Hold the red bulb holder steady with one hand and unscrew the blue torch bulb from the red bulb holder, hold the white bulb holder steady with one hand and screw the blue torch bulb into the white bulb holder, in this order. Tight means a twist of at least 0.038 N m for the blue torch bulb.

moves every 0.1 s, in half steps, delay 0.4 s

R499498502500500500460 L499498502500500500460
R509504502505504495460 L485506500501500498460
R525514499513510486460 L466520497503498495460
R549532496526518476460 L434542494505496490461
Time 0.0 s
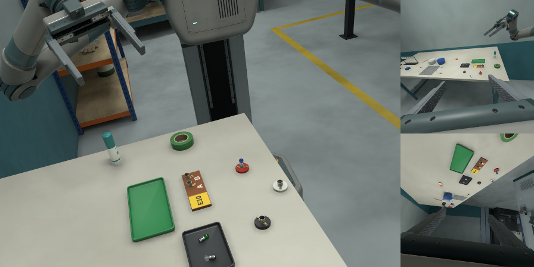C534 R446572427553544428583491555128e352599497 L595573447422543454450503587128e650605536

R571548494541528468460 L405562490509494487500
R588562494557536465476 L384576486510492485500
R594568494566542469500 L373580484511492487500
R597572497574546475500e630488380 L369582486509492487500e460538449
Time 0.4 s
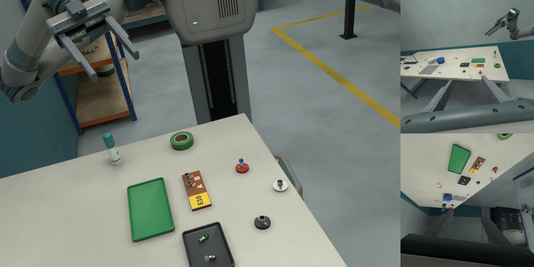C534 R449574427553545428584486552069e353600495 L592574446423544454450503587072e650605536

R596572500579550484500e609444388 L367582486507492490500e450546442
R594572502583556491500e594406394 L367580486506494492500
R590572503584562497500e589384404 L367578486505494495500
R588572504582568504500e596382412 L367578486504494499500
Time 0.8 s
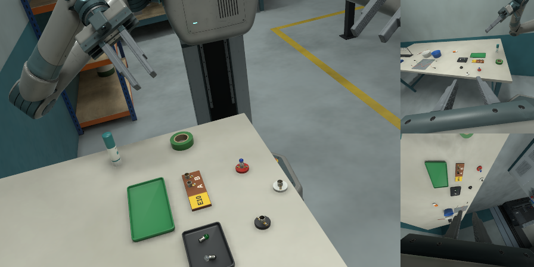C534 R462584425548557434586457526030e369606480 L574587444429553454447502585056e647608532

R587570506579570508500e603380423 L365578485501492502500
R585568507572574513500e608384434 L365578485499492504500
R585568507565576515500e613384445 L365578485495492505500
R582570504555578518500e610396456 L367580480494492508500
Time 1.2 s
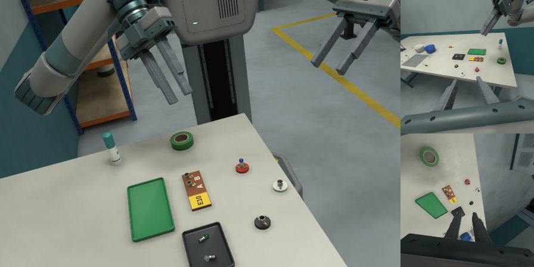C534 R478597424534582453584451475030e386595462 L552601441434559453444502583056e638616523

R576576503546580516500e609430467 L373584476493492510500
R559580502535576513500 L389586469493492512500
R540582501524570510500 L410584463493494510500
R520574503514558504500 L431574464492494509500
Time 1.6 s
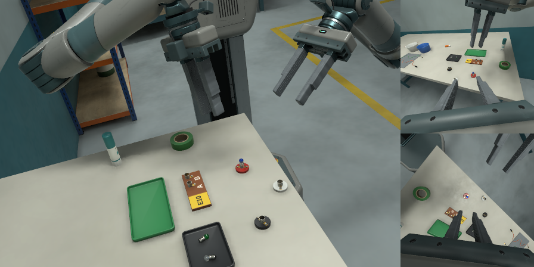C534 R493609425513597481565477428030e403575450 L530614438435557450440501580056e624628516

R507564504507546502500 L449564469492496509500
R501544504502530499500 L469544478
R499524502500516500500 L486526487
hold
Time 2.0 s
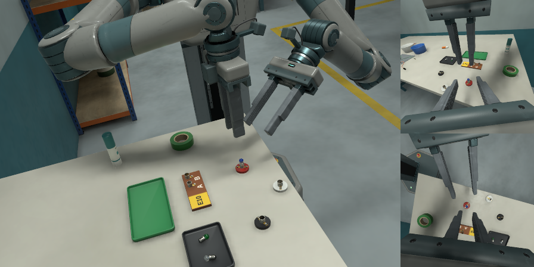C534 R502622424501600498530498404030e419568445 L513628433433551446437500578056e608643516

hold
R501498502
hold
hold
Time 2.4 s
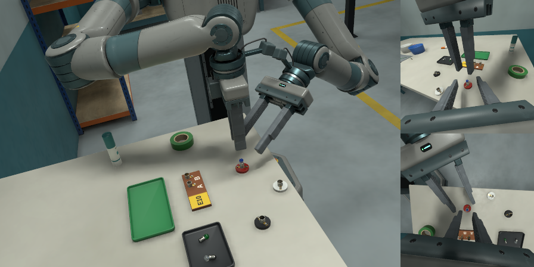C534 R503629425500600500513500401030e421573445 L507635429432547443436500577056e601649520

hold
R499496502 L499496502
hold
R499496504
L499496502
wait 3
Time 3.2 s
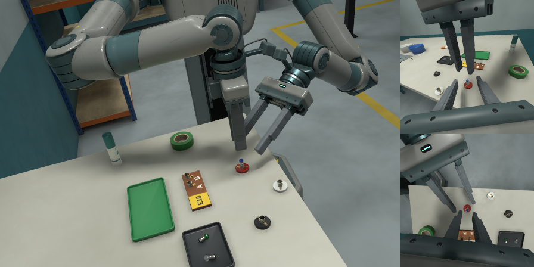C534 R503629425500600500513500401030e421573445 L507635429432547443436500577056e601649520

R498506501500500500488 L495506497497500503494
R498518501500502500500 L490514495494500508500
R498534501 L485528490489500513500
R499544502 L481536485484500517500
R499552502500502500500 L480542483481500520500
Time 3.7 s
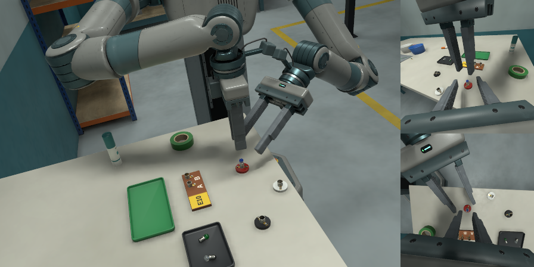C534 R503629425500600500513500401030e421573445 L507635429432547443436500577056e601649520

R499552502 L481544485481498522500
R498542501500502500500 L487534489484498517500
R499530502 L492524494489498512500
L495510497
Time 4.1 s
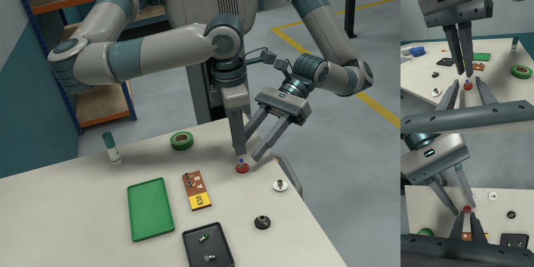C534 R503635425500600500512500401018e421576445 L505640427429538441436500577050e599652525

hold
R501500502
hold
hold
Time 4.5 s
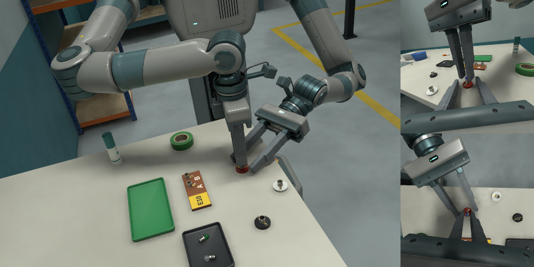C534 R503642425500600500511500401018e421580446 L503645425426527438435500576050e597657532

hold
R499498502500502500482
hold
hold
hold
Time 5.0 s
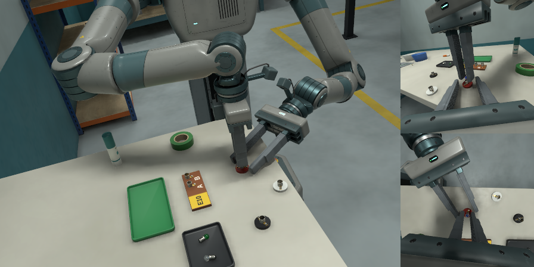C534 R503642425500600500511500401018e421581446 L503645425426525437435500576050e597657533

R498496501
R498490501 L498500501
R498486501
R501486502 L498498501
R501488502
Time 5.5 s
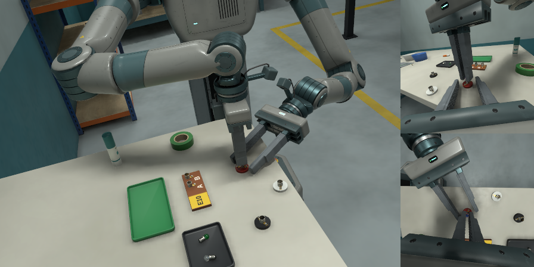C534 R503642425500600500510500400009e421581446 L503645425426525437435500576050e597657533

hold
L498498501500500500500
hold
L499498502500500500473
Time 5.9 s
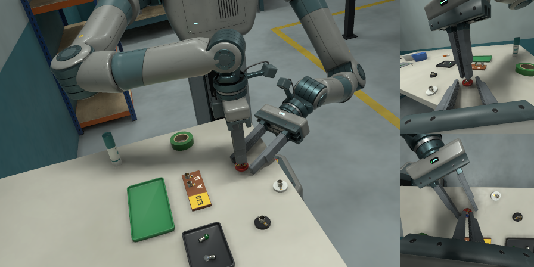C534 R503641425500600500510500400009e421580446 L503645425426526438435500576050e597657533

hold
hold
hold
hold
L499498502500500500491
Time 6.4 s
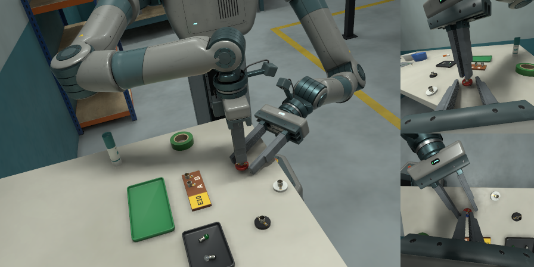C534 R503640425500600500510500400009e421580446 L502645424426526438435500576050e597657533

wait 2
R498498501499452498500e497468497
R498498501499404498500
R498498501499366498500
R499498502498354501500
R501498502498352501500
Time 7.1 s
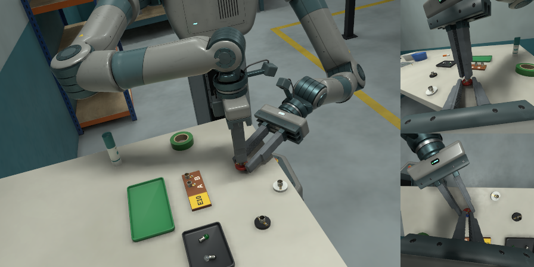C534 R503640425500600500511500401009e421580446 L502645425426526438435500576030e597657533

R501498502498352501500
R501498502500352500500
R500498500499350498500
R500498500499350498500
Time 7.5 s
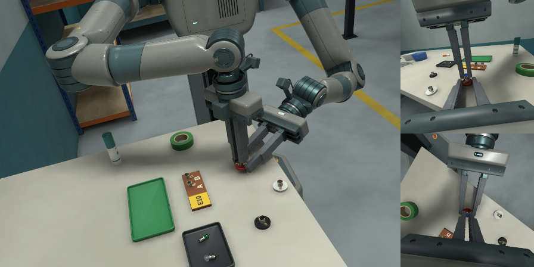C534 R503640425500600501566500425009e420575445 L502645424426526437435500576030e596657533

R500498500499350498500
R500498500498350499500e504490499
R500498500498350499500
R501498502499350498500
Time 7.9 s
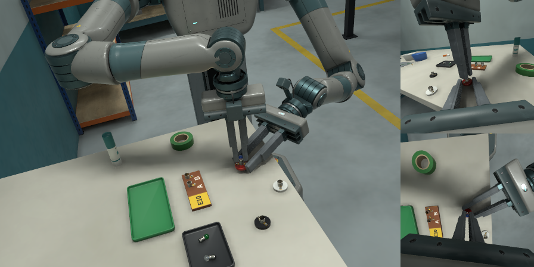C534 R503640425500600501600500510009e421573445 L502645424426526437435500576030e597657533

R499498502500350500500
R499498502500352500500
R499498502498352501500
R501498502500350500500
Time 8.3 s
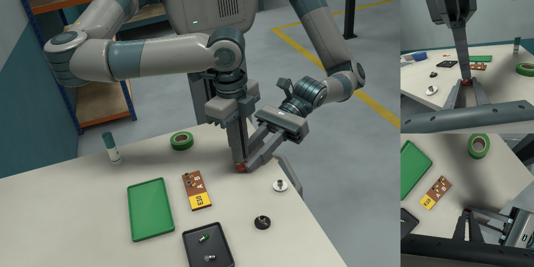C534 R503640425500600500566500575009e420571445 L502645424426526437435500576030e597656533

R500498500500350500500
R500498500500350500500
R500498500499350498500
R501498502498350499500
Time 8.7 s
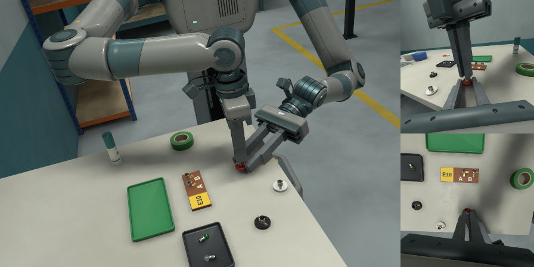C534 R503640425500600500477500597009e420570445 L502645425426526437435500576030e597656533

R499498502498350499500
R501498502498352501500
R501498502500352500500
R500498500500350500500
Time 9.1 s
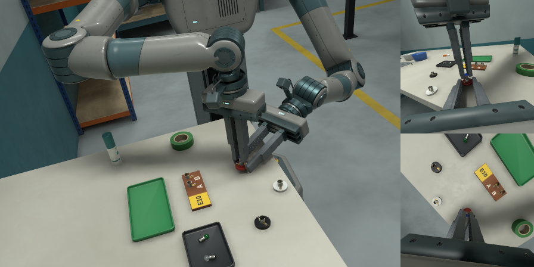C534 R503640425500600500412500547009e420569445 L502645424426526437435500576030e597656533

R500498500500350500500
R500498500498352499500
R500498500498384499500
R500498500498430499510
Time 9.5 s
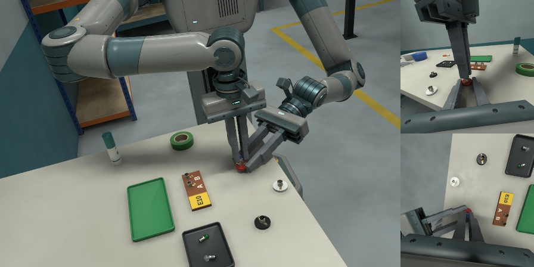C534 R503640425500600500406500465009e420569445 L502645425426526437435500576030e597656533

R500498500498470501505
R499498502
hold
R499498502500502500500
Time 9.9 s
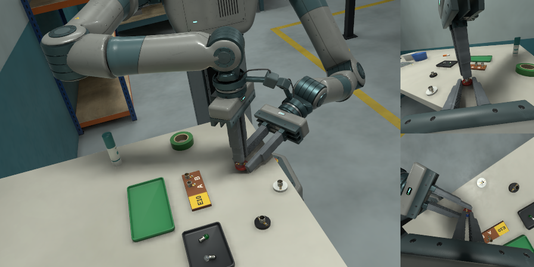C534 R503640425500600500457501410011e420568445 L502645425426526437435500576030e597656533

R499498502500534500500
R499498502500580500500e504498499
R499498502500620500500
R501498502500642500500
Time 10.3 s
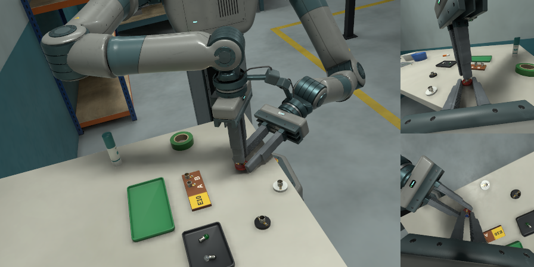C534 R503640425500600500464500407014e420568445 L502645425426526438435500576030e597656533

R501498502500648500500
R501498502500650500500
R499498502500650500500
R499498502499650498500
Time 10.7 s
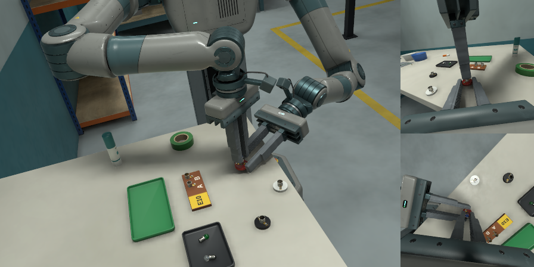C534 R503640425500600500427500431014e420568445 L502645425426526438435500576030e597656533

R499498502499650498500
R499498502499650498500e500504500
R501500502502648499500
R501500502502648499500
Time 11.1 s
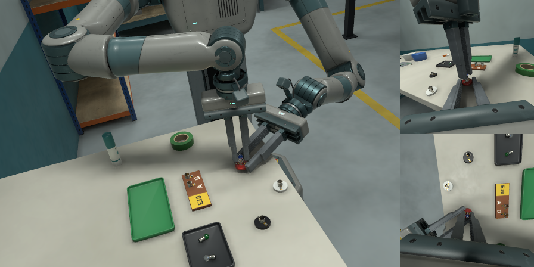C534 R503640425500600500400500509014e421569445 L502645425426526438435500576030e597657533

R501498502502650499500
R499498502500650500500
R499498502500650500500
R499498502500650500500
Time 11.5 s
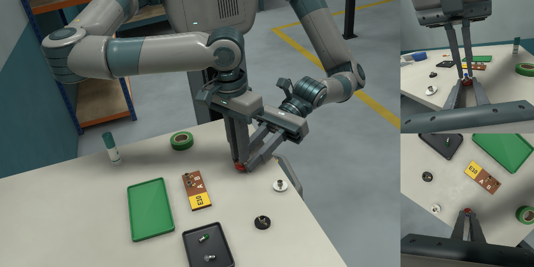C534 R503640425500600500441500581014e420569445 L502645425426526438435500576030e597657533

R501498502500650500500
R500498500500650500500
R498498501500648500500e502500499
R499498502500648500500
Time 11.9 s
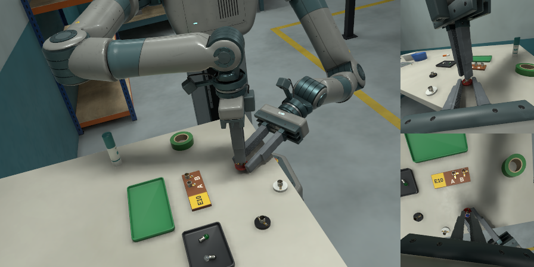C534 R503640425500600500522500597014e420571445 L502645425426526438435500576030e597657533

R499498502500650500500
R499498502500650500500
R501498502500650500500
R501498502500650500500
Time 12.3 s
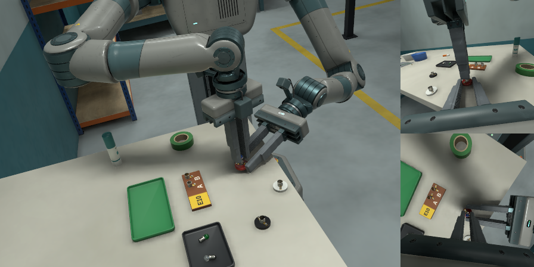C534 R503640425500600500588499547014e420572445 L502645425426526438435500576030e597657533

R501498502500650500500
R499498502502650499500
R499498502502648499500
R499498502502628499500
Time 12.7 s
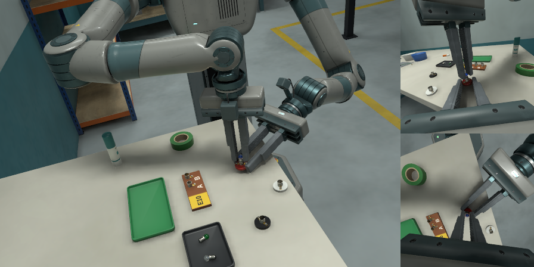C534 R503640425500600500594499465014e420572445 L502645425426526438435500576030e597657533

R501498502500584500500
hold
hold
hold
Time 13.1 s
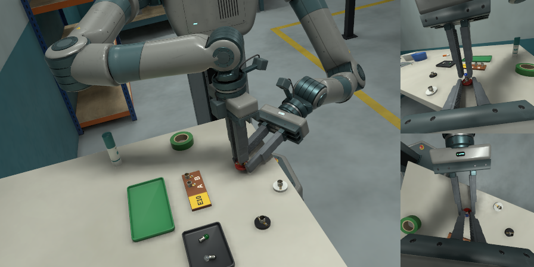C534 R503640425501600500536500407014e420574445 L502645425426526438435500576030e597657533

hold
R498498501500500500493
hold
hold
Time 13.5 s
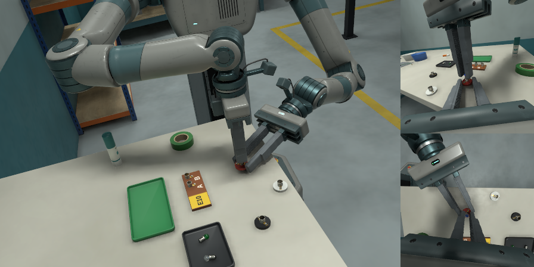C534 R503640425501600500510500400014e420575445 L502645425426526438435500576030e597657533

hold
R499498502500494500497
R499498502500456500500
R499498502500410500500
R499498502498374501500
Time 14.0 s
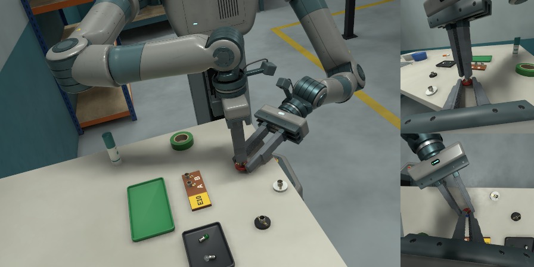C534 R503640425501600500510500400009e420575445 L502645424426526438435500576030e597657533

R499498502498358501500
R500498500498352501500
R500498500500350500500
R500498500500350500500e506488498
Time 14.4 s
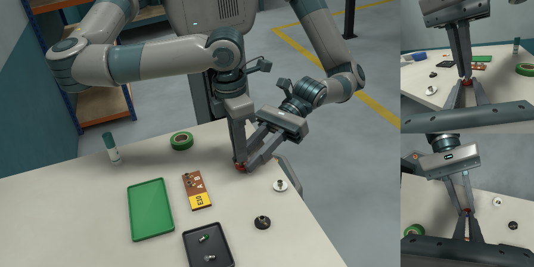C534 R503640425501600500538500407009e420575445 L502645425426526438435500576030e597657533

R498498501498350501500
R498498501498350501500
R499498502498350501500
R501498502498352501500
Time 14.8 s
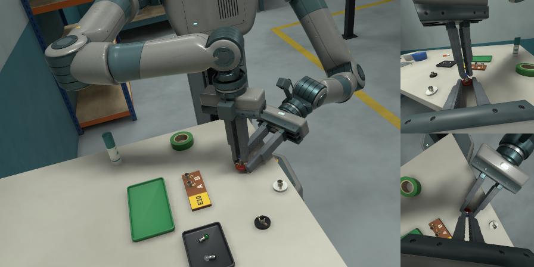C534 R503640425501600500590500456009e420574445 L502645424426526437435500576030e597657533

R501498502498352501500
R500498500500350500500
R500498500500350500500
R500498500500350500500
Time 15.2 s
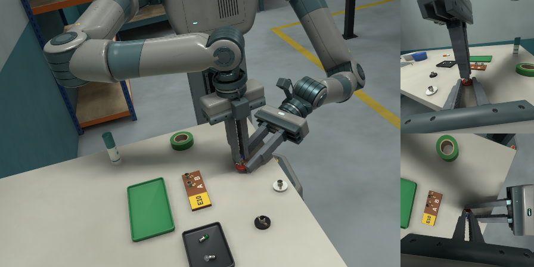C534 R503640425500600500587500549009e420572445 L502645424426526437435500576030e597657533

R501498502499350498500
R501498502499350498500 L499498502
R501498502499350498500
R501498502500350500500e504490499
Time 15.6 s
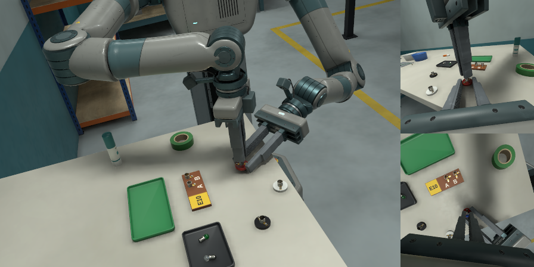C534 R503640425500600500521500598009e420571445 L502645424426526437435500576030e597657533

R501498502498350501500
R501498502498350501500
R501498502500350500500
R501498502500350500500
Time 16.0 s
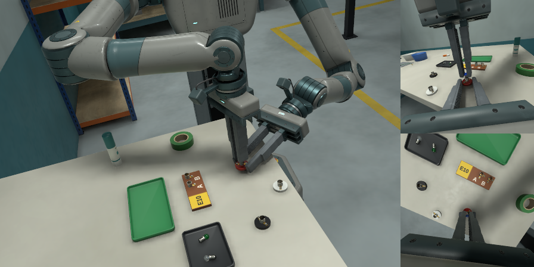C534 R503639425500600500440500580009e420570445 L502645424426526437435500576030e597657533

R501498502500350500500
R499498502500350500500
R499498502500350500500
R499498502500352500500
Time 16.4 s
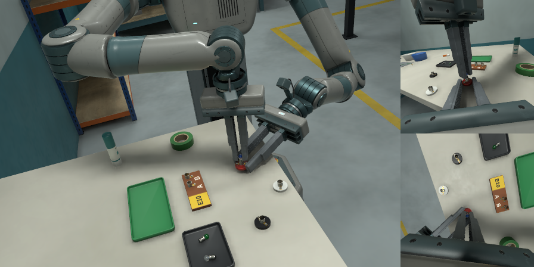C534 R503639425500600500400500508009e420568445 L502645425426526438435500576030e597657533

R499498502500380500500
R499498502500426500505
hold
hold
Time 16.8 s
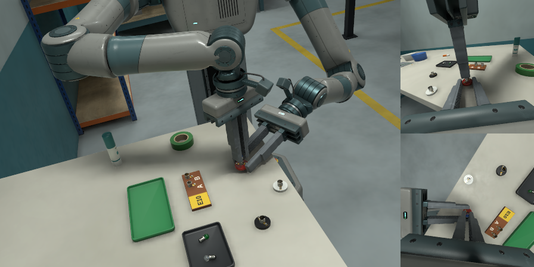C534 R503639425500600500429500430009e420568445 L502645425426526438435500576030e597657533

hold
hold
R501498502500530500500
R501498502500576500500
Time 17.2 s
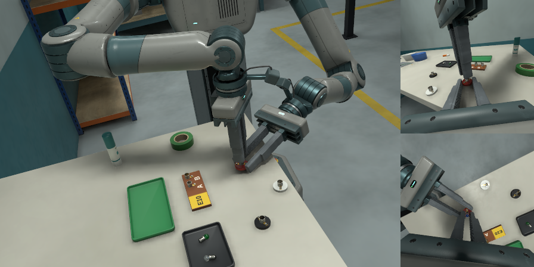C534 R503639425500600500464500407014e420568445 L502645425426526438435500576030e597657533

R501498502500616500500e500496500
R498498501498640501500
R498498501498646501500
R499498502500650500500
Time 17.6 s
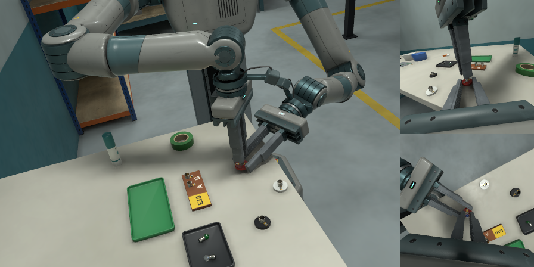C534 R503639425500600500457500410014e420568445 L502645425426526438435500576030e597657533

R499500502500650500500
R499498502500650500500
R501498502500650500500
R501498502500650500500
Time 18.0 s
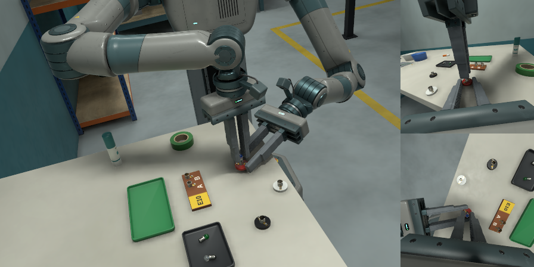C534 R503639425500600500406500465014e421567445 L502645425426526438435500576030e597657533

R501498502500650500500
R499498502500648500500
R499498502500648500500
R499498502498650501500
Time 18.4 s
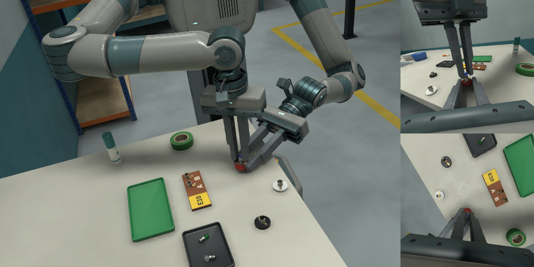C534 R503639425500600500412500547014e421568445 L502645425426526438435500576030e597657533

R501500502498650501500
R501498502498650501500
R501498502500650500500e498502501
R499498502500650500500
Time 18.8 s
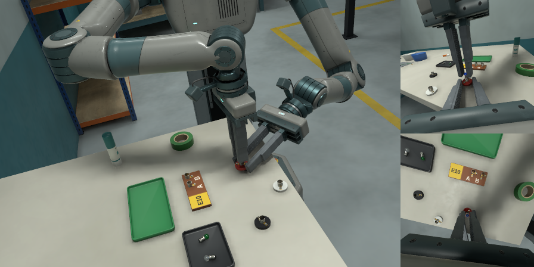C534 R503639425500600501477499597014e421570445 L502645425426526438435500576030e597657533

R498498501500650500500
R499498502500648500500
R499498502500648500500
R499498502498650501500
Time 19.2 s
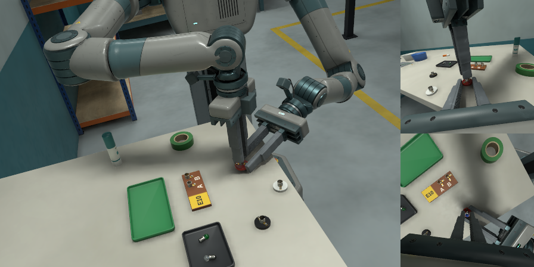C534 R503639425500600500559500581014e421571445 L502645425426526438435500576030e597657533

R501498502498650501500
R501498502500650500500
R501498502500650500500
R498498501500650500500
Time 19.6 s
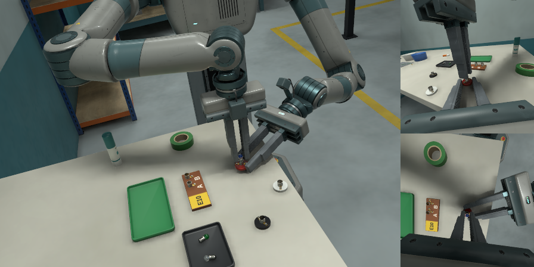C534 R503639425500600501600500510014e420571445 L502645425426526438435500576030e597657533

R499500502500650500500
R499500502500632500500
R501498502500588500500
hold
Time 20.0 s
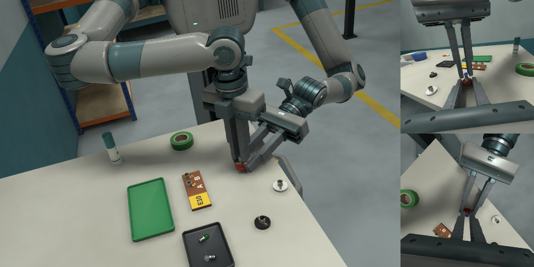C534 R503639425500600500573500431014e420573445 L502645425426526438435500576030e597657533

hold
hold
hold
R499498502500500500493
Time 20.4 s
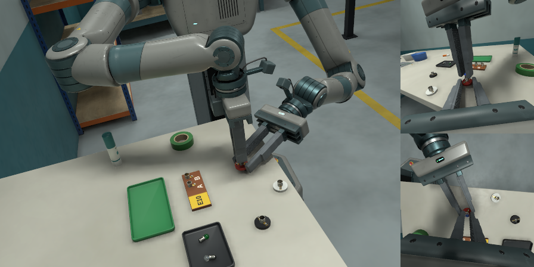C534 R503639425500600500513500401014e420575445 L502645425426526438435500576030e597657533

hold
hold
hold
R499498502500496500500
R499498502500462500497
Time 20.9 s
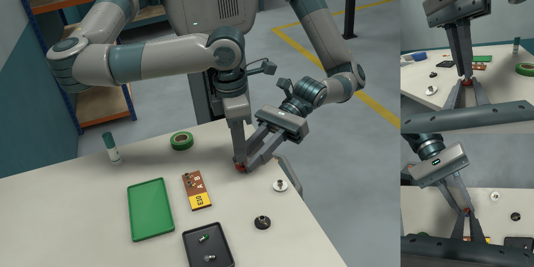C534 R503639425500600500510500401013e420575445 L502645425426526438435500576030e597657533

R499498502500416500500
R499498502500378500500e506488498
R501498502500358500500
R501498502500352500500
R499498502500350500500
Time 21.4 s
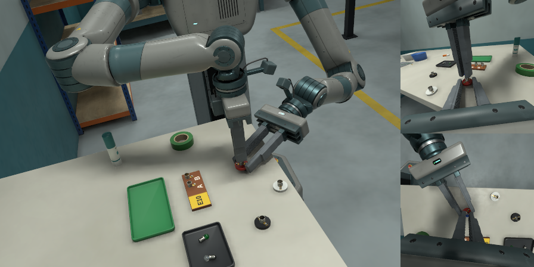C534 R503639425500600500515500401009e420575445 L502645425426526438435500576030e597657533

R499498502500350500500
R499498502500350500500
R499498502500350500500
R500498500500352500500
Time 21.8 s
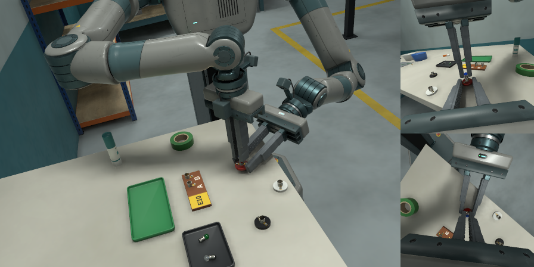C534 R503639425500600500577500437009e420573445 L502645424426526438435500576030e597656533

R500498500500352500500
R500498500499352498500
R501498502499350498500
R501498502499350498500
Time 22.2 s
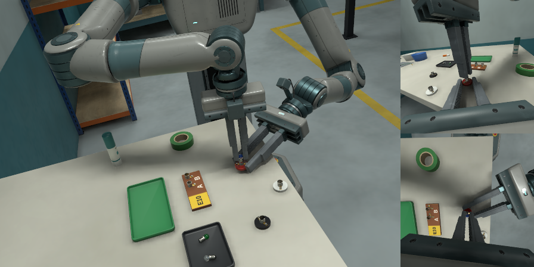C534 R503639425500600501599500517009e420572445 L502645424426526438435500576030e597656533

R501498502498350501500
R501498502498350501500e506490498
R501498502500350500500
R501498502500350500500
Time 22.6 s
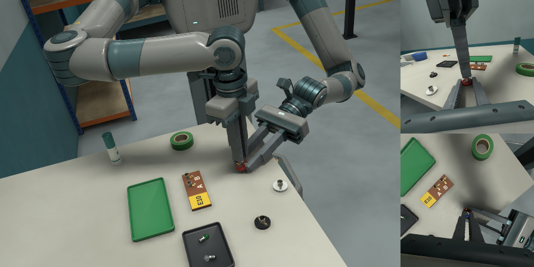C534 R503639425500600501553499585009e420571445 L502645424426526437435500576030e597656533

R501498502500350500500
R501498502499350498500
R499498502499350498500
R499498502500352500500
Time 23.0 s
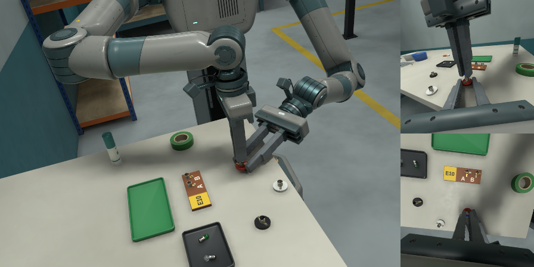C534 R503639425499600500471500596009e421569445 L502645425426526437435500576030e597657533

R499498502500352500500
R501498502500352500500
R501498502500350500500
R501498502500350500500
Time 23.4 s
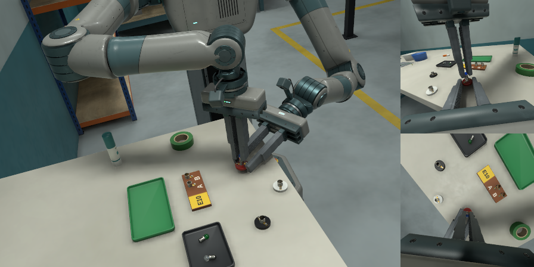C534 R503639425500600500409500541009e420569445 L502645425426526437435500576030e597657533

R499498502500350500500
R499498502500376500500
R499498502500422500500
R499498502500464500505
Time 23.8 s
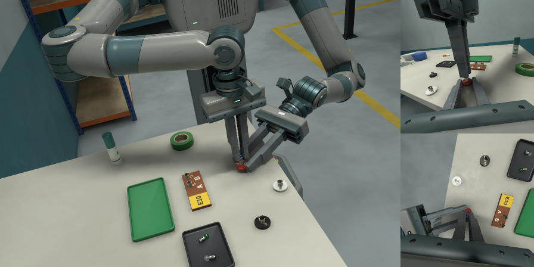C534 R503639425500600500409500459009e420568445 L502645425426526438435500576030e597657533

hold
hold
hold
R500498500500526500500e504492499
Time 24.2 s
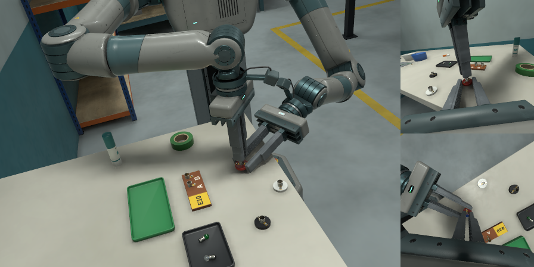C534 R503639425500600500459500409009e420568445 L502645425426526438435500576030e597657533

R500498500500570500500
R501498502498614501500
R499500504500638500500
R499500502500646500500
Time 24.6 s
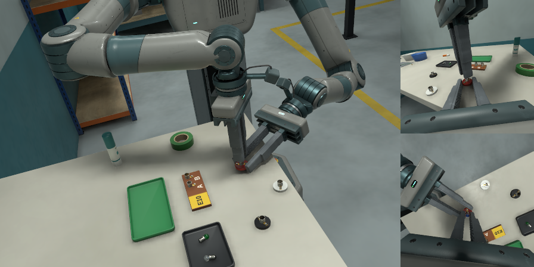C534 R503639425500600500464500407014e420568445 L502645424426526438435500576030e597657533

R499498502500648500500
R499498502500650500500
R501498502500650500500
R501498502500650500500
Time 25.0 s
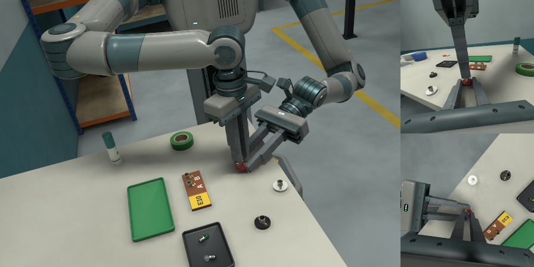C534 R503639425500600500423500436014e421567445 L502645425426526438435500576030e597657533

R500498500500650500500
R499498502500650500500
R499498502500650500500
R499498502500650500500
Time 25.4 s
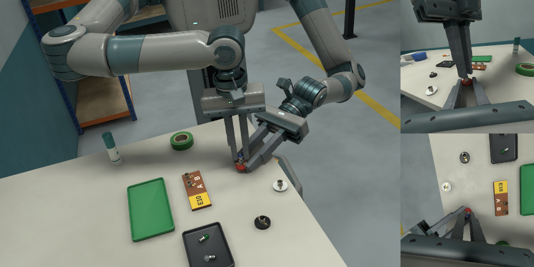C534 R503639425500600500401500516014e420568445 L502645425426526438435500576030e597657533

R499498502500650500500
R501498502500650500500e500500500
R501498502500648500500
R501498502498648501500
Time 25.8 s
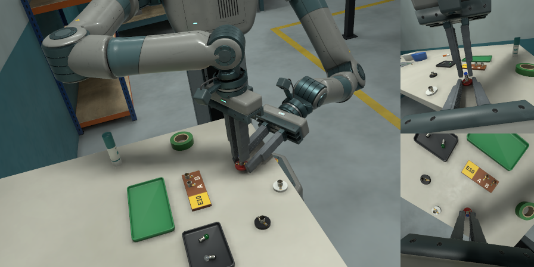C534 R503639425500600500438500579014e420569445 L502645425426526438435500576030e597657533

R499498502498650501500
R499498502500650500500
R499498502500650500500
R499498502500650500500
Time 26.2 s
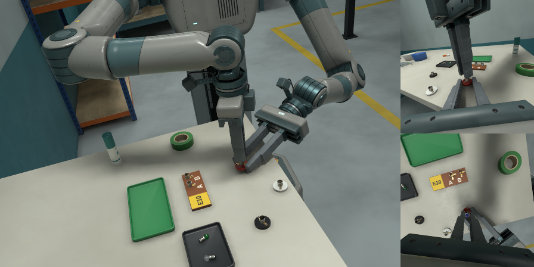C534 R503639425500600501529499596014e420570445 L502645425426526438435500576030e597657533

R499500502500650500500
R501498502500650500500
R500498500500650500500
R500498500500650500500
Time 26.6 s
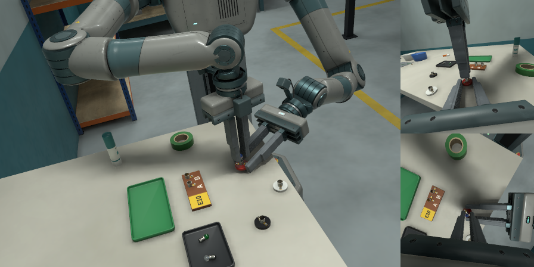C534 R503639425500600500591500541014e420571445 L502645425426526438435500576030e597657533

R499498502500648500500
R499500502501624502500
R499498502501578502500
hold
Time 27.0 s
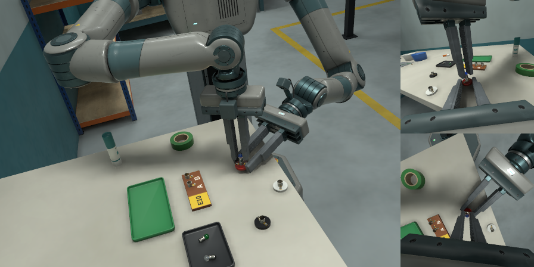C534 R503639425500600500591500459014e420572445 L502645425426526438435500576030e597657533

hold
hold
hold
R499498502500500500493
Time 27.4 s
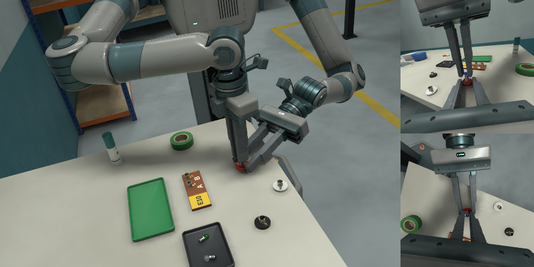C534 R503639425500600500541500409014e420574445 L502645425426526438435500576030e597657533

hold
hold
hold
R501498502500500500497 L501498502500500500510
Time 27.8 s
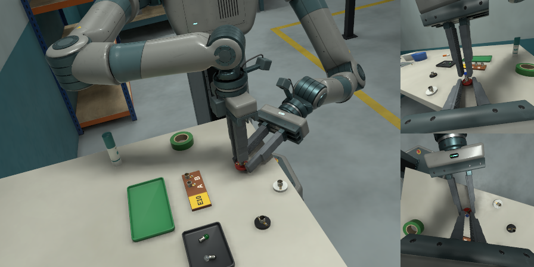C534 R503639425500600500537501407014e421574445 L502645425426526438435500576030e597657533

L501498502500500500505
R501500502
R499508502
R499514502
R499514502
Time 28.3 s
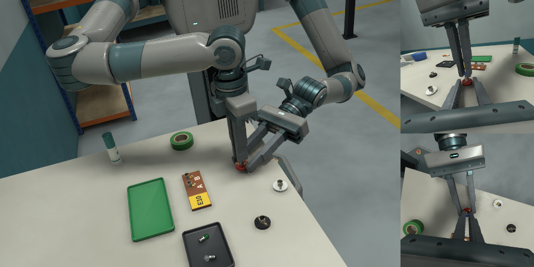C534 R503639425500600500537500407009e421574445 L502645425426526438435500576041e597657533

L498498501500500500488
hold
R499502502500492500500
R499502502500454500500
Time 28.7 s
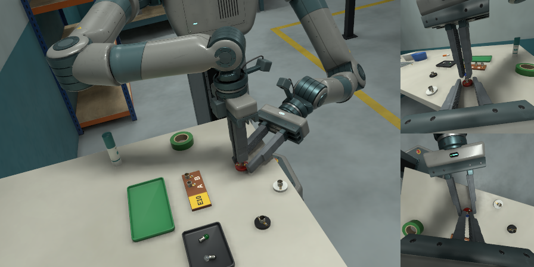C534 R503640425500600500537501407009e421575445 L502645425426526438435500576035e597657533

R499502502500408500500e502492499
R499502502499372498500
R499500502499356498500
R499500502500350500500
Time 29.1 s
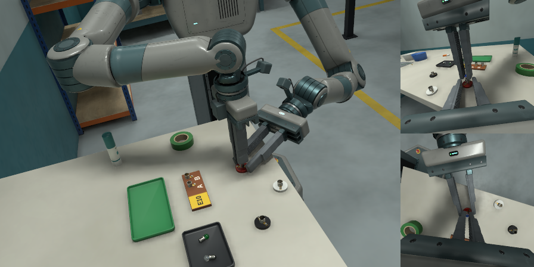C534 R503641425500600500537500407009e421575445 L502645425426526438435500576031e597657533

R501500502500348500500
R501500502500348500500 L499498502
R501500502500350500500
R501500502500350500500
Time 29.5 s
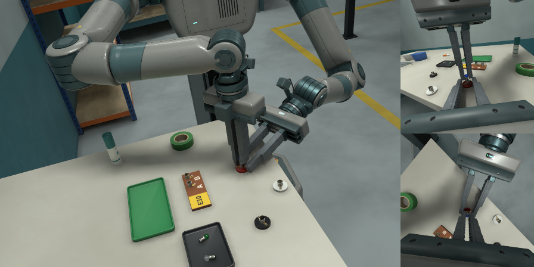C534 R503641425500600500576500436009e420574445 L502645425426526438435500576031e597656533

R501500502500350500500
R501500502500350500500
R499500502500350500500
R499500502500350500500e502492499
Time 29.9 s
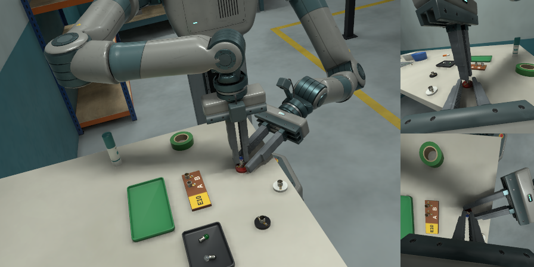C534 R503641425500600500599500515009e420572445 L502645424426526438435500576031e597657533

R501500502500348500500
R501500502500348500500
R501500502500350500500
R501500502500350500500
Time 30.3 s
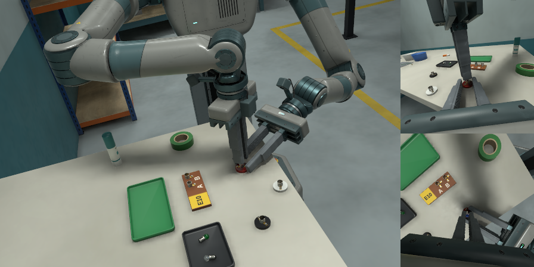C534 R503641425500600500545500589009e421571445 L502645424426526438435500576031e597657533

R501500502500350500500
R501500502500350500500
R501500502500350500500
R501500502500352500500
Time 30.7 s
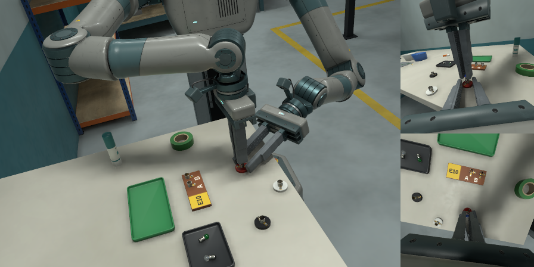C534 R503641425500600500461500592009e421569445 L502645425426526438435500576031e597656533

R501500502500352500500
R501500502500350500500
R501500502500350500500
R501500502500350500500
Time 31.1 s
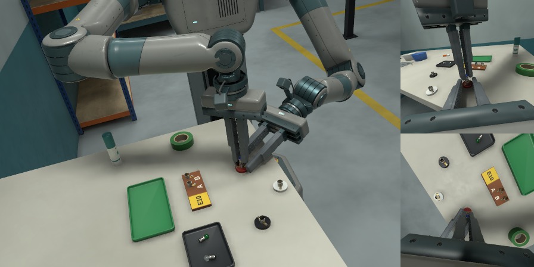C534 R503641425500600500405500532009e420569445 L502645425426526438435500576031e597656533

R499500502500358500500
R499496502500398500500
R499494502500444500500
hold
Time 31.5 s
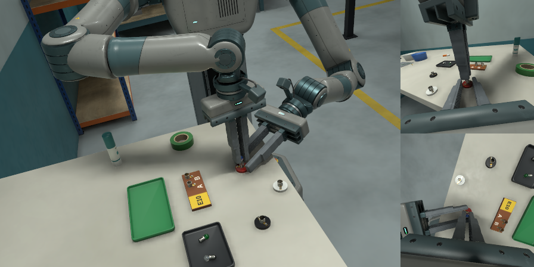C534 R503641425500600500414500450009e421568445 L502645425426526438435500576031e597656533

hold
hold
hold
L500498500500500500511
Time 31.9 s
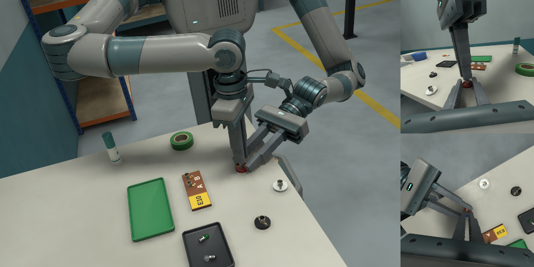C534 R503641425500600500461500408009e421568445 L502645425426526438435500576031e597656533

hold
hold
hold
R501490502 L501496504498500501512
R501476502 L502492506
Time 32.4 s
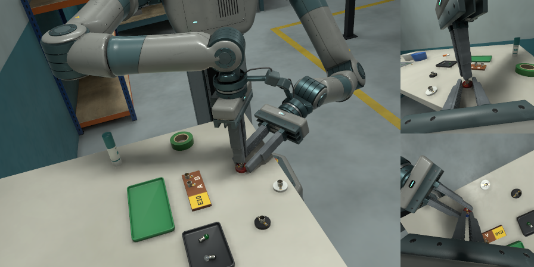C534 R503640425500600500463500407009e421567445 L502645425426526438435500576032e597656533

R501464502 L507482510
R499456502500504500500 L513464515
R507456494500508500500 L523456514503500497500
R523454477500514500500 L531456508506500492500
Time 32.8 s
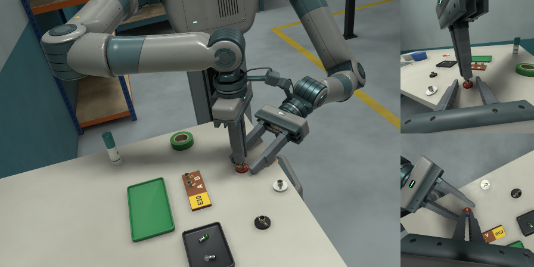C534 R503640425500600500463500407009e421567445 L502645424426526438435500576054e597656533

R543462461500518500500 L543468490511502487500
R554476449500520500500 L554482470515502481500
R561490443500520500500 L563492451515504481500
R561496439498520501500 L566498440
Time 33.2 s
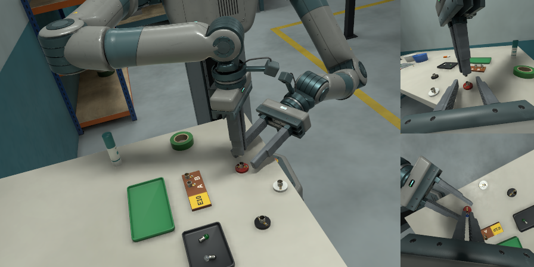C534 R503634425500600500461500408009e421564445 L504641426426526438435500576054e599655533

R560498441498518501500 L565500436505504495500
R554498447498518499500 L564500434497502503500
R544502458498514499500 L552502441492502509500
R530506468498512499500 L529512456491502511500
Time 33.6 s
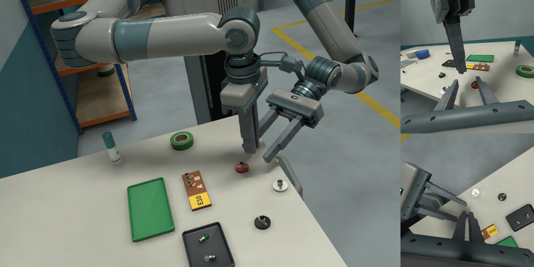C534 R511629417500600501452501412009e430562444 L512637422428537441436500577054e605649525

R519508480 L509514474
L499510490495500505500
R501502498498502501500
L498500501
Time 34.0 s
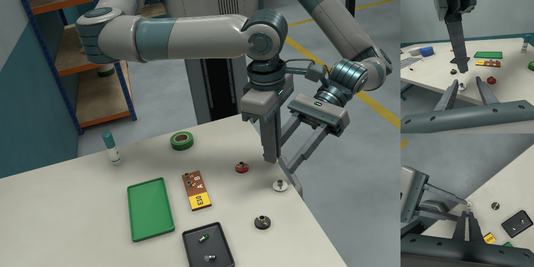C534 R520629408500600501443501418009e443562444 L523638411427537442438500578054e610642520

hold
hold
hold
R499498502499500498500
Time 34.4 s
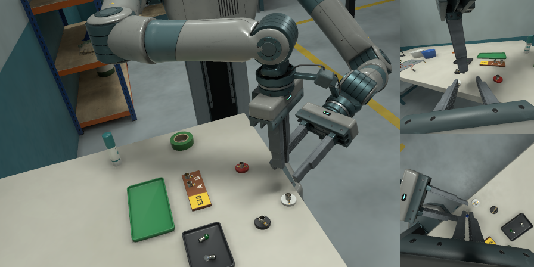C534 R523631405500600500441500420009e447562444 L524640408425532442438500579054e610643521

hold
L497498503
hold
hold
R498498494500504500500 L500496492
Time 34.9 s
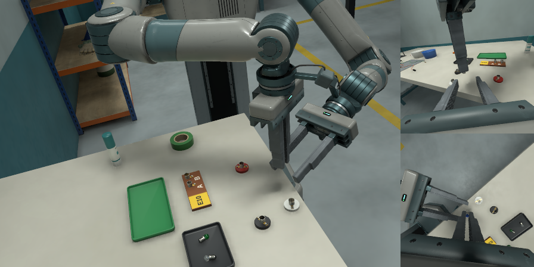C534 R523631405500600500440500420009e447562444 L524640408426532441438500579054e610643521

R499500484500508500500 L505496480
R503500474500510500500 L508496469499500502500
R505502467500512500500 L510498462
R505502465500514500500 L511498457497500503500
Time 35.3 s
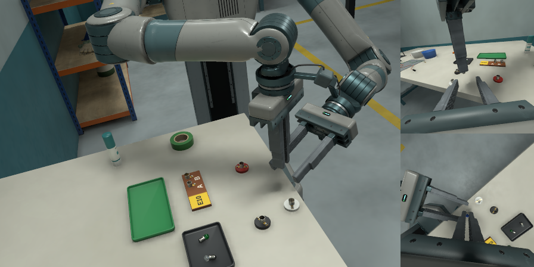C534 R523631405500600500440500420009e447562444 L524640408426532441438500579054e610643521

R504500463500514500500 L512498455497500503492
R504500463500514500500 L510500455497500503500
R504502463498514501500 L504504457497500503500
R504510470498514501500 L496512464
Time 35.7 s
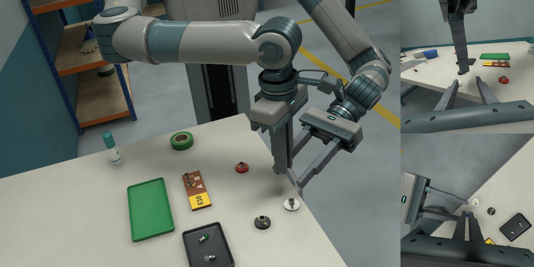C534 R524631400500600500436500423009e450563444 L525640403425531441438500579054e609642518

R501518475498514501500 L485518471497500503500
R500524485498514501500 L482524480
R498524492498512501500 L484522488
R498518499500510500500 L490516495498498501500
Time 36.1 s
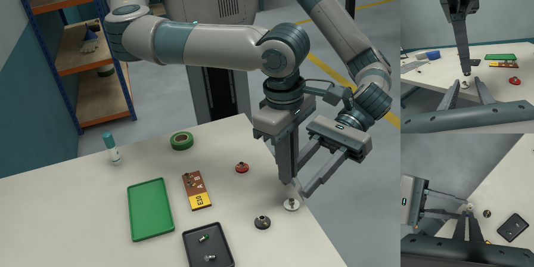C534 R525632394500600501430500429009e456563445 L527640395424528441439500579046e606641513

R499514502499506498500 L493512498
hold
L498500501
L498500501500500500500
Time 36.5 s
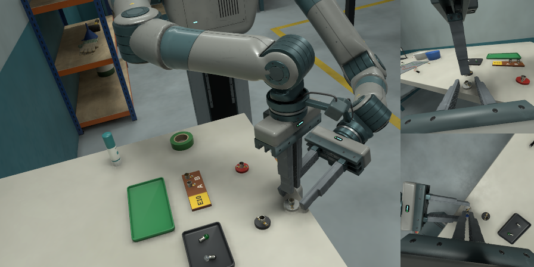C534 R525636391499600500424500434009e460565446 L525644391424527441439500579046e602641511

L498500501500500500477
hold
hold
hold
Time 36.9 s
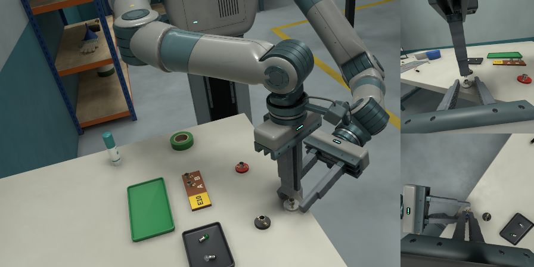C534 R525637391500600500423500436009e459566446 L524645391424526440438500579046e601642511

L498500501500500500491
hold
hold
hold
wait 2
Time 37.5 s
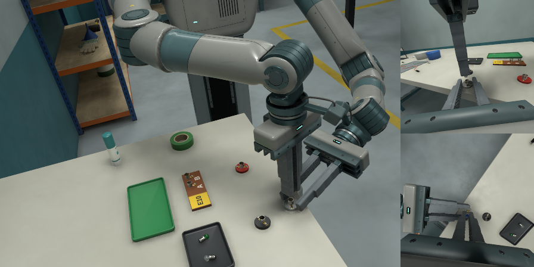C534 R525637391500600500423500436009e459566446 L524645391424526440438500579030e601642511

R496498501
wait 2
R495504504
R495510504
R495514504
R496512501
R498508501
R498506501
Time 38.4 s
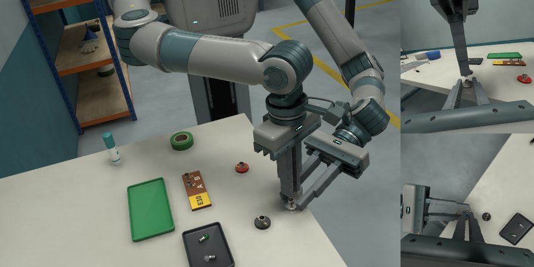C534 R525638391500600500423500436009e459566446 L524645391424525440438500579030e601642511

R499506502
hold
hold
R497500503
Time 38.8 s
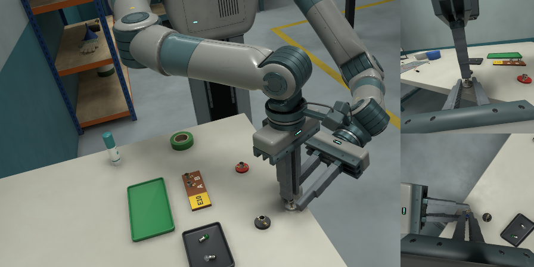C534 R524640391500600500423500436009e459568446 L524645391424525440438500579030e601642511

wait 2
R497500503500546500500
R497500503500594500500
R497500503501632502500
R497500503500644500500
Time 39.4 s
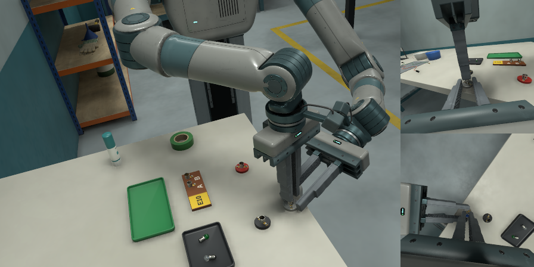C534 R525641391500600500423500436009e459568446 L524645391424525440438500579030e601642511

R499500502500648500500
R497500503500648500500 L499500502501500498500
R497500503500648500500
R499500502500648500500
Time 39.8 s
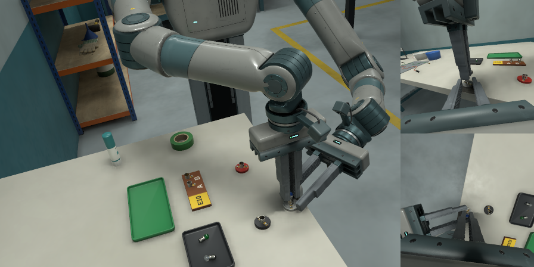C534 R525641391500600500402500481009e459568446 L524645391424525440438500579030e601643511

R499500502500648500500
R499500502500648500500
R499500502500648500500
R499500502498648501500
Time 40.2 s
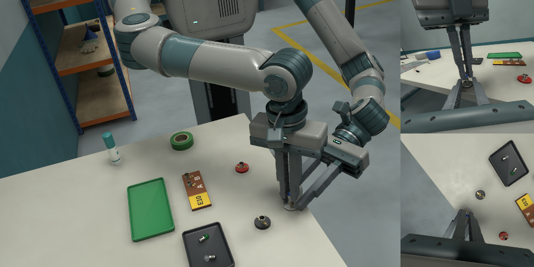C534 R524641391500600500420500560009e459568446 L524645391424526440438500579030e601642511

R498500501498648501500
R498500501498648501500
R498500501498648499500
R499500502498650499500
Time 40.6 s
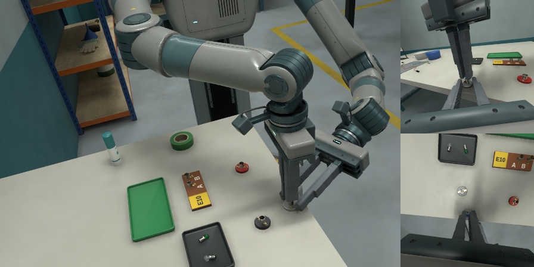C534 R524641391500600501492499600009e459568446 L524645391424526440438500579030e601642511

R497500503498650501500
R497500503500648500500e507498502
R496500501500648500500 Le498504494
R498500501500648500500
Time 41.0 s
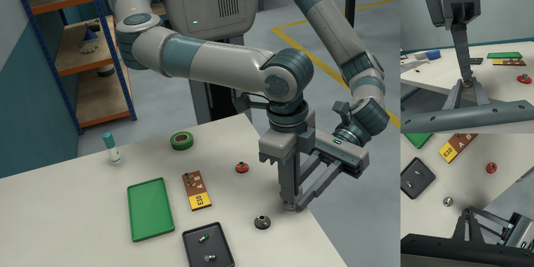C534 R525641391500600500569500572009e460569446 L524645391424526440438500579030e601642511

R498498501498648501500
R498498501498648501500
R498498501498648501500
R496498501500648500500
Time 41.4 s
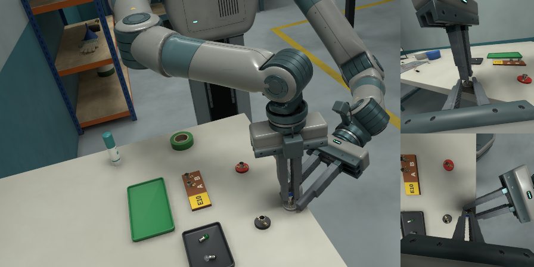C534 R525641391500600500600500496009e459568446 L524645391424526440438500579030e601642511

R497498503500648500500e507498502
R497498503500648500500
R499498502498648501500
R498498501498616501500
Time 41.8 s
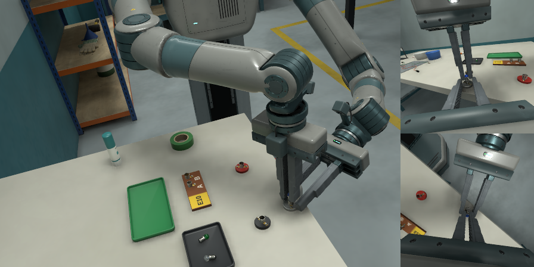C534 R525641391500600500564500423009e459569446 L524645391424526440438500579030e601643511

R498498501500570500500
hold
hold
R497498503
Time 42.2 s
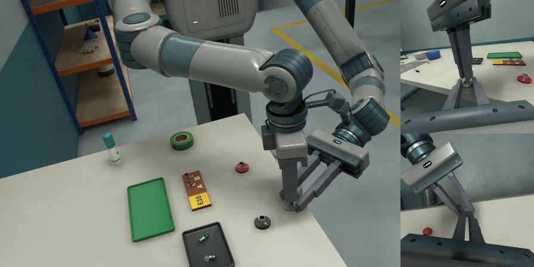C534 R525641391500600500485500401009e459568446 L524645391424526440438500579030e601642511

hold
hold
hold
L499500502500500500510
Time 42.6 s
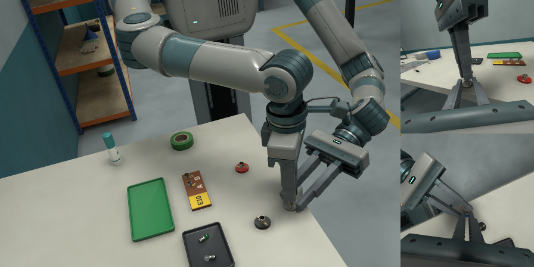C534 R525641391500600501465501406009e460568446 L524645391424526440438500579030e601642511

L499500502500500500505
hold
hold
hold
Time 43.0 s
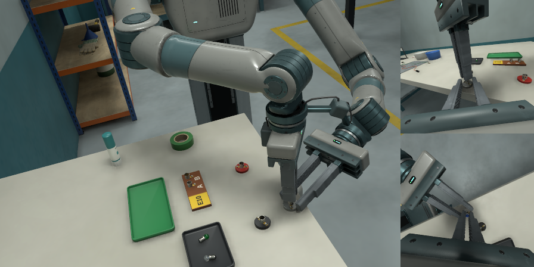C534 R525641391500600500465500406009e459568446 L524645391424526440438500579030e601642511

R499490502
R499486502
R499484502
hold
R498494501
L499500502501500498487
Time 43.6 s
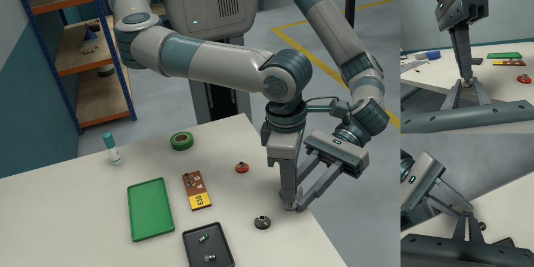C534 R524641391500600500465500406009e459568446 L524645391424525440438500579035e601643511

hold
hold
hold
R499498502498500501505
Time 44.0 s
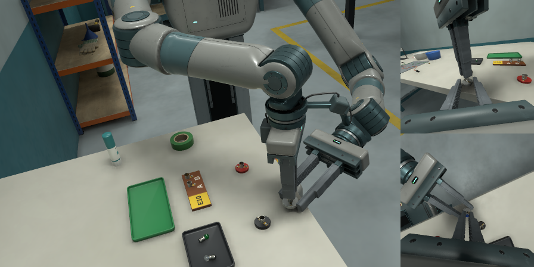C534 R524639391500600500465500406009e459567446 L524645391424525440438500579035e601643511

L499500502500500500492
hold
R497498503500500500500
R497498503500486500500
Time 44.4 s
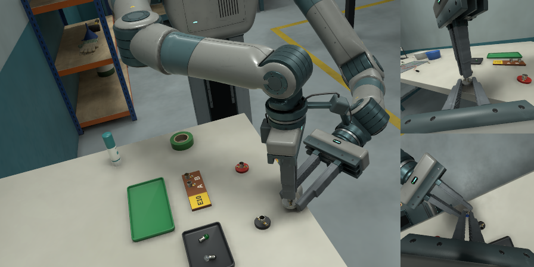C534 R524639391500600500465500406009e459567446 L524645391424526440438500579030e601642511

R497498503500444500500
R499498502500398500500
R499498502500368500500
R499498502500356500500
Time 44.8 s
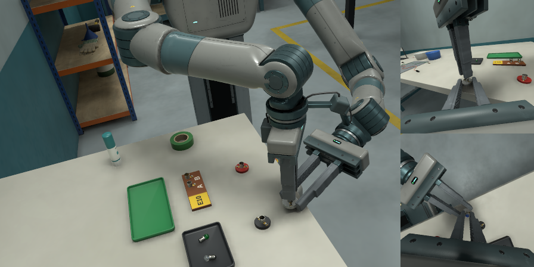C534 R525639391500600500466500406014e459567446 L524645391424526440438500579030e601643511

R499498502500352500500
R497498503500350500500
R497498503500350500500
R497498503500350500500
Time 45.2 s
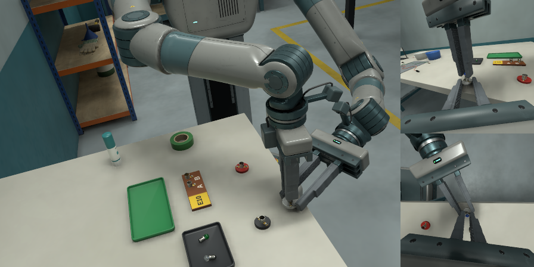C534 R525639391500600500519500402014e459567446 L524645391424526440438500579030e601643511

R499498502502350499500
R498496501502350499500
R499498502500350500500
R499498502500350500500
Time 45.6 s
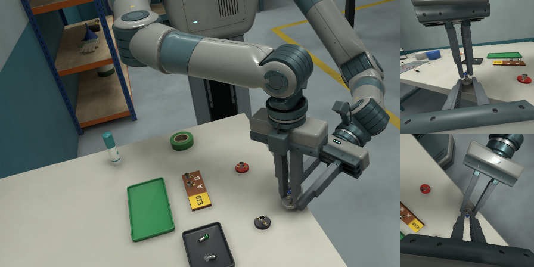C534 R524639391500600500586500450014e459567446 L524645391424526440438500579030e601643512

R499498502499350498500
R498498501500352500500
R499498502500352500500
R497498503500350500500
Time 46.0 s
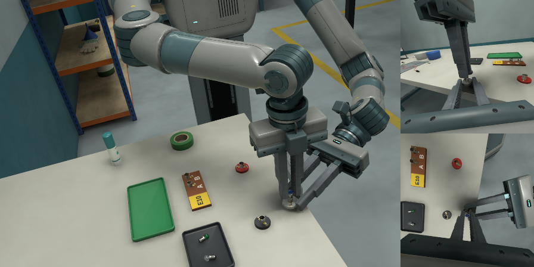C534 R525639391499600500595500532014e459567446 L524645391424526440438500579030e601643512

R497498503502350499500
R496498501502350499500
R499498502502350499500
R499498502500350500500
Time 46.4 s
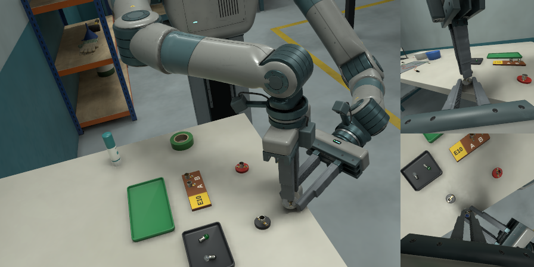C534 R525639391499600500539500592014e459567446 L524645391424526440438500579030e601643512

R499498502500350500500
R497498503500352500500
R499498502500352500500
R499498502500350500500
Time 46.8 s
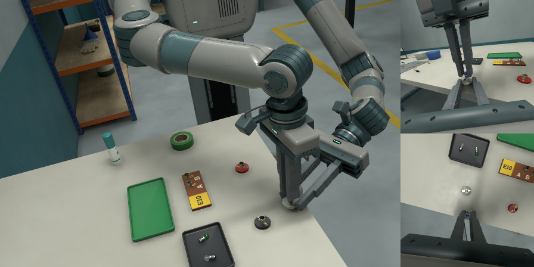C534 R524639391500600500456500590014e459567446 L524645391424526440438500579030e601643512

R499498502500350500500
R497496503500350500500
R497496503500356500500
R496498501500394500500
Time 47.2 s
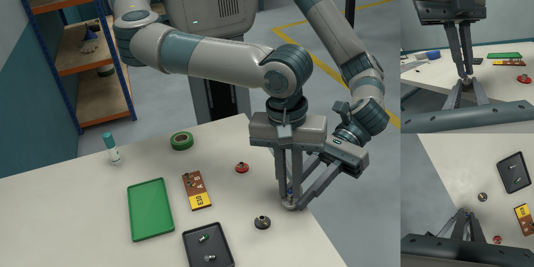C534 R525639391500600500403500526014e459567446 L524645391424526440438500579030e601643512

R499498502500440500500
hold
R499498502
R499498502500498500500
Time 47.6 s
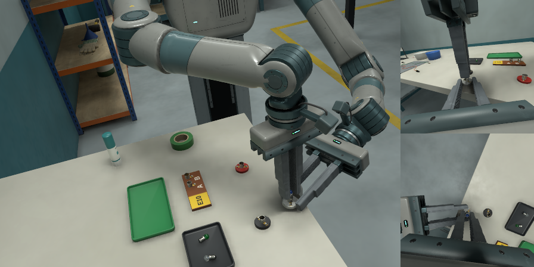C534 R524639391500600500416500446014e459567446 L524645391424526440438500579030e601643512

hold
hold
hold
R497498503500500500493
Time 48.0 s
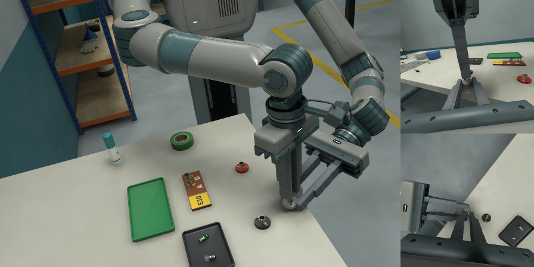C534 R525639391500600500427500432014e459567446 L524645391424526440438500579030e601643512

hold
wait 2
R498498501500522500500
R498498501500566500497
R499498502500610500500
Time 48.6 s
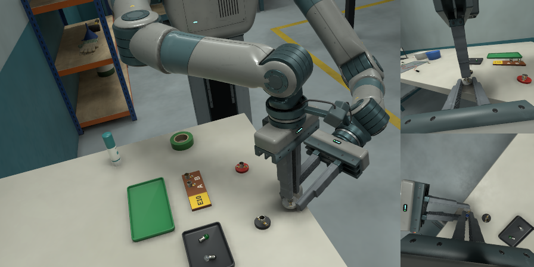C534 R525639391500600500427500432010e459567446 L524645391424526440438500579031e601643511

R499498502498636501500
R499498502498646501500
R499498502500648500500
R499498502499650498500
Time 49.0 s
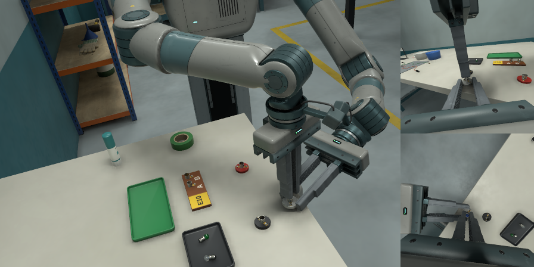C534 R525639391500600500419500441009e459567446 L524645391424526440438500579030e601643511

R499498502499650498500
R499498502500650500500
R499498502500650500500
R499498502500650500500
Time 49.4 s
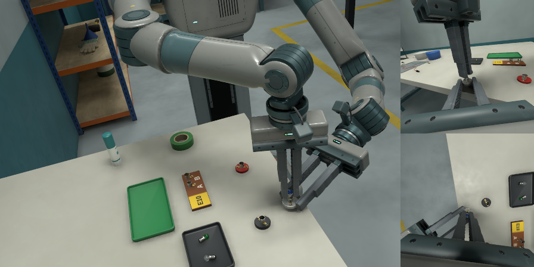C534 R525639391499600500401499516009e459567446 L524645391424526440438500579030e601643512

R499498502498650501500
R499498502498650501500
R499498502498650501500
R499498502498650499500
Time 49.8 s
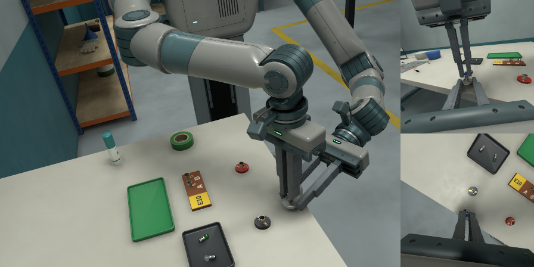C534 R525639391499600501447499585009e460567446 L524645391424526440438500579030e601643512

R499498502499648498500
R499498502499648498500
R499498502500650500500
R499498502500650500500
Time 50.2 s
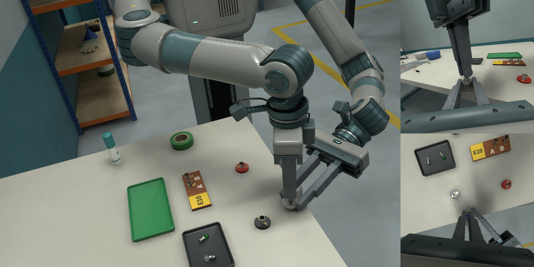C534 R525639391499600500519500598009e460567446 L524645391424526440438500579030e601643512

R499498502498650501500
R499498502498650501500
R499498502500650500500
R499498502500650500500
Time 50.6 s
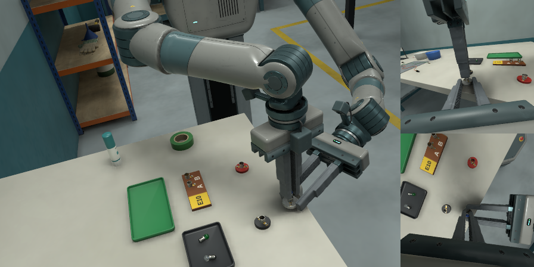C534 R525639391500600500591500541009e459567446 L524645391424526440438500579030e601643512

R499498502500650500500
R499498502500650500500
R499498502498650501500
R499498502498650501500
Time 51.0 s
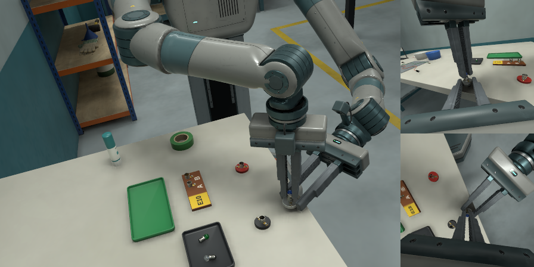C534 R525639391499600500595501468009e459567446 L524645391424526440438500579030e601643512

R497498503498638501500
R497498503499596498500
R496498501499552498505
hold
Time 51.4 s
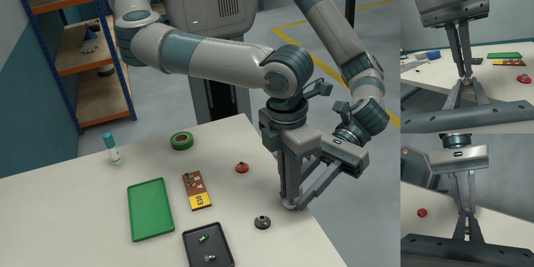C534 R525639391499600500538501408009e459567446 L524645391424526440438500579030e601643512

hold
R499498502
R499498502500490500500
R499498502500448500500
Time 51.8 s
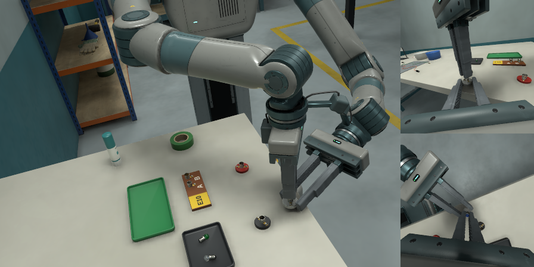C534 R525639391500600500467500405014e459567446 L524645391424525440438500579030e601643512

R499498502500402500500
R499498502500368500500
R499500502500356500500
R497500503500352500500
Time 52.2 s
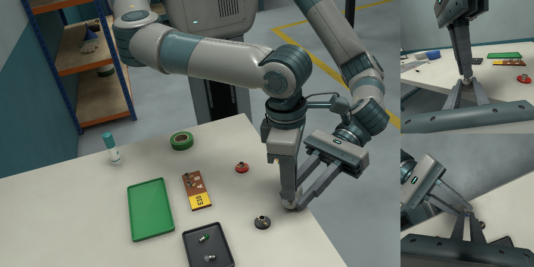C534 R525639391500600500466500406014e459567446 L524645391424526440438500579030e601643512

R497498503500350500500
R497498503500350500500
R499498502500350500500
R499498502499350498500
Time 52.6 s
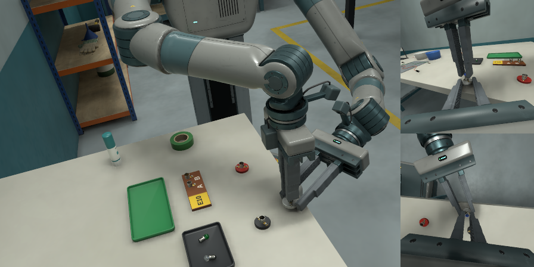C534 R525639391500600500528500404014e459567446 L524645391424526440438500579030e601643512

R499498502499350498500
R496498501499350498500
R496498501500352500500
R498498501500352500500
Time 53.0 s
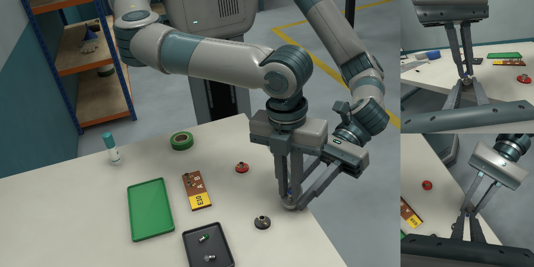C534 R524640391499600500590501457014e459567446 L524645391424526440438500579030e601643512

R499498502500352500500
R499498502500350500500
R499498502500350500500
R497498503500350500500
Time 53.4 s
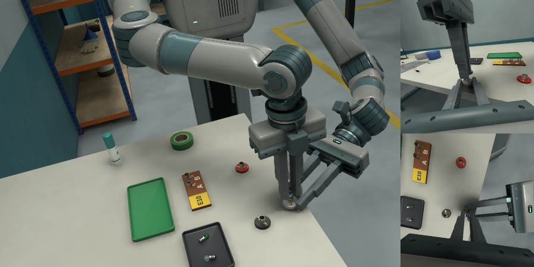C534 R524640391500600500592500540014e459567446 L524645391424526440438500579030e601643512

R499498502500350500500
R497498503500350500500
R499498502500350500500
R499498502500350500500
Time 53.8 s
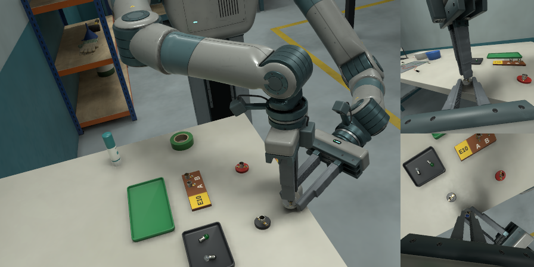C534 R525640391500600500541500591014e459567446 L524645391424526440438500579030e601643512

R498498501500350500500
R497498503500352500500
R497498503500352500500
R497498503500350500500
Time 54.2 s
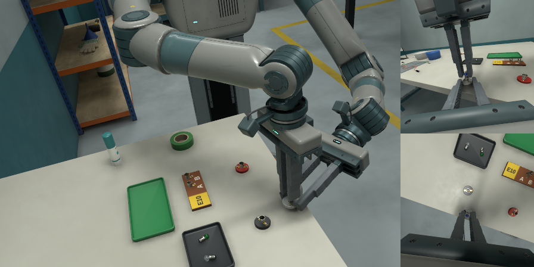C534 R525640391500600500448500586014e459567446 L524645391424526440438500579030e601643512

R498498501500350500500
R499498502500354500500
R499498502500390500500
R497498503500434500500
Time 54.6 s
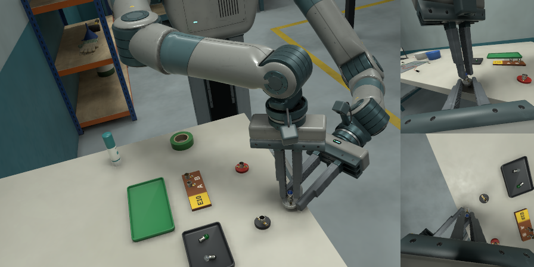C534 R525640391500600500402500518014e458567446 L524645391424526440438500579030e601643512

hold
hold
R499498502
hold
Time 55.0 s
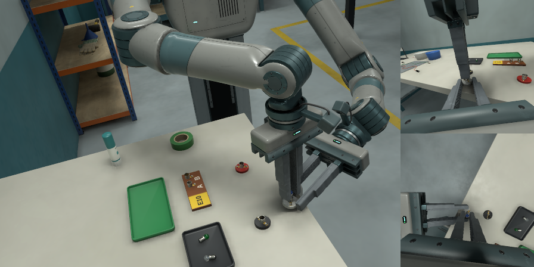C534 R525640391500600500419500441014e459567446 L524645391424526440438500579030e601643512

R499498502500500500493
hold
hold
hold
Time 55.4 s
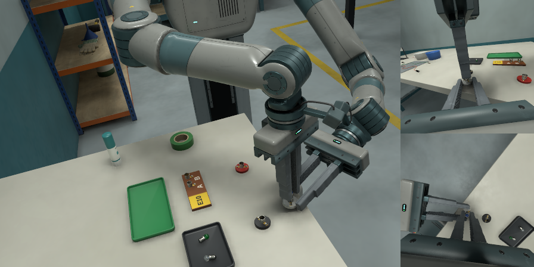C534 R524640391500600500427500432014e458567446 L524645391424526440438500579030e601643512

R499498502500518500497
R499498502500562500500
R499498502500606500500
R499498502500634500500
R499498502500646500500
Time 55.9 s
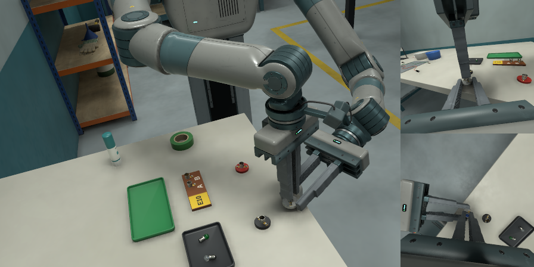C534 R525640391500600500427500432009e459567446 L524645391424526440438500579030e601643512

R499498502500648500500
R499498502500650500500
R499498502500650500500
R499498502500650500500
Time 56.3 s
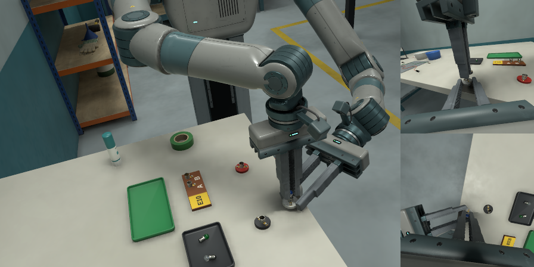C534 R525640391500600500402500482009e459567446 L524645391424526440438500579030e601643512

R499498502499650498500
R499498502498650499500
R499498502498650499500
R498498501500650500500
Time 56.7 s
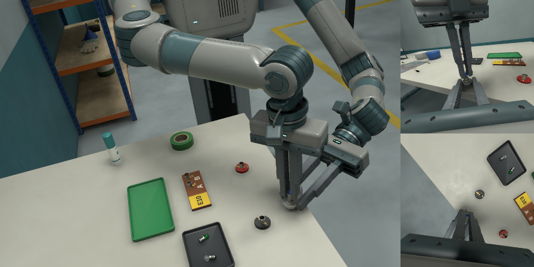C534 R525640391499600500422499562009e459567446 L524645391424526440438500579030e601643512

R498498501500650500500
R499498502500650500500
R499498502498648501500
R499498502498648501500
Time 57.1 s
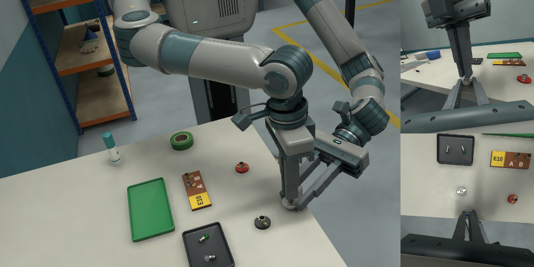C534 R525640391500600500496500600009e459567446 L524645391424526440438500579030e601643512

R499498502498650501500
R499498502499650498500
R499498502499650498500
R499498502499650498500
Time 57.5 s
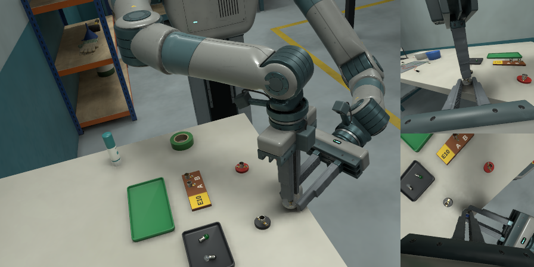C534 R525640391499600500572500569009e460567446 L524645391424526440438500579030e601643512

R499498502500650500500
R499498502500650500500
R499498502500648500500
R499498502500648500500
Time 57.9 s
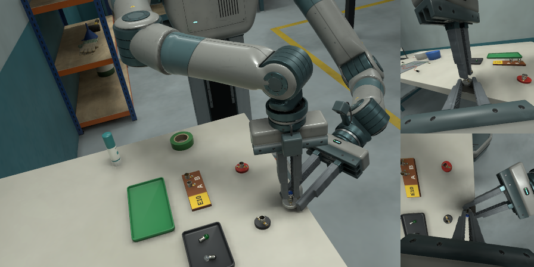C534 R525640391500600500600500491009e459567446 L524645391424526440438500579030e601643512

R499498502500650500500
R499498502500650500500
R499498502500642500500
R499498502500602500500
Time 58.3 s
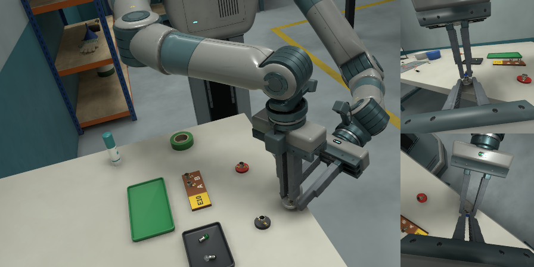C534 R525640391500600500559500419009e459567446 L524645391424526440438500579030e601643512

R499498502500556500505
hold
hold
hold
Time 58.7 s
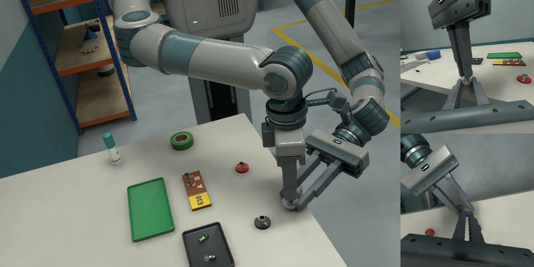C534 R525640391500600500481500402009e459567446 L524645391424526440438500579030e601643512

R496498501500492500500
R496498501500452500500
R499498502500406500500
R499498502500372500500
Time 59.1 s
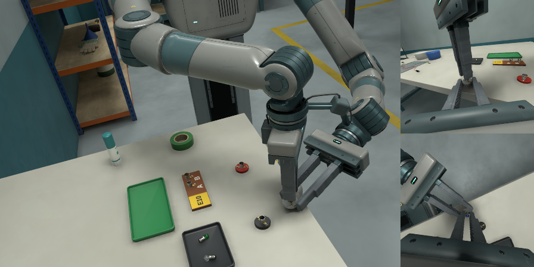C534 R525640391500600500466500406014e459567446 L524645391424526440438500579030e601643512

R499498502499356498500
R497498503499352498500
R497498503499348498500
R497498503500348500500
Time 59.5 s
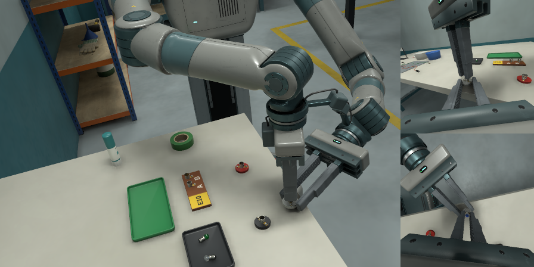C534 R525640391500600500496500400014e460567446 L524645391424526440438500579030e601643512

R498498501500348500500
R499498502500350500500
R499498502500350500500
R499498502499350498500
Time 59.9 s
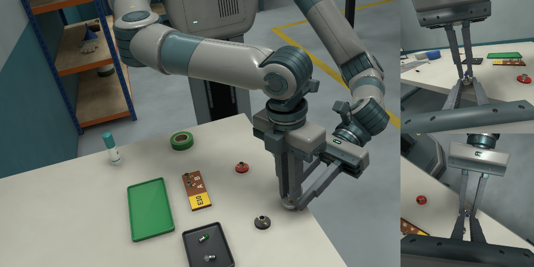C534 R525640391500600500572500430014e459567446 L524645391424526440438500579030e601643512

R498498501499348498500
R498498501499348498500
R497498503500348500500
R497498503500350500500
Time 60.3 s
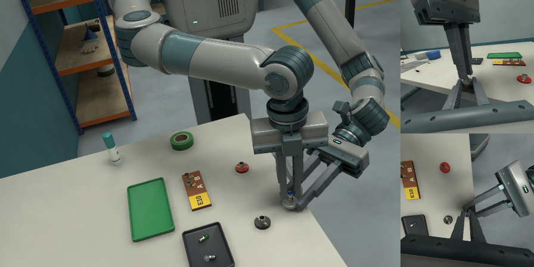C534 R525640391499600500600501509014e460567446 L524645391424526440438500579030e601643512

R497498503500350500500
R499498502500350500500
R499498502500350500500
R499498502500348500500
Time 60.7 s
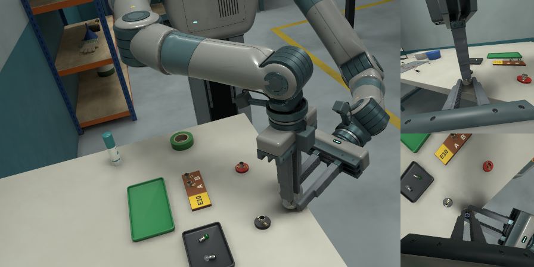C534 R525640391500600500558500581014e459567446 L524645391424526440438500579030e601643512

R499498502500348500500
R497498503500348500500
R496498501500350500500
R496498501500350500500
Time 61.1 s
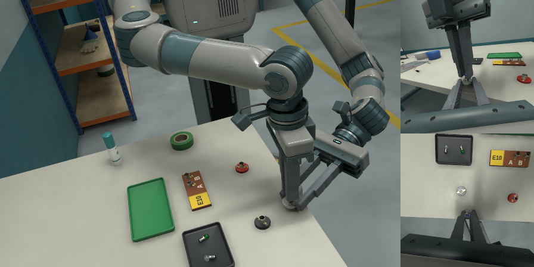C534 R525640391500600500487500599014e459567446 L524645391424526440438500579030e601643512

R498498501502350499500
R499498502500348500500
R499498502500356500500
R497498503500396500500
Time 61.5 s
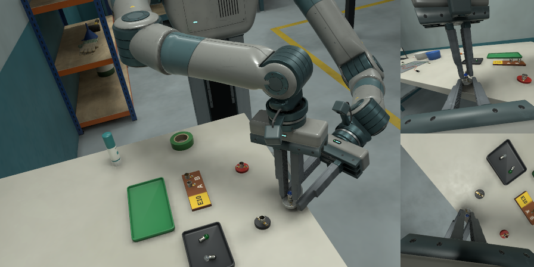C534 R525640391500600500411500546014e459567446 L524645391424526440438500579030e601643512

R497498503
hold
hold
hold
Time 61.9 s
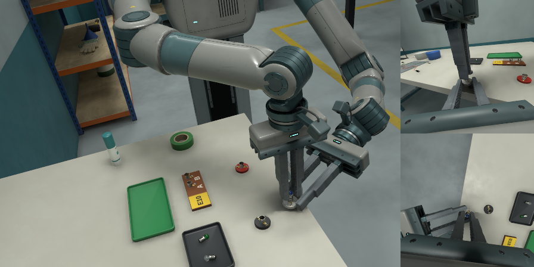C534 R525640391500600500407500464014e459567446 L524645391424526440438500579030e601643512

hold
R499498502500500500486
hold
hold
hold
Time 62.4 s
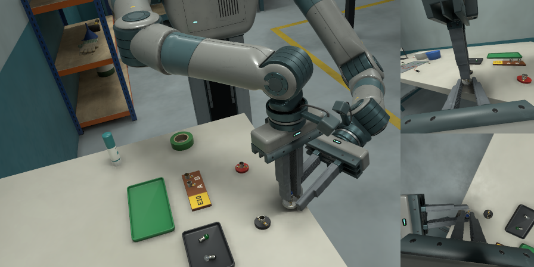C534 R525640391500600500413500450014e459567446 L524645391424526440438500579030e601643512

R499498502500526500500
R499498502498570501500
R499498502498614501500
R499498502498638501500
R499498502499648498500
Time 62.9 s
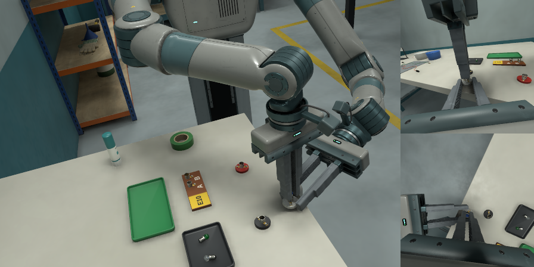C534 R525640391500600501413500450009e459567446 L524645391424525440438500579030e601643512

R499498502499650498500
R499498502499650498500
R499498502500650500500
R499498502500650500500
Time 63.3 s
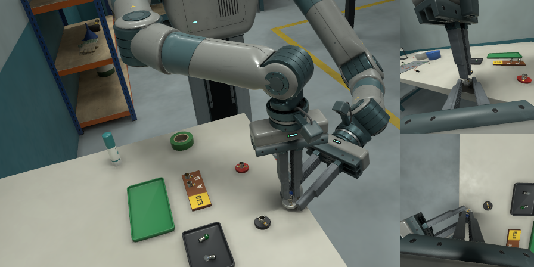C534 R525640391499600500400499499009e459567446 L524645391424525440438500579030e601643512

R499498502500652500500
R499498502499652498500
R499498502499652498500
R499498502499650498500
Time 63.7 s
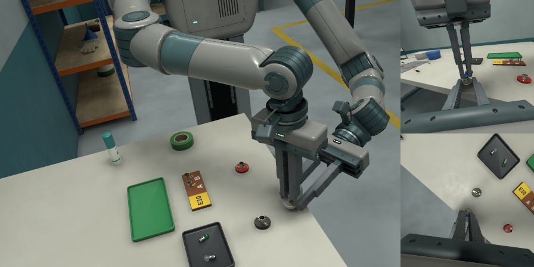C534 R525640391500600500434500575009e459567446 L524645391424526440438500579030e601643512

R499498502500650500500
R499498502500650500500
R499498502500650500500
R499498502498652501500
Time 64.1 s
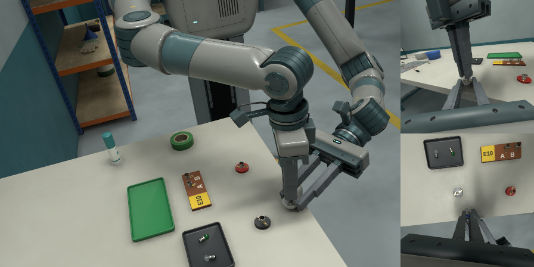C534 R525640391500600500514500599009e459567446 L524645391424526440438500579030e601643512

R499498502498652501500
R499498502498652501500
R499498502499650498500
R499498502499650498500
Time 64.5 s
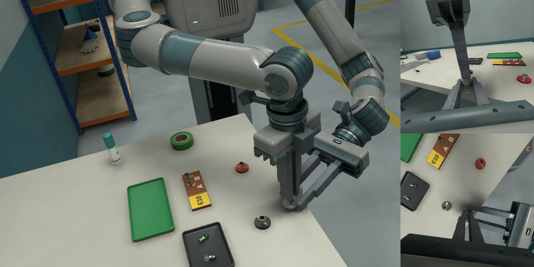C534 R525640391500600500577500563009e459567446 L524645391424526440438500579030e601643512

R499498502499650498500
R499498502500650500500
R499498502500652500500
R499498502500652500500
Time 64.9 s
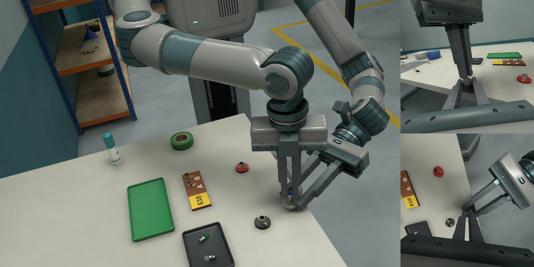C534 R525640391499600500596501472009e460567446 L525645391424526440438500579030e601643512

R499498502498652501500
R496498501500626500500
R496498501500580500500
hold
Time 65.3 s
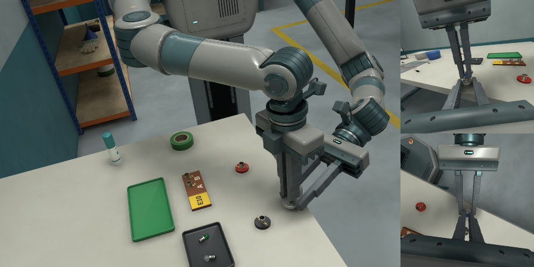C534 R525640391500600500542500409009e459567446 L525645391424526440438500579030e601643512

hold
hold
hold
L496500501499500498510
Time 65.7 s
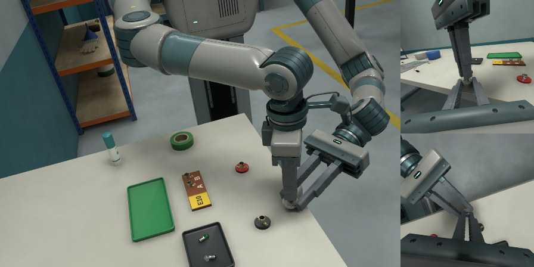C534 R525640391500600500471500404009e459567446 L525645391424526440438500579030e601643511

hold
hold
hold
R499500502 L496500501502500499500
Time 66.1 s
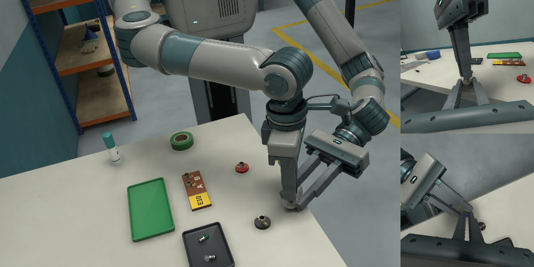C534 R525640391500600500466500406009e459567446 L525645391424526440438500579030e601643511

R499506502
R497514503
R497514503
R497508503500500500510
R499502502500500500508
R499496502 L499498502
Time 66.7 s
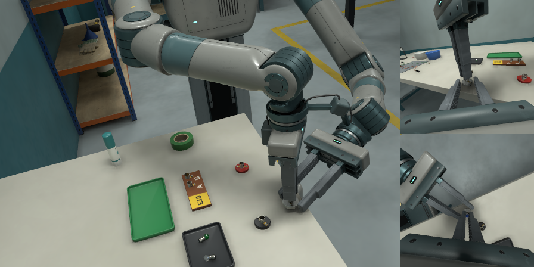C534 R525641391500600500466500406009e459567446 L525645391424526441438500579040e601642511

R499484502 L507498509501500498500
R497468503498498499523 L518492518504500493500
R497446503492486494500 L537478533509500487500
R495430505484472488531 L552462543514500484500
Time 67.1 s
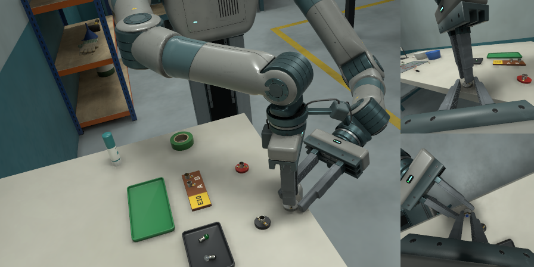C534 R525643391500600500466500406019e459568446 L525645391424526440438500579040e601642511

R491422511474452482500 L555446547515500481500
R482422518465436481500 L553438547517500479500
R474424526457428481500 L551432546517500479500
R473428531454426484500 L550434544517500479500
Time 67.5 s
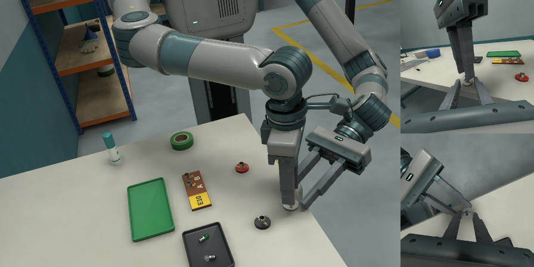C534 R525639391501600499468499405040e458566445 L527645393425530441438500579040e604641512

R477440529454432486500 L542444536514500484500
R484456523458442491500 L531458527511502487500
R491474513471462494500 L517476516
hold
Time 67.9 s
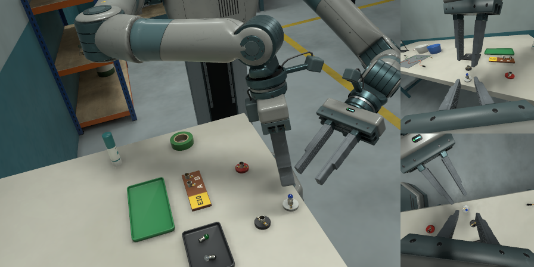C534 R523627393513598483498483401049e438560443 L536636401429543444438500578040e617632513

R499494502496492499500 L501494504502500499500
hold
hold
hold
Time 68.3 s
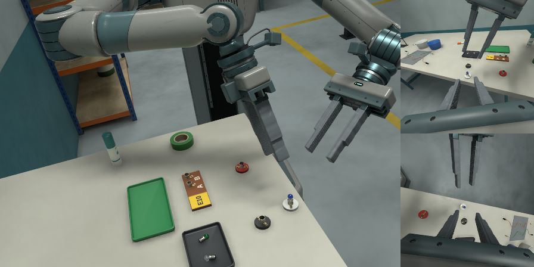C534 R520618397527590466529459413049e421557445 L542628405433553447438500579040e623625511

hold
hold
hold
hold
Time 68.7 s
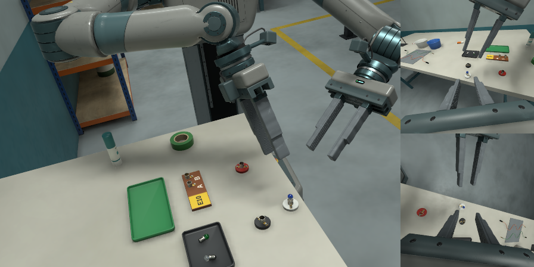C534 R520618397528590466532457415049e419557445 L543628406433553448438500579040e623624511

hold
hold
hold
hold
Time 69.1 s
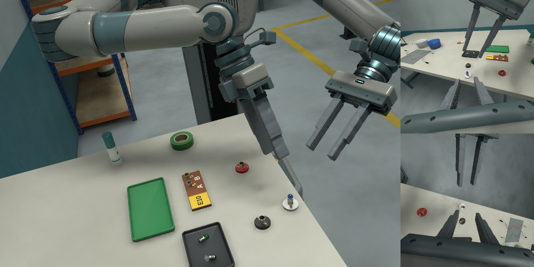C534 R520618397528590466532457415049e419557445 L543628406433553448438500579040e623624511

hold
hold
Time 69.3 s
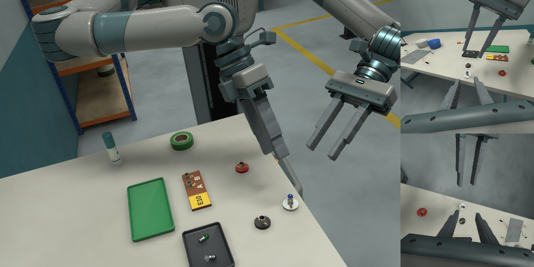C534 R520618397528590466532458415049e419557445 L543628406433553448438500579040e623624511

hold
hold
hold
hold
hold
hold
R499498502
done
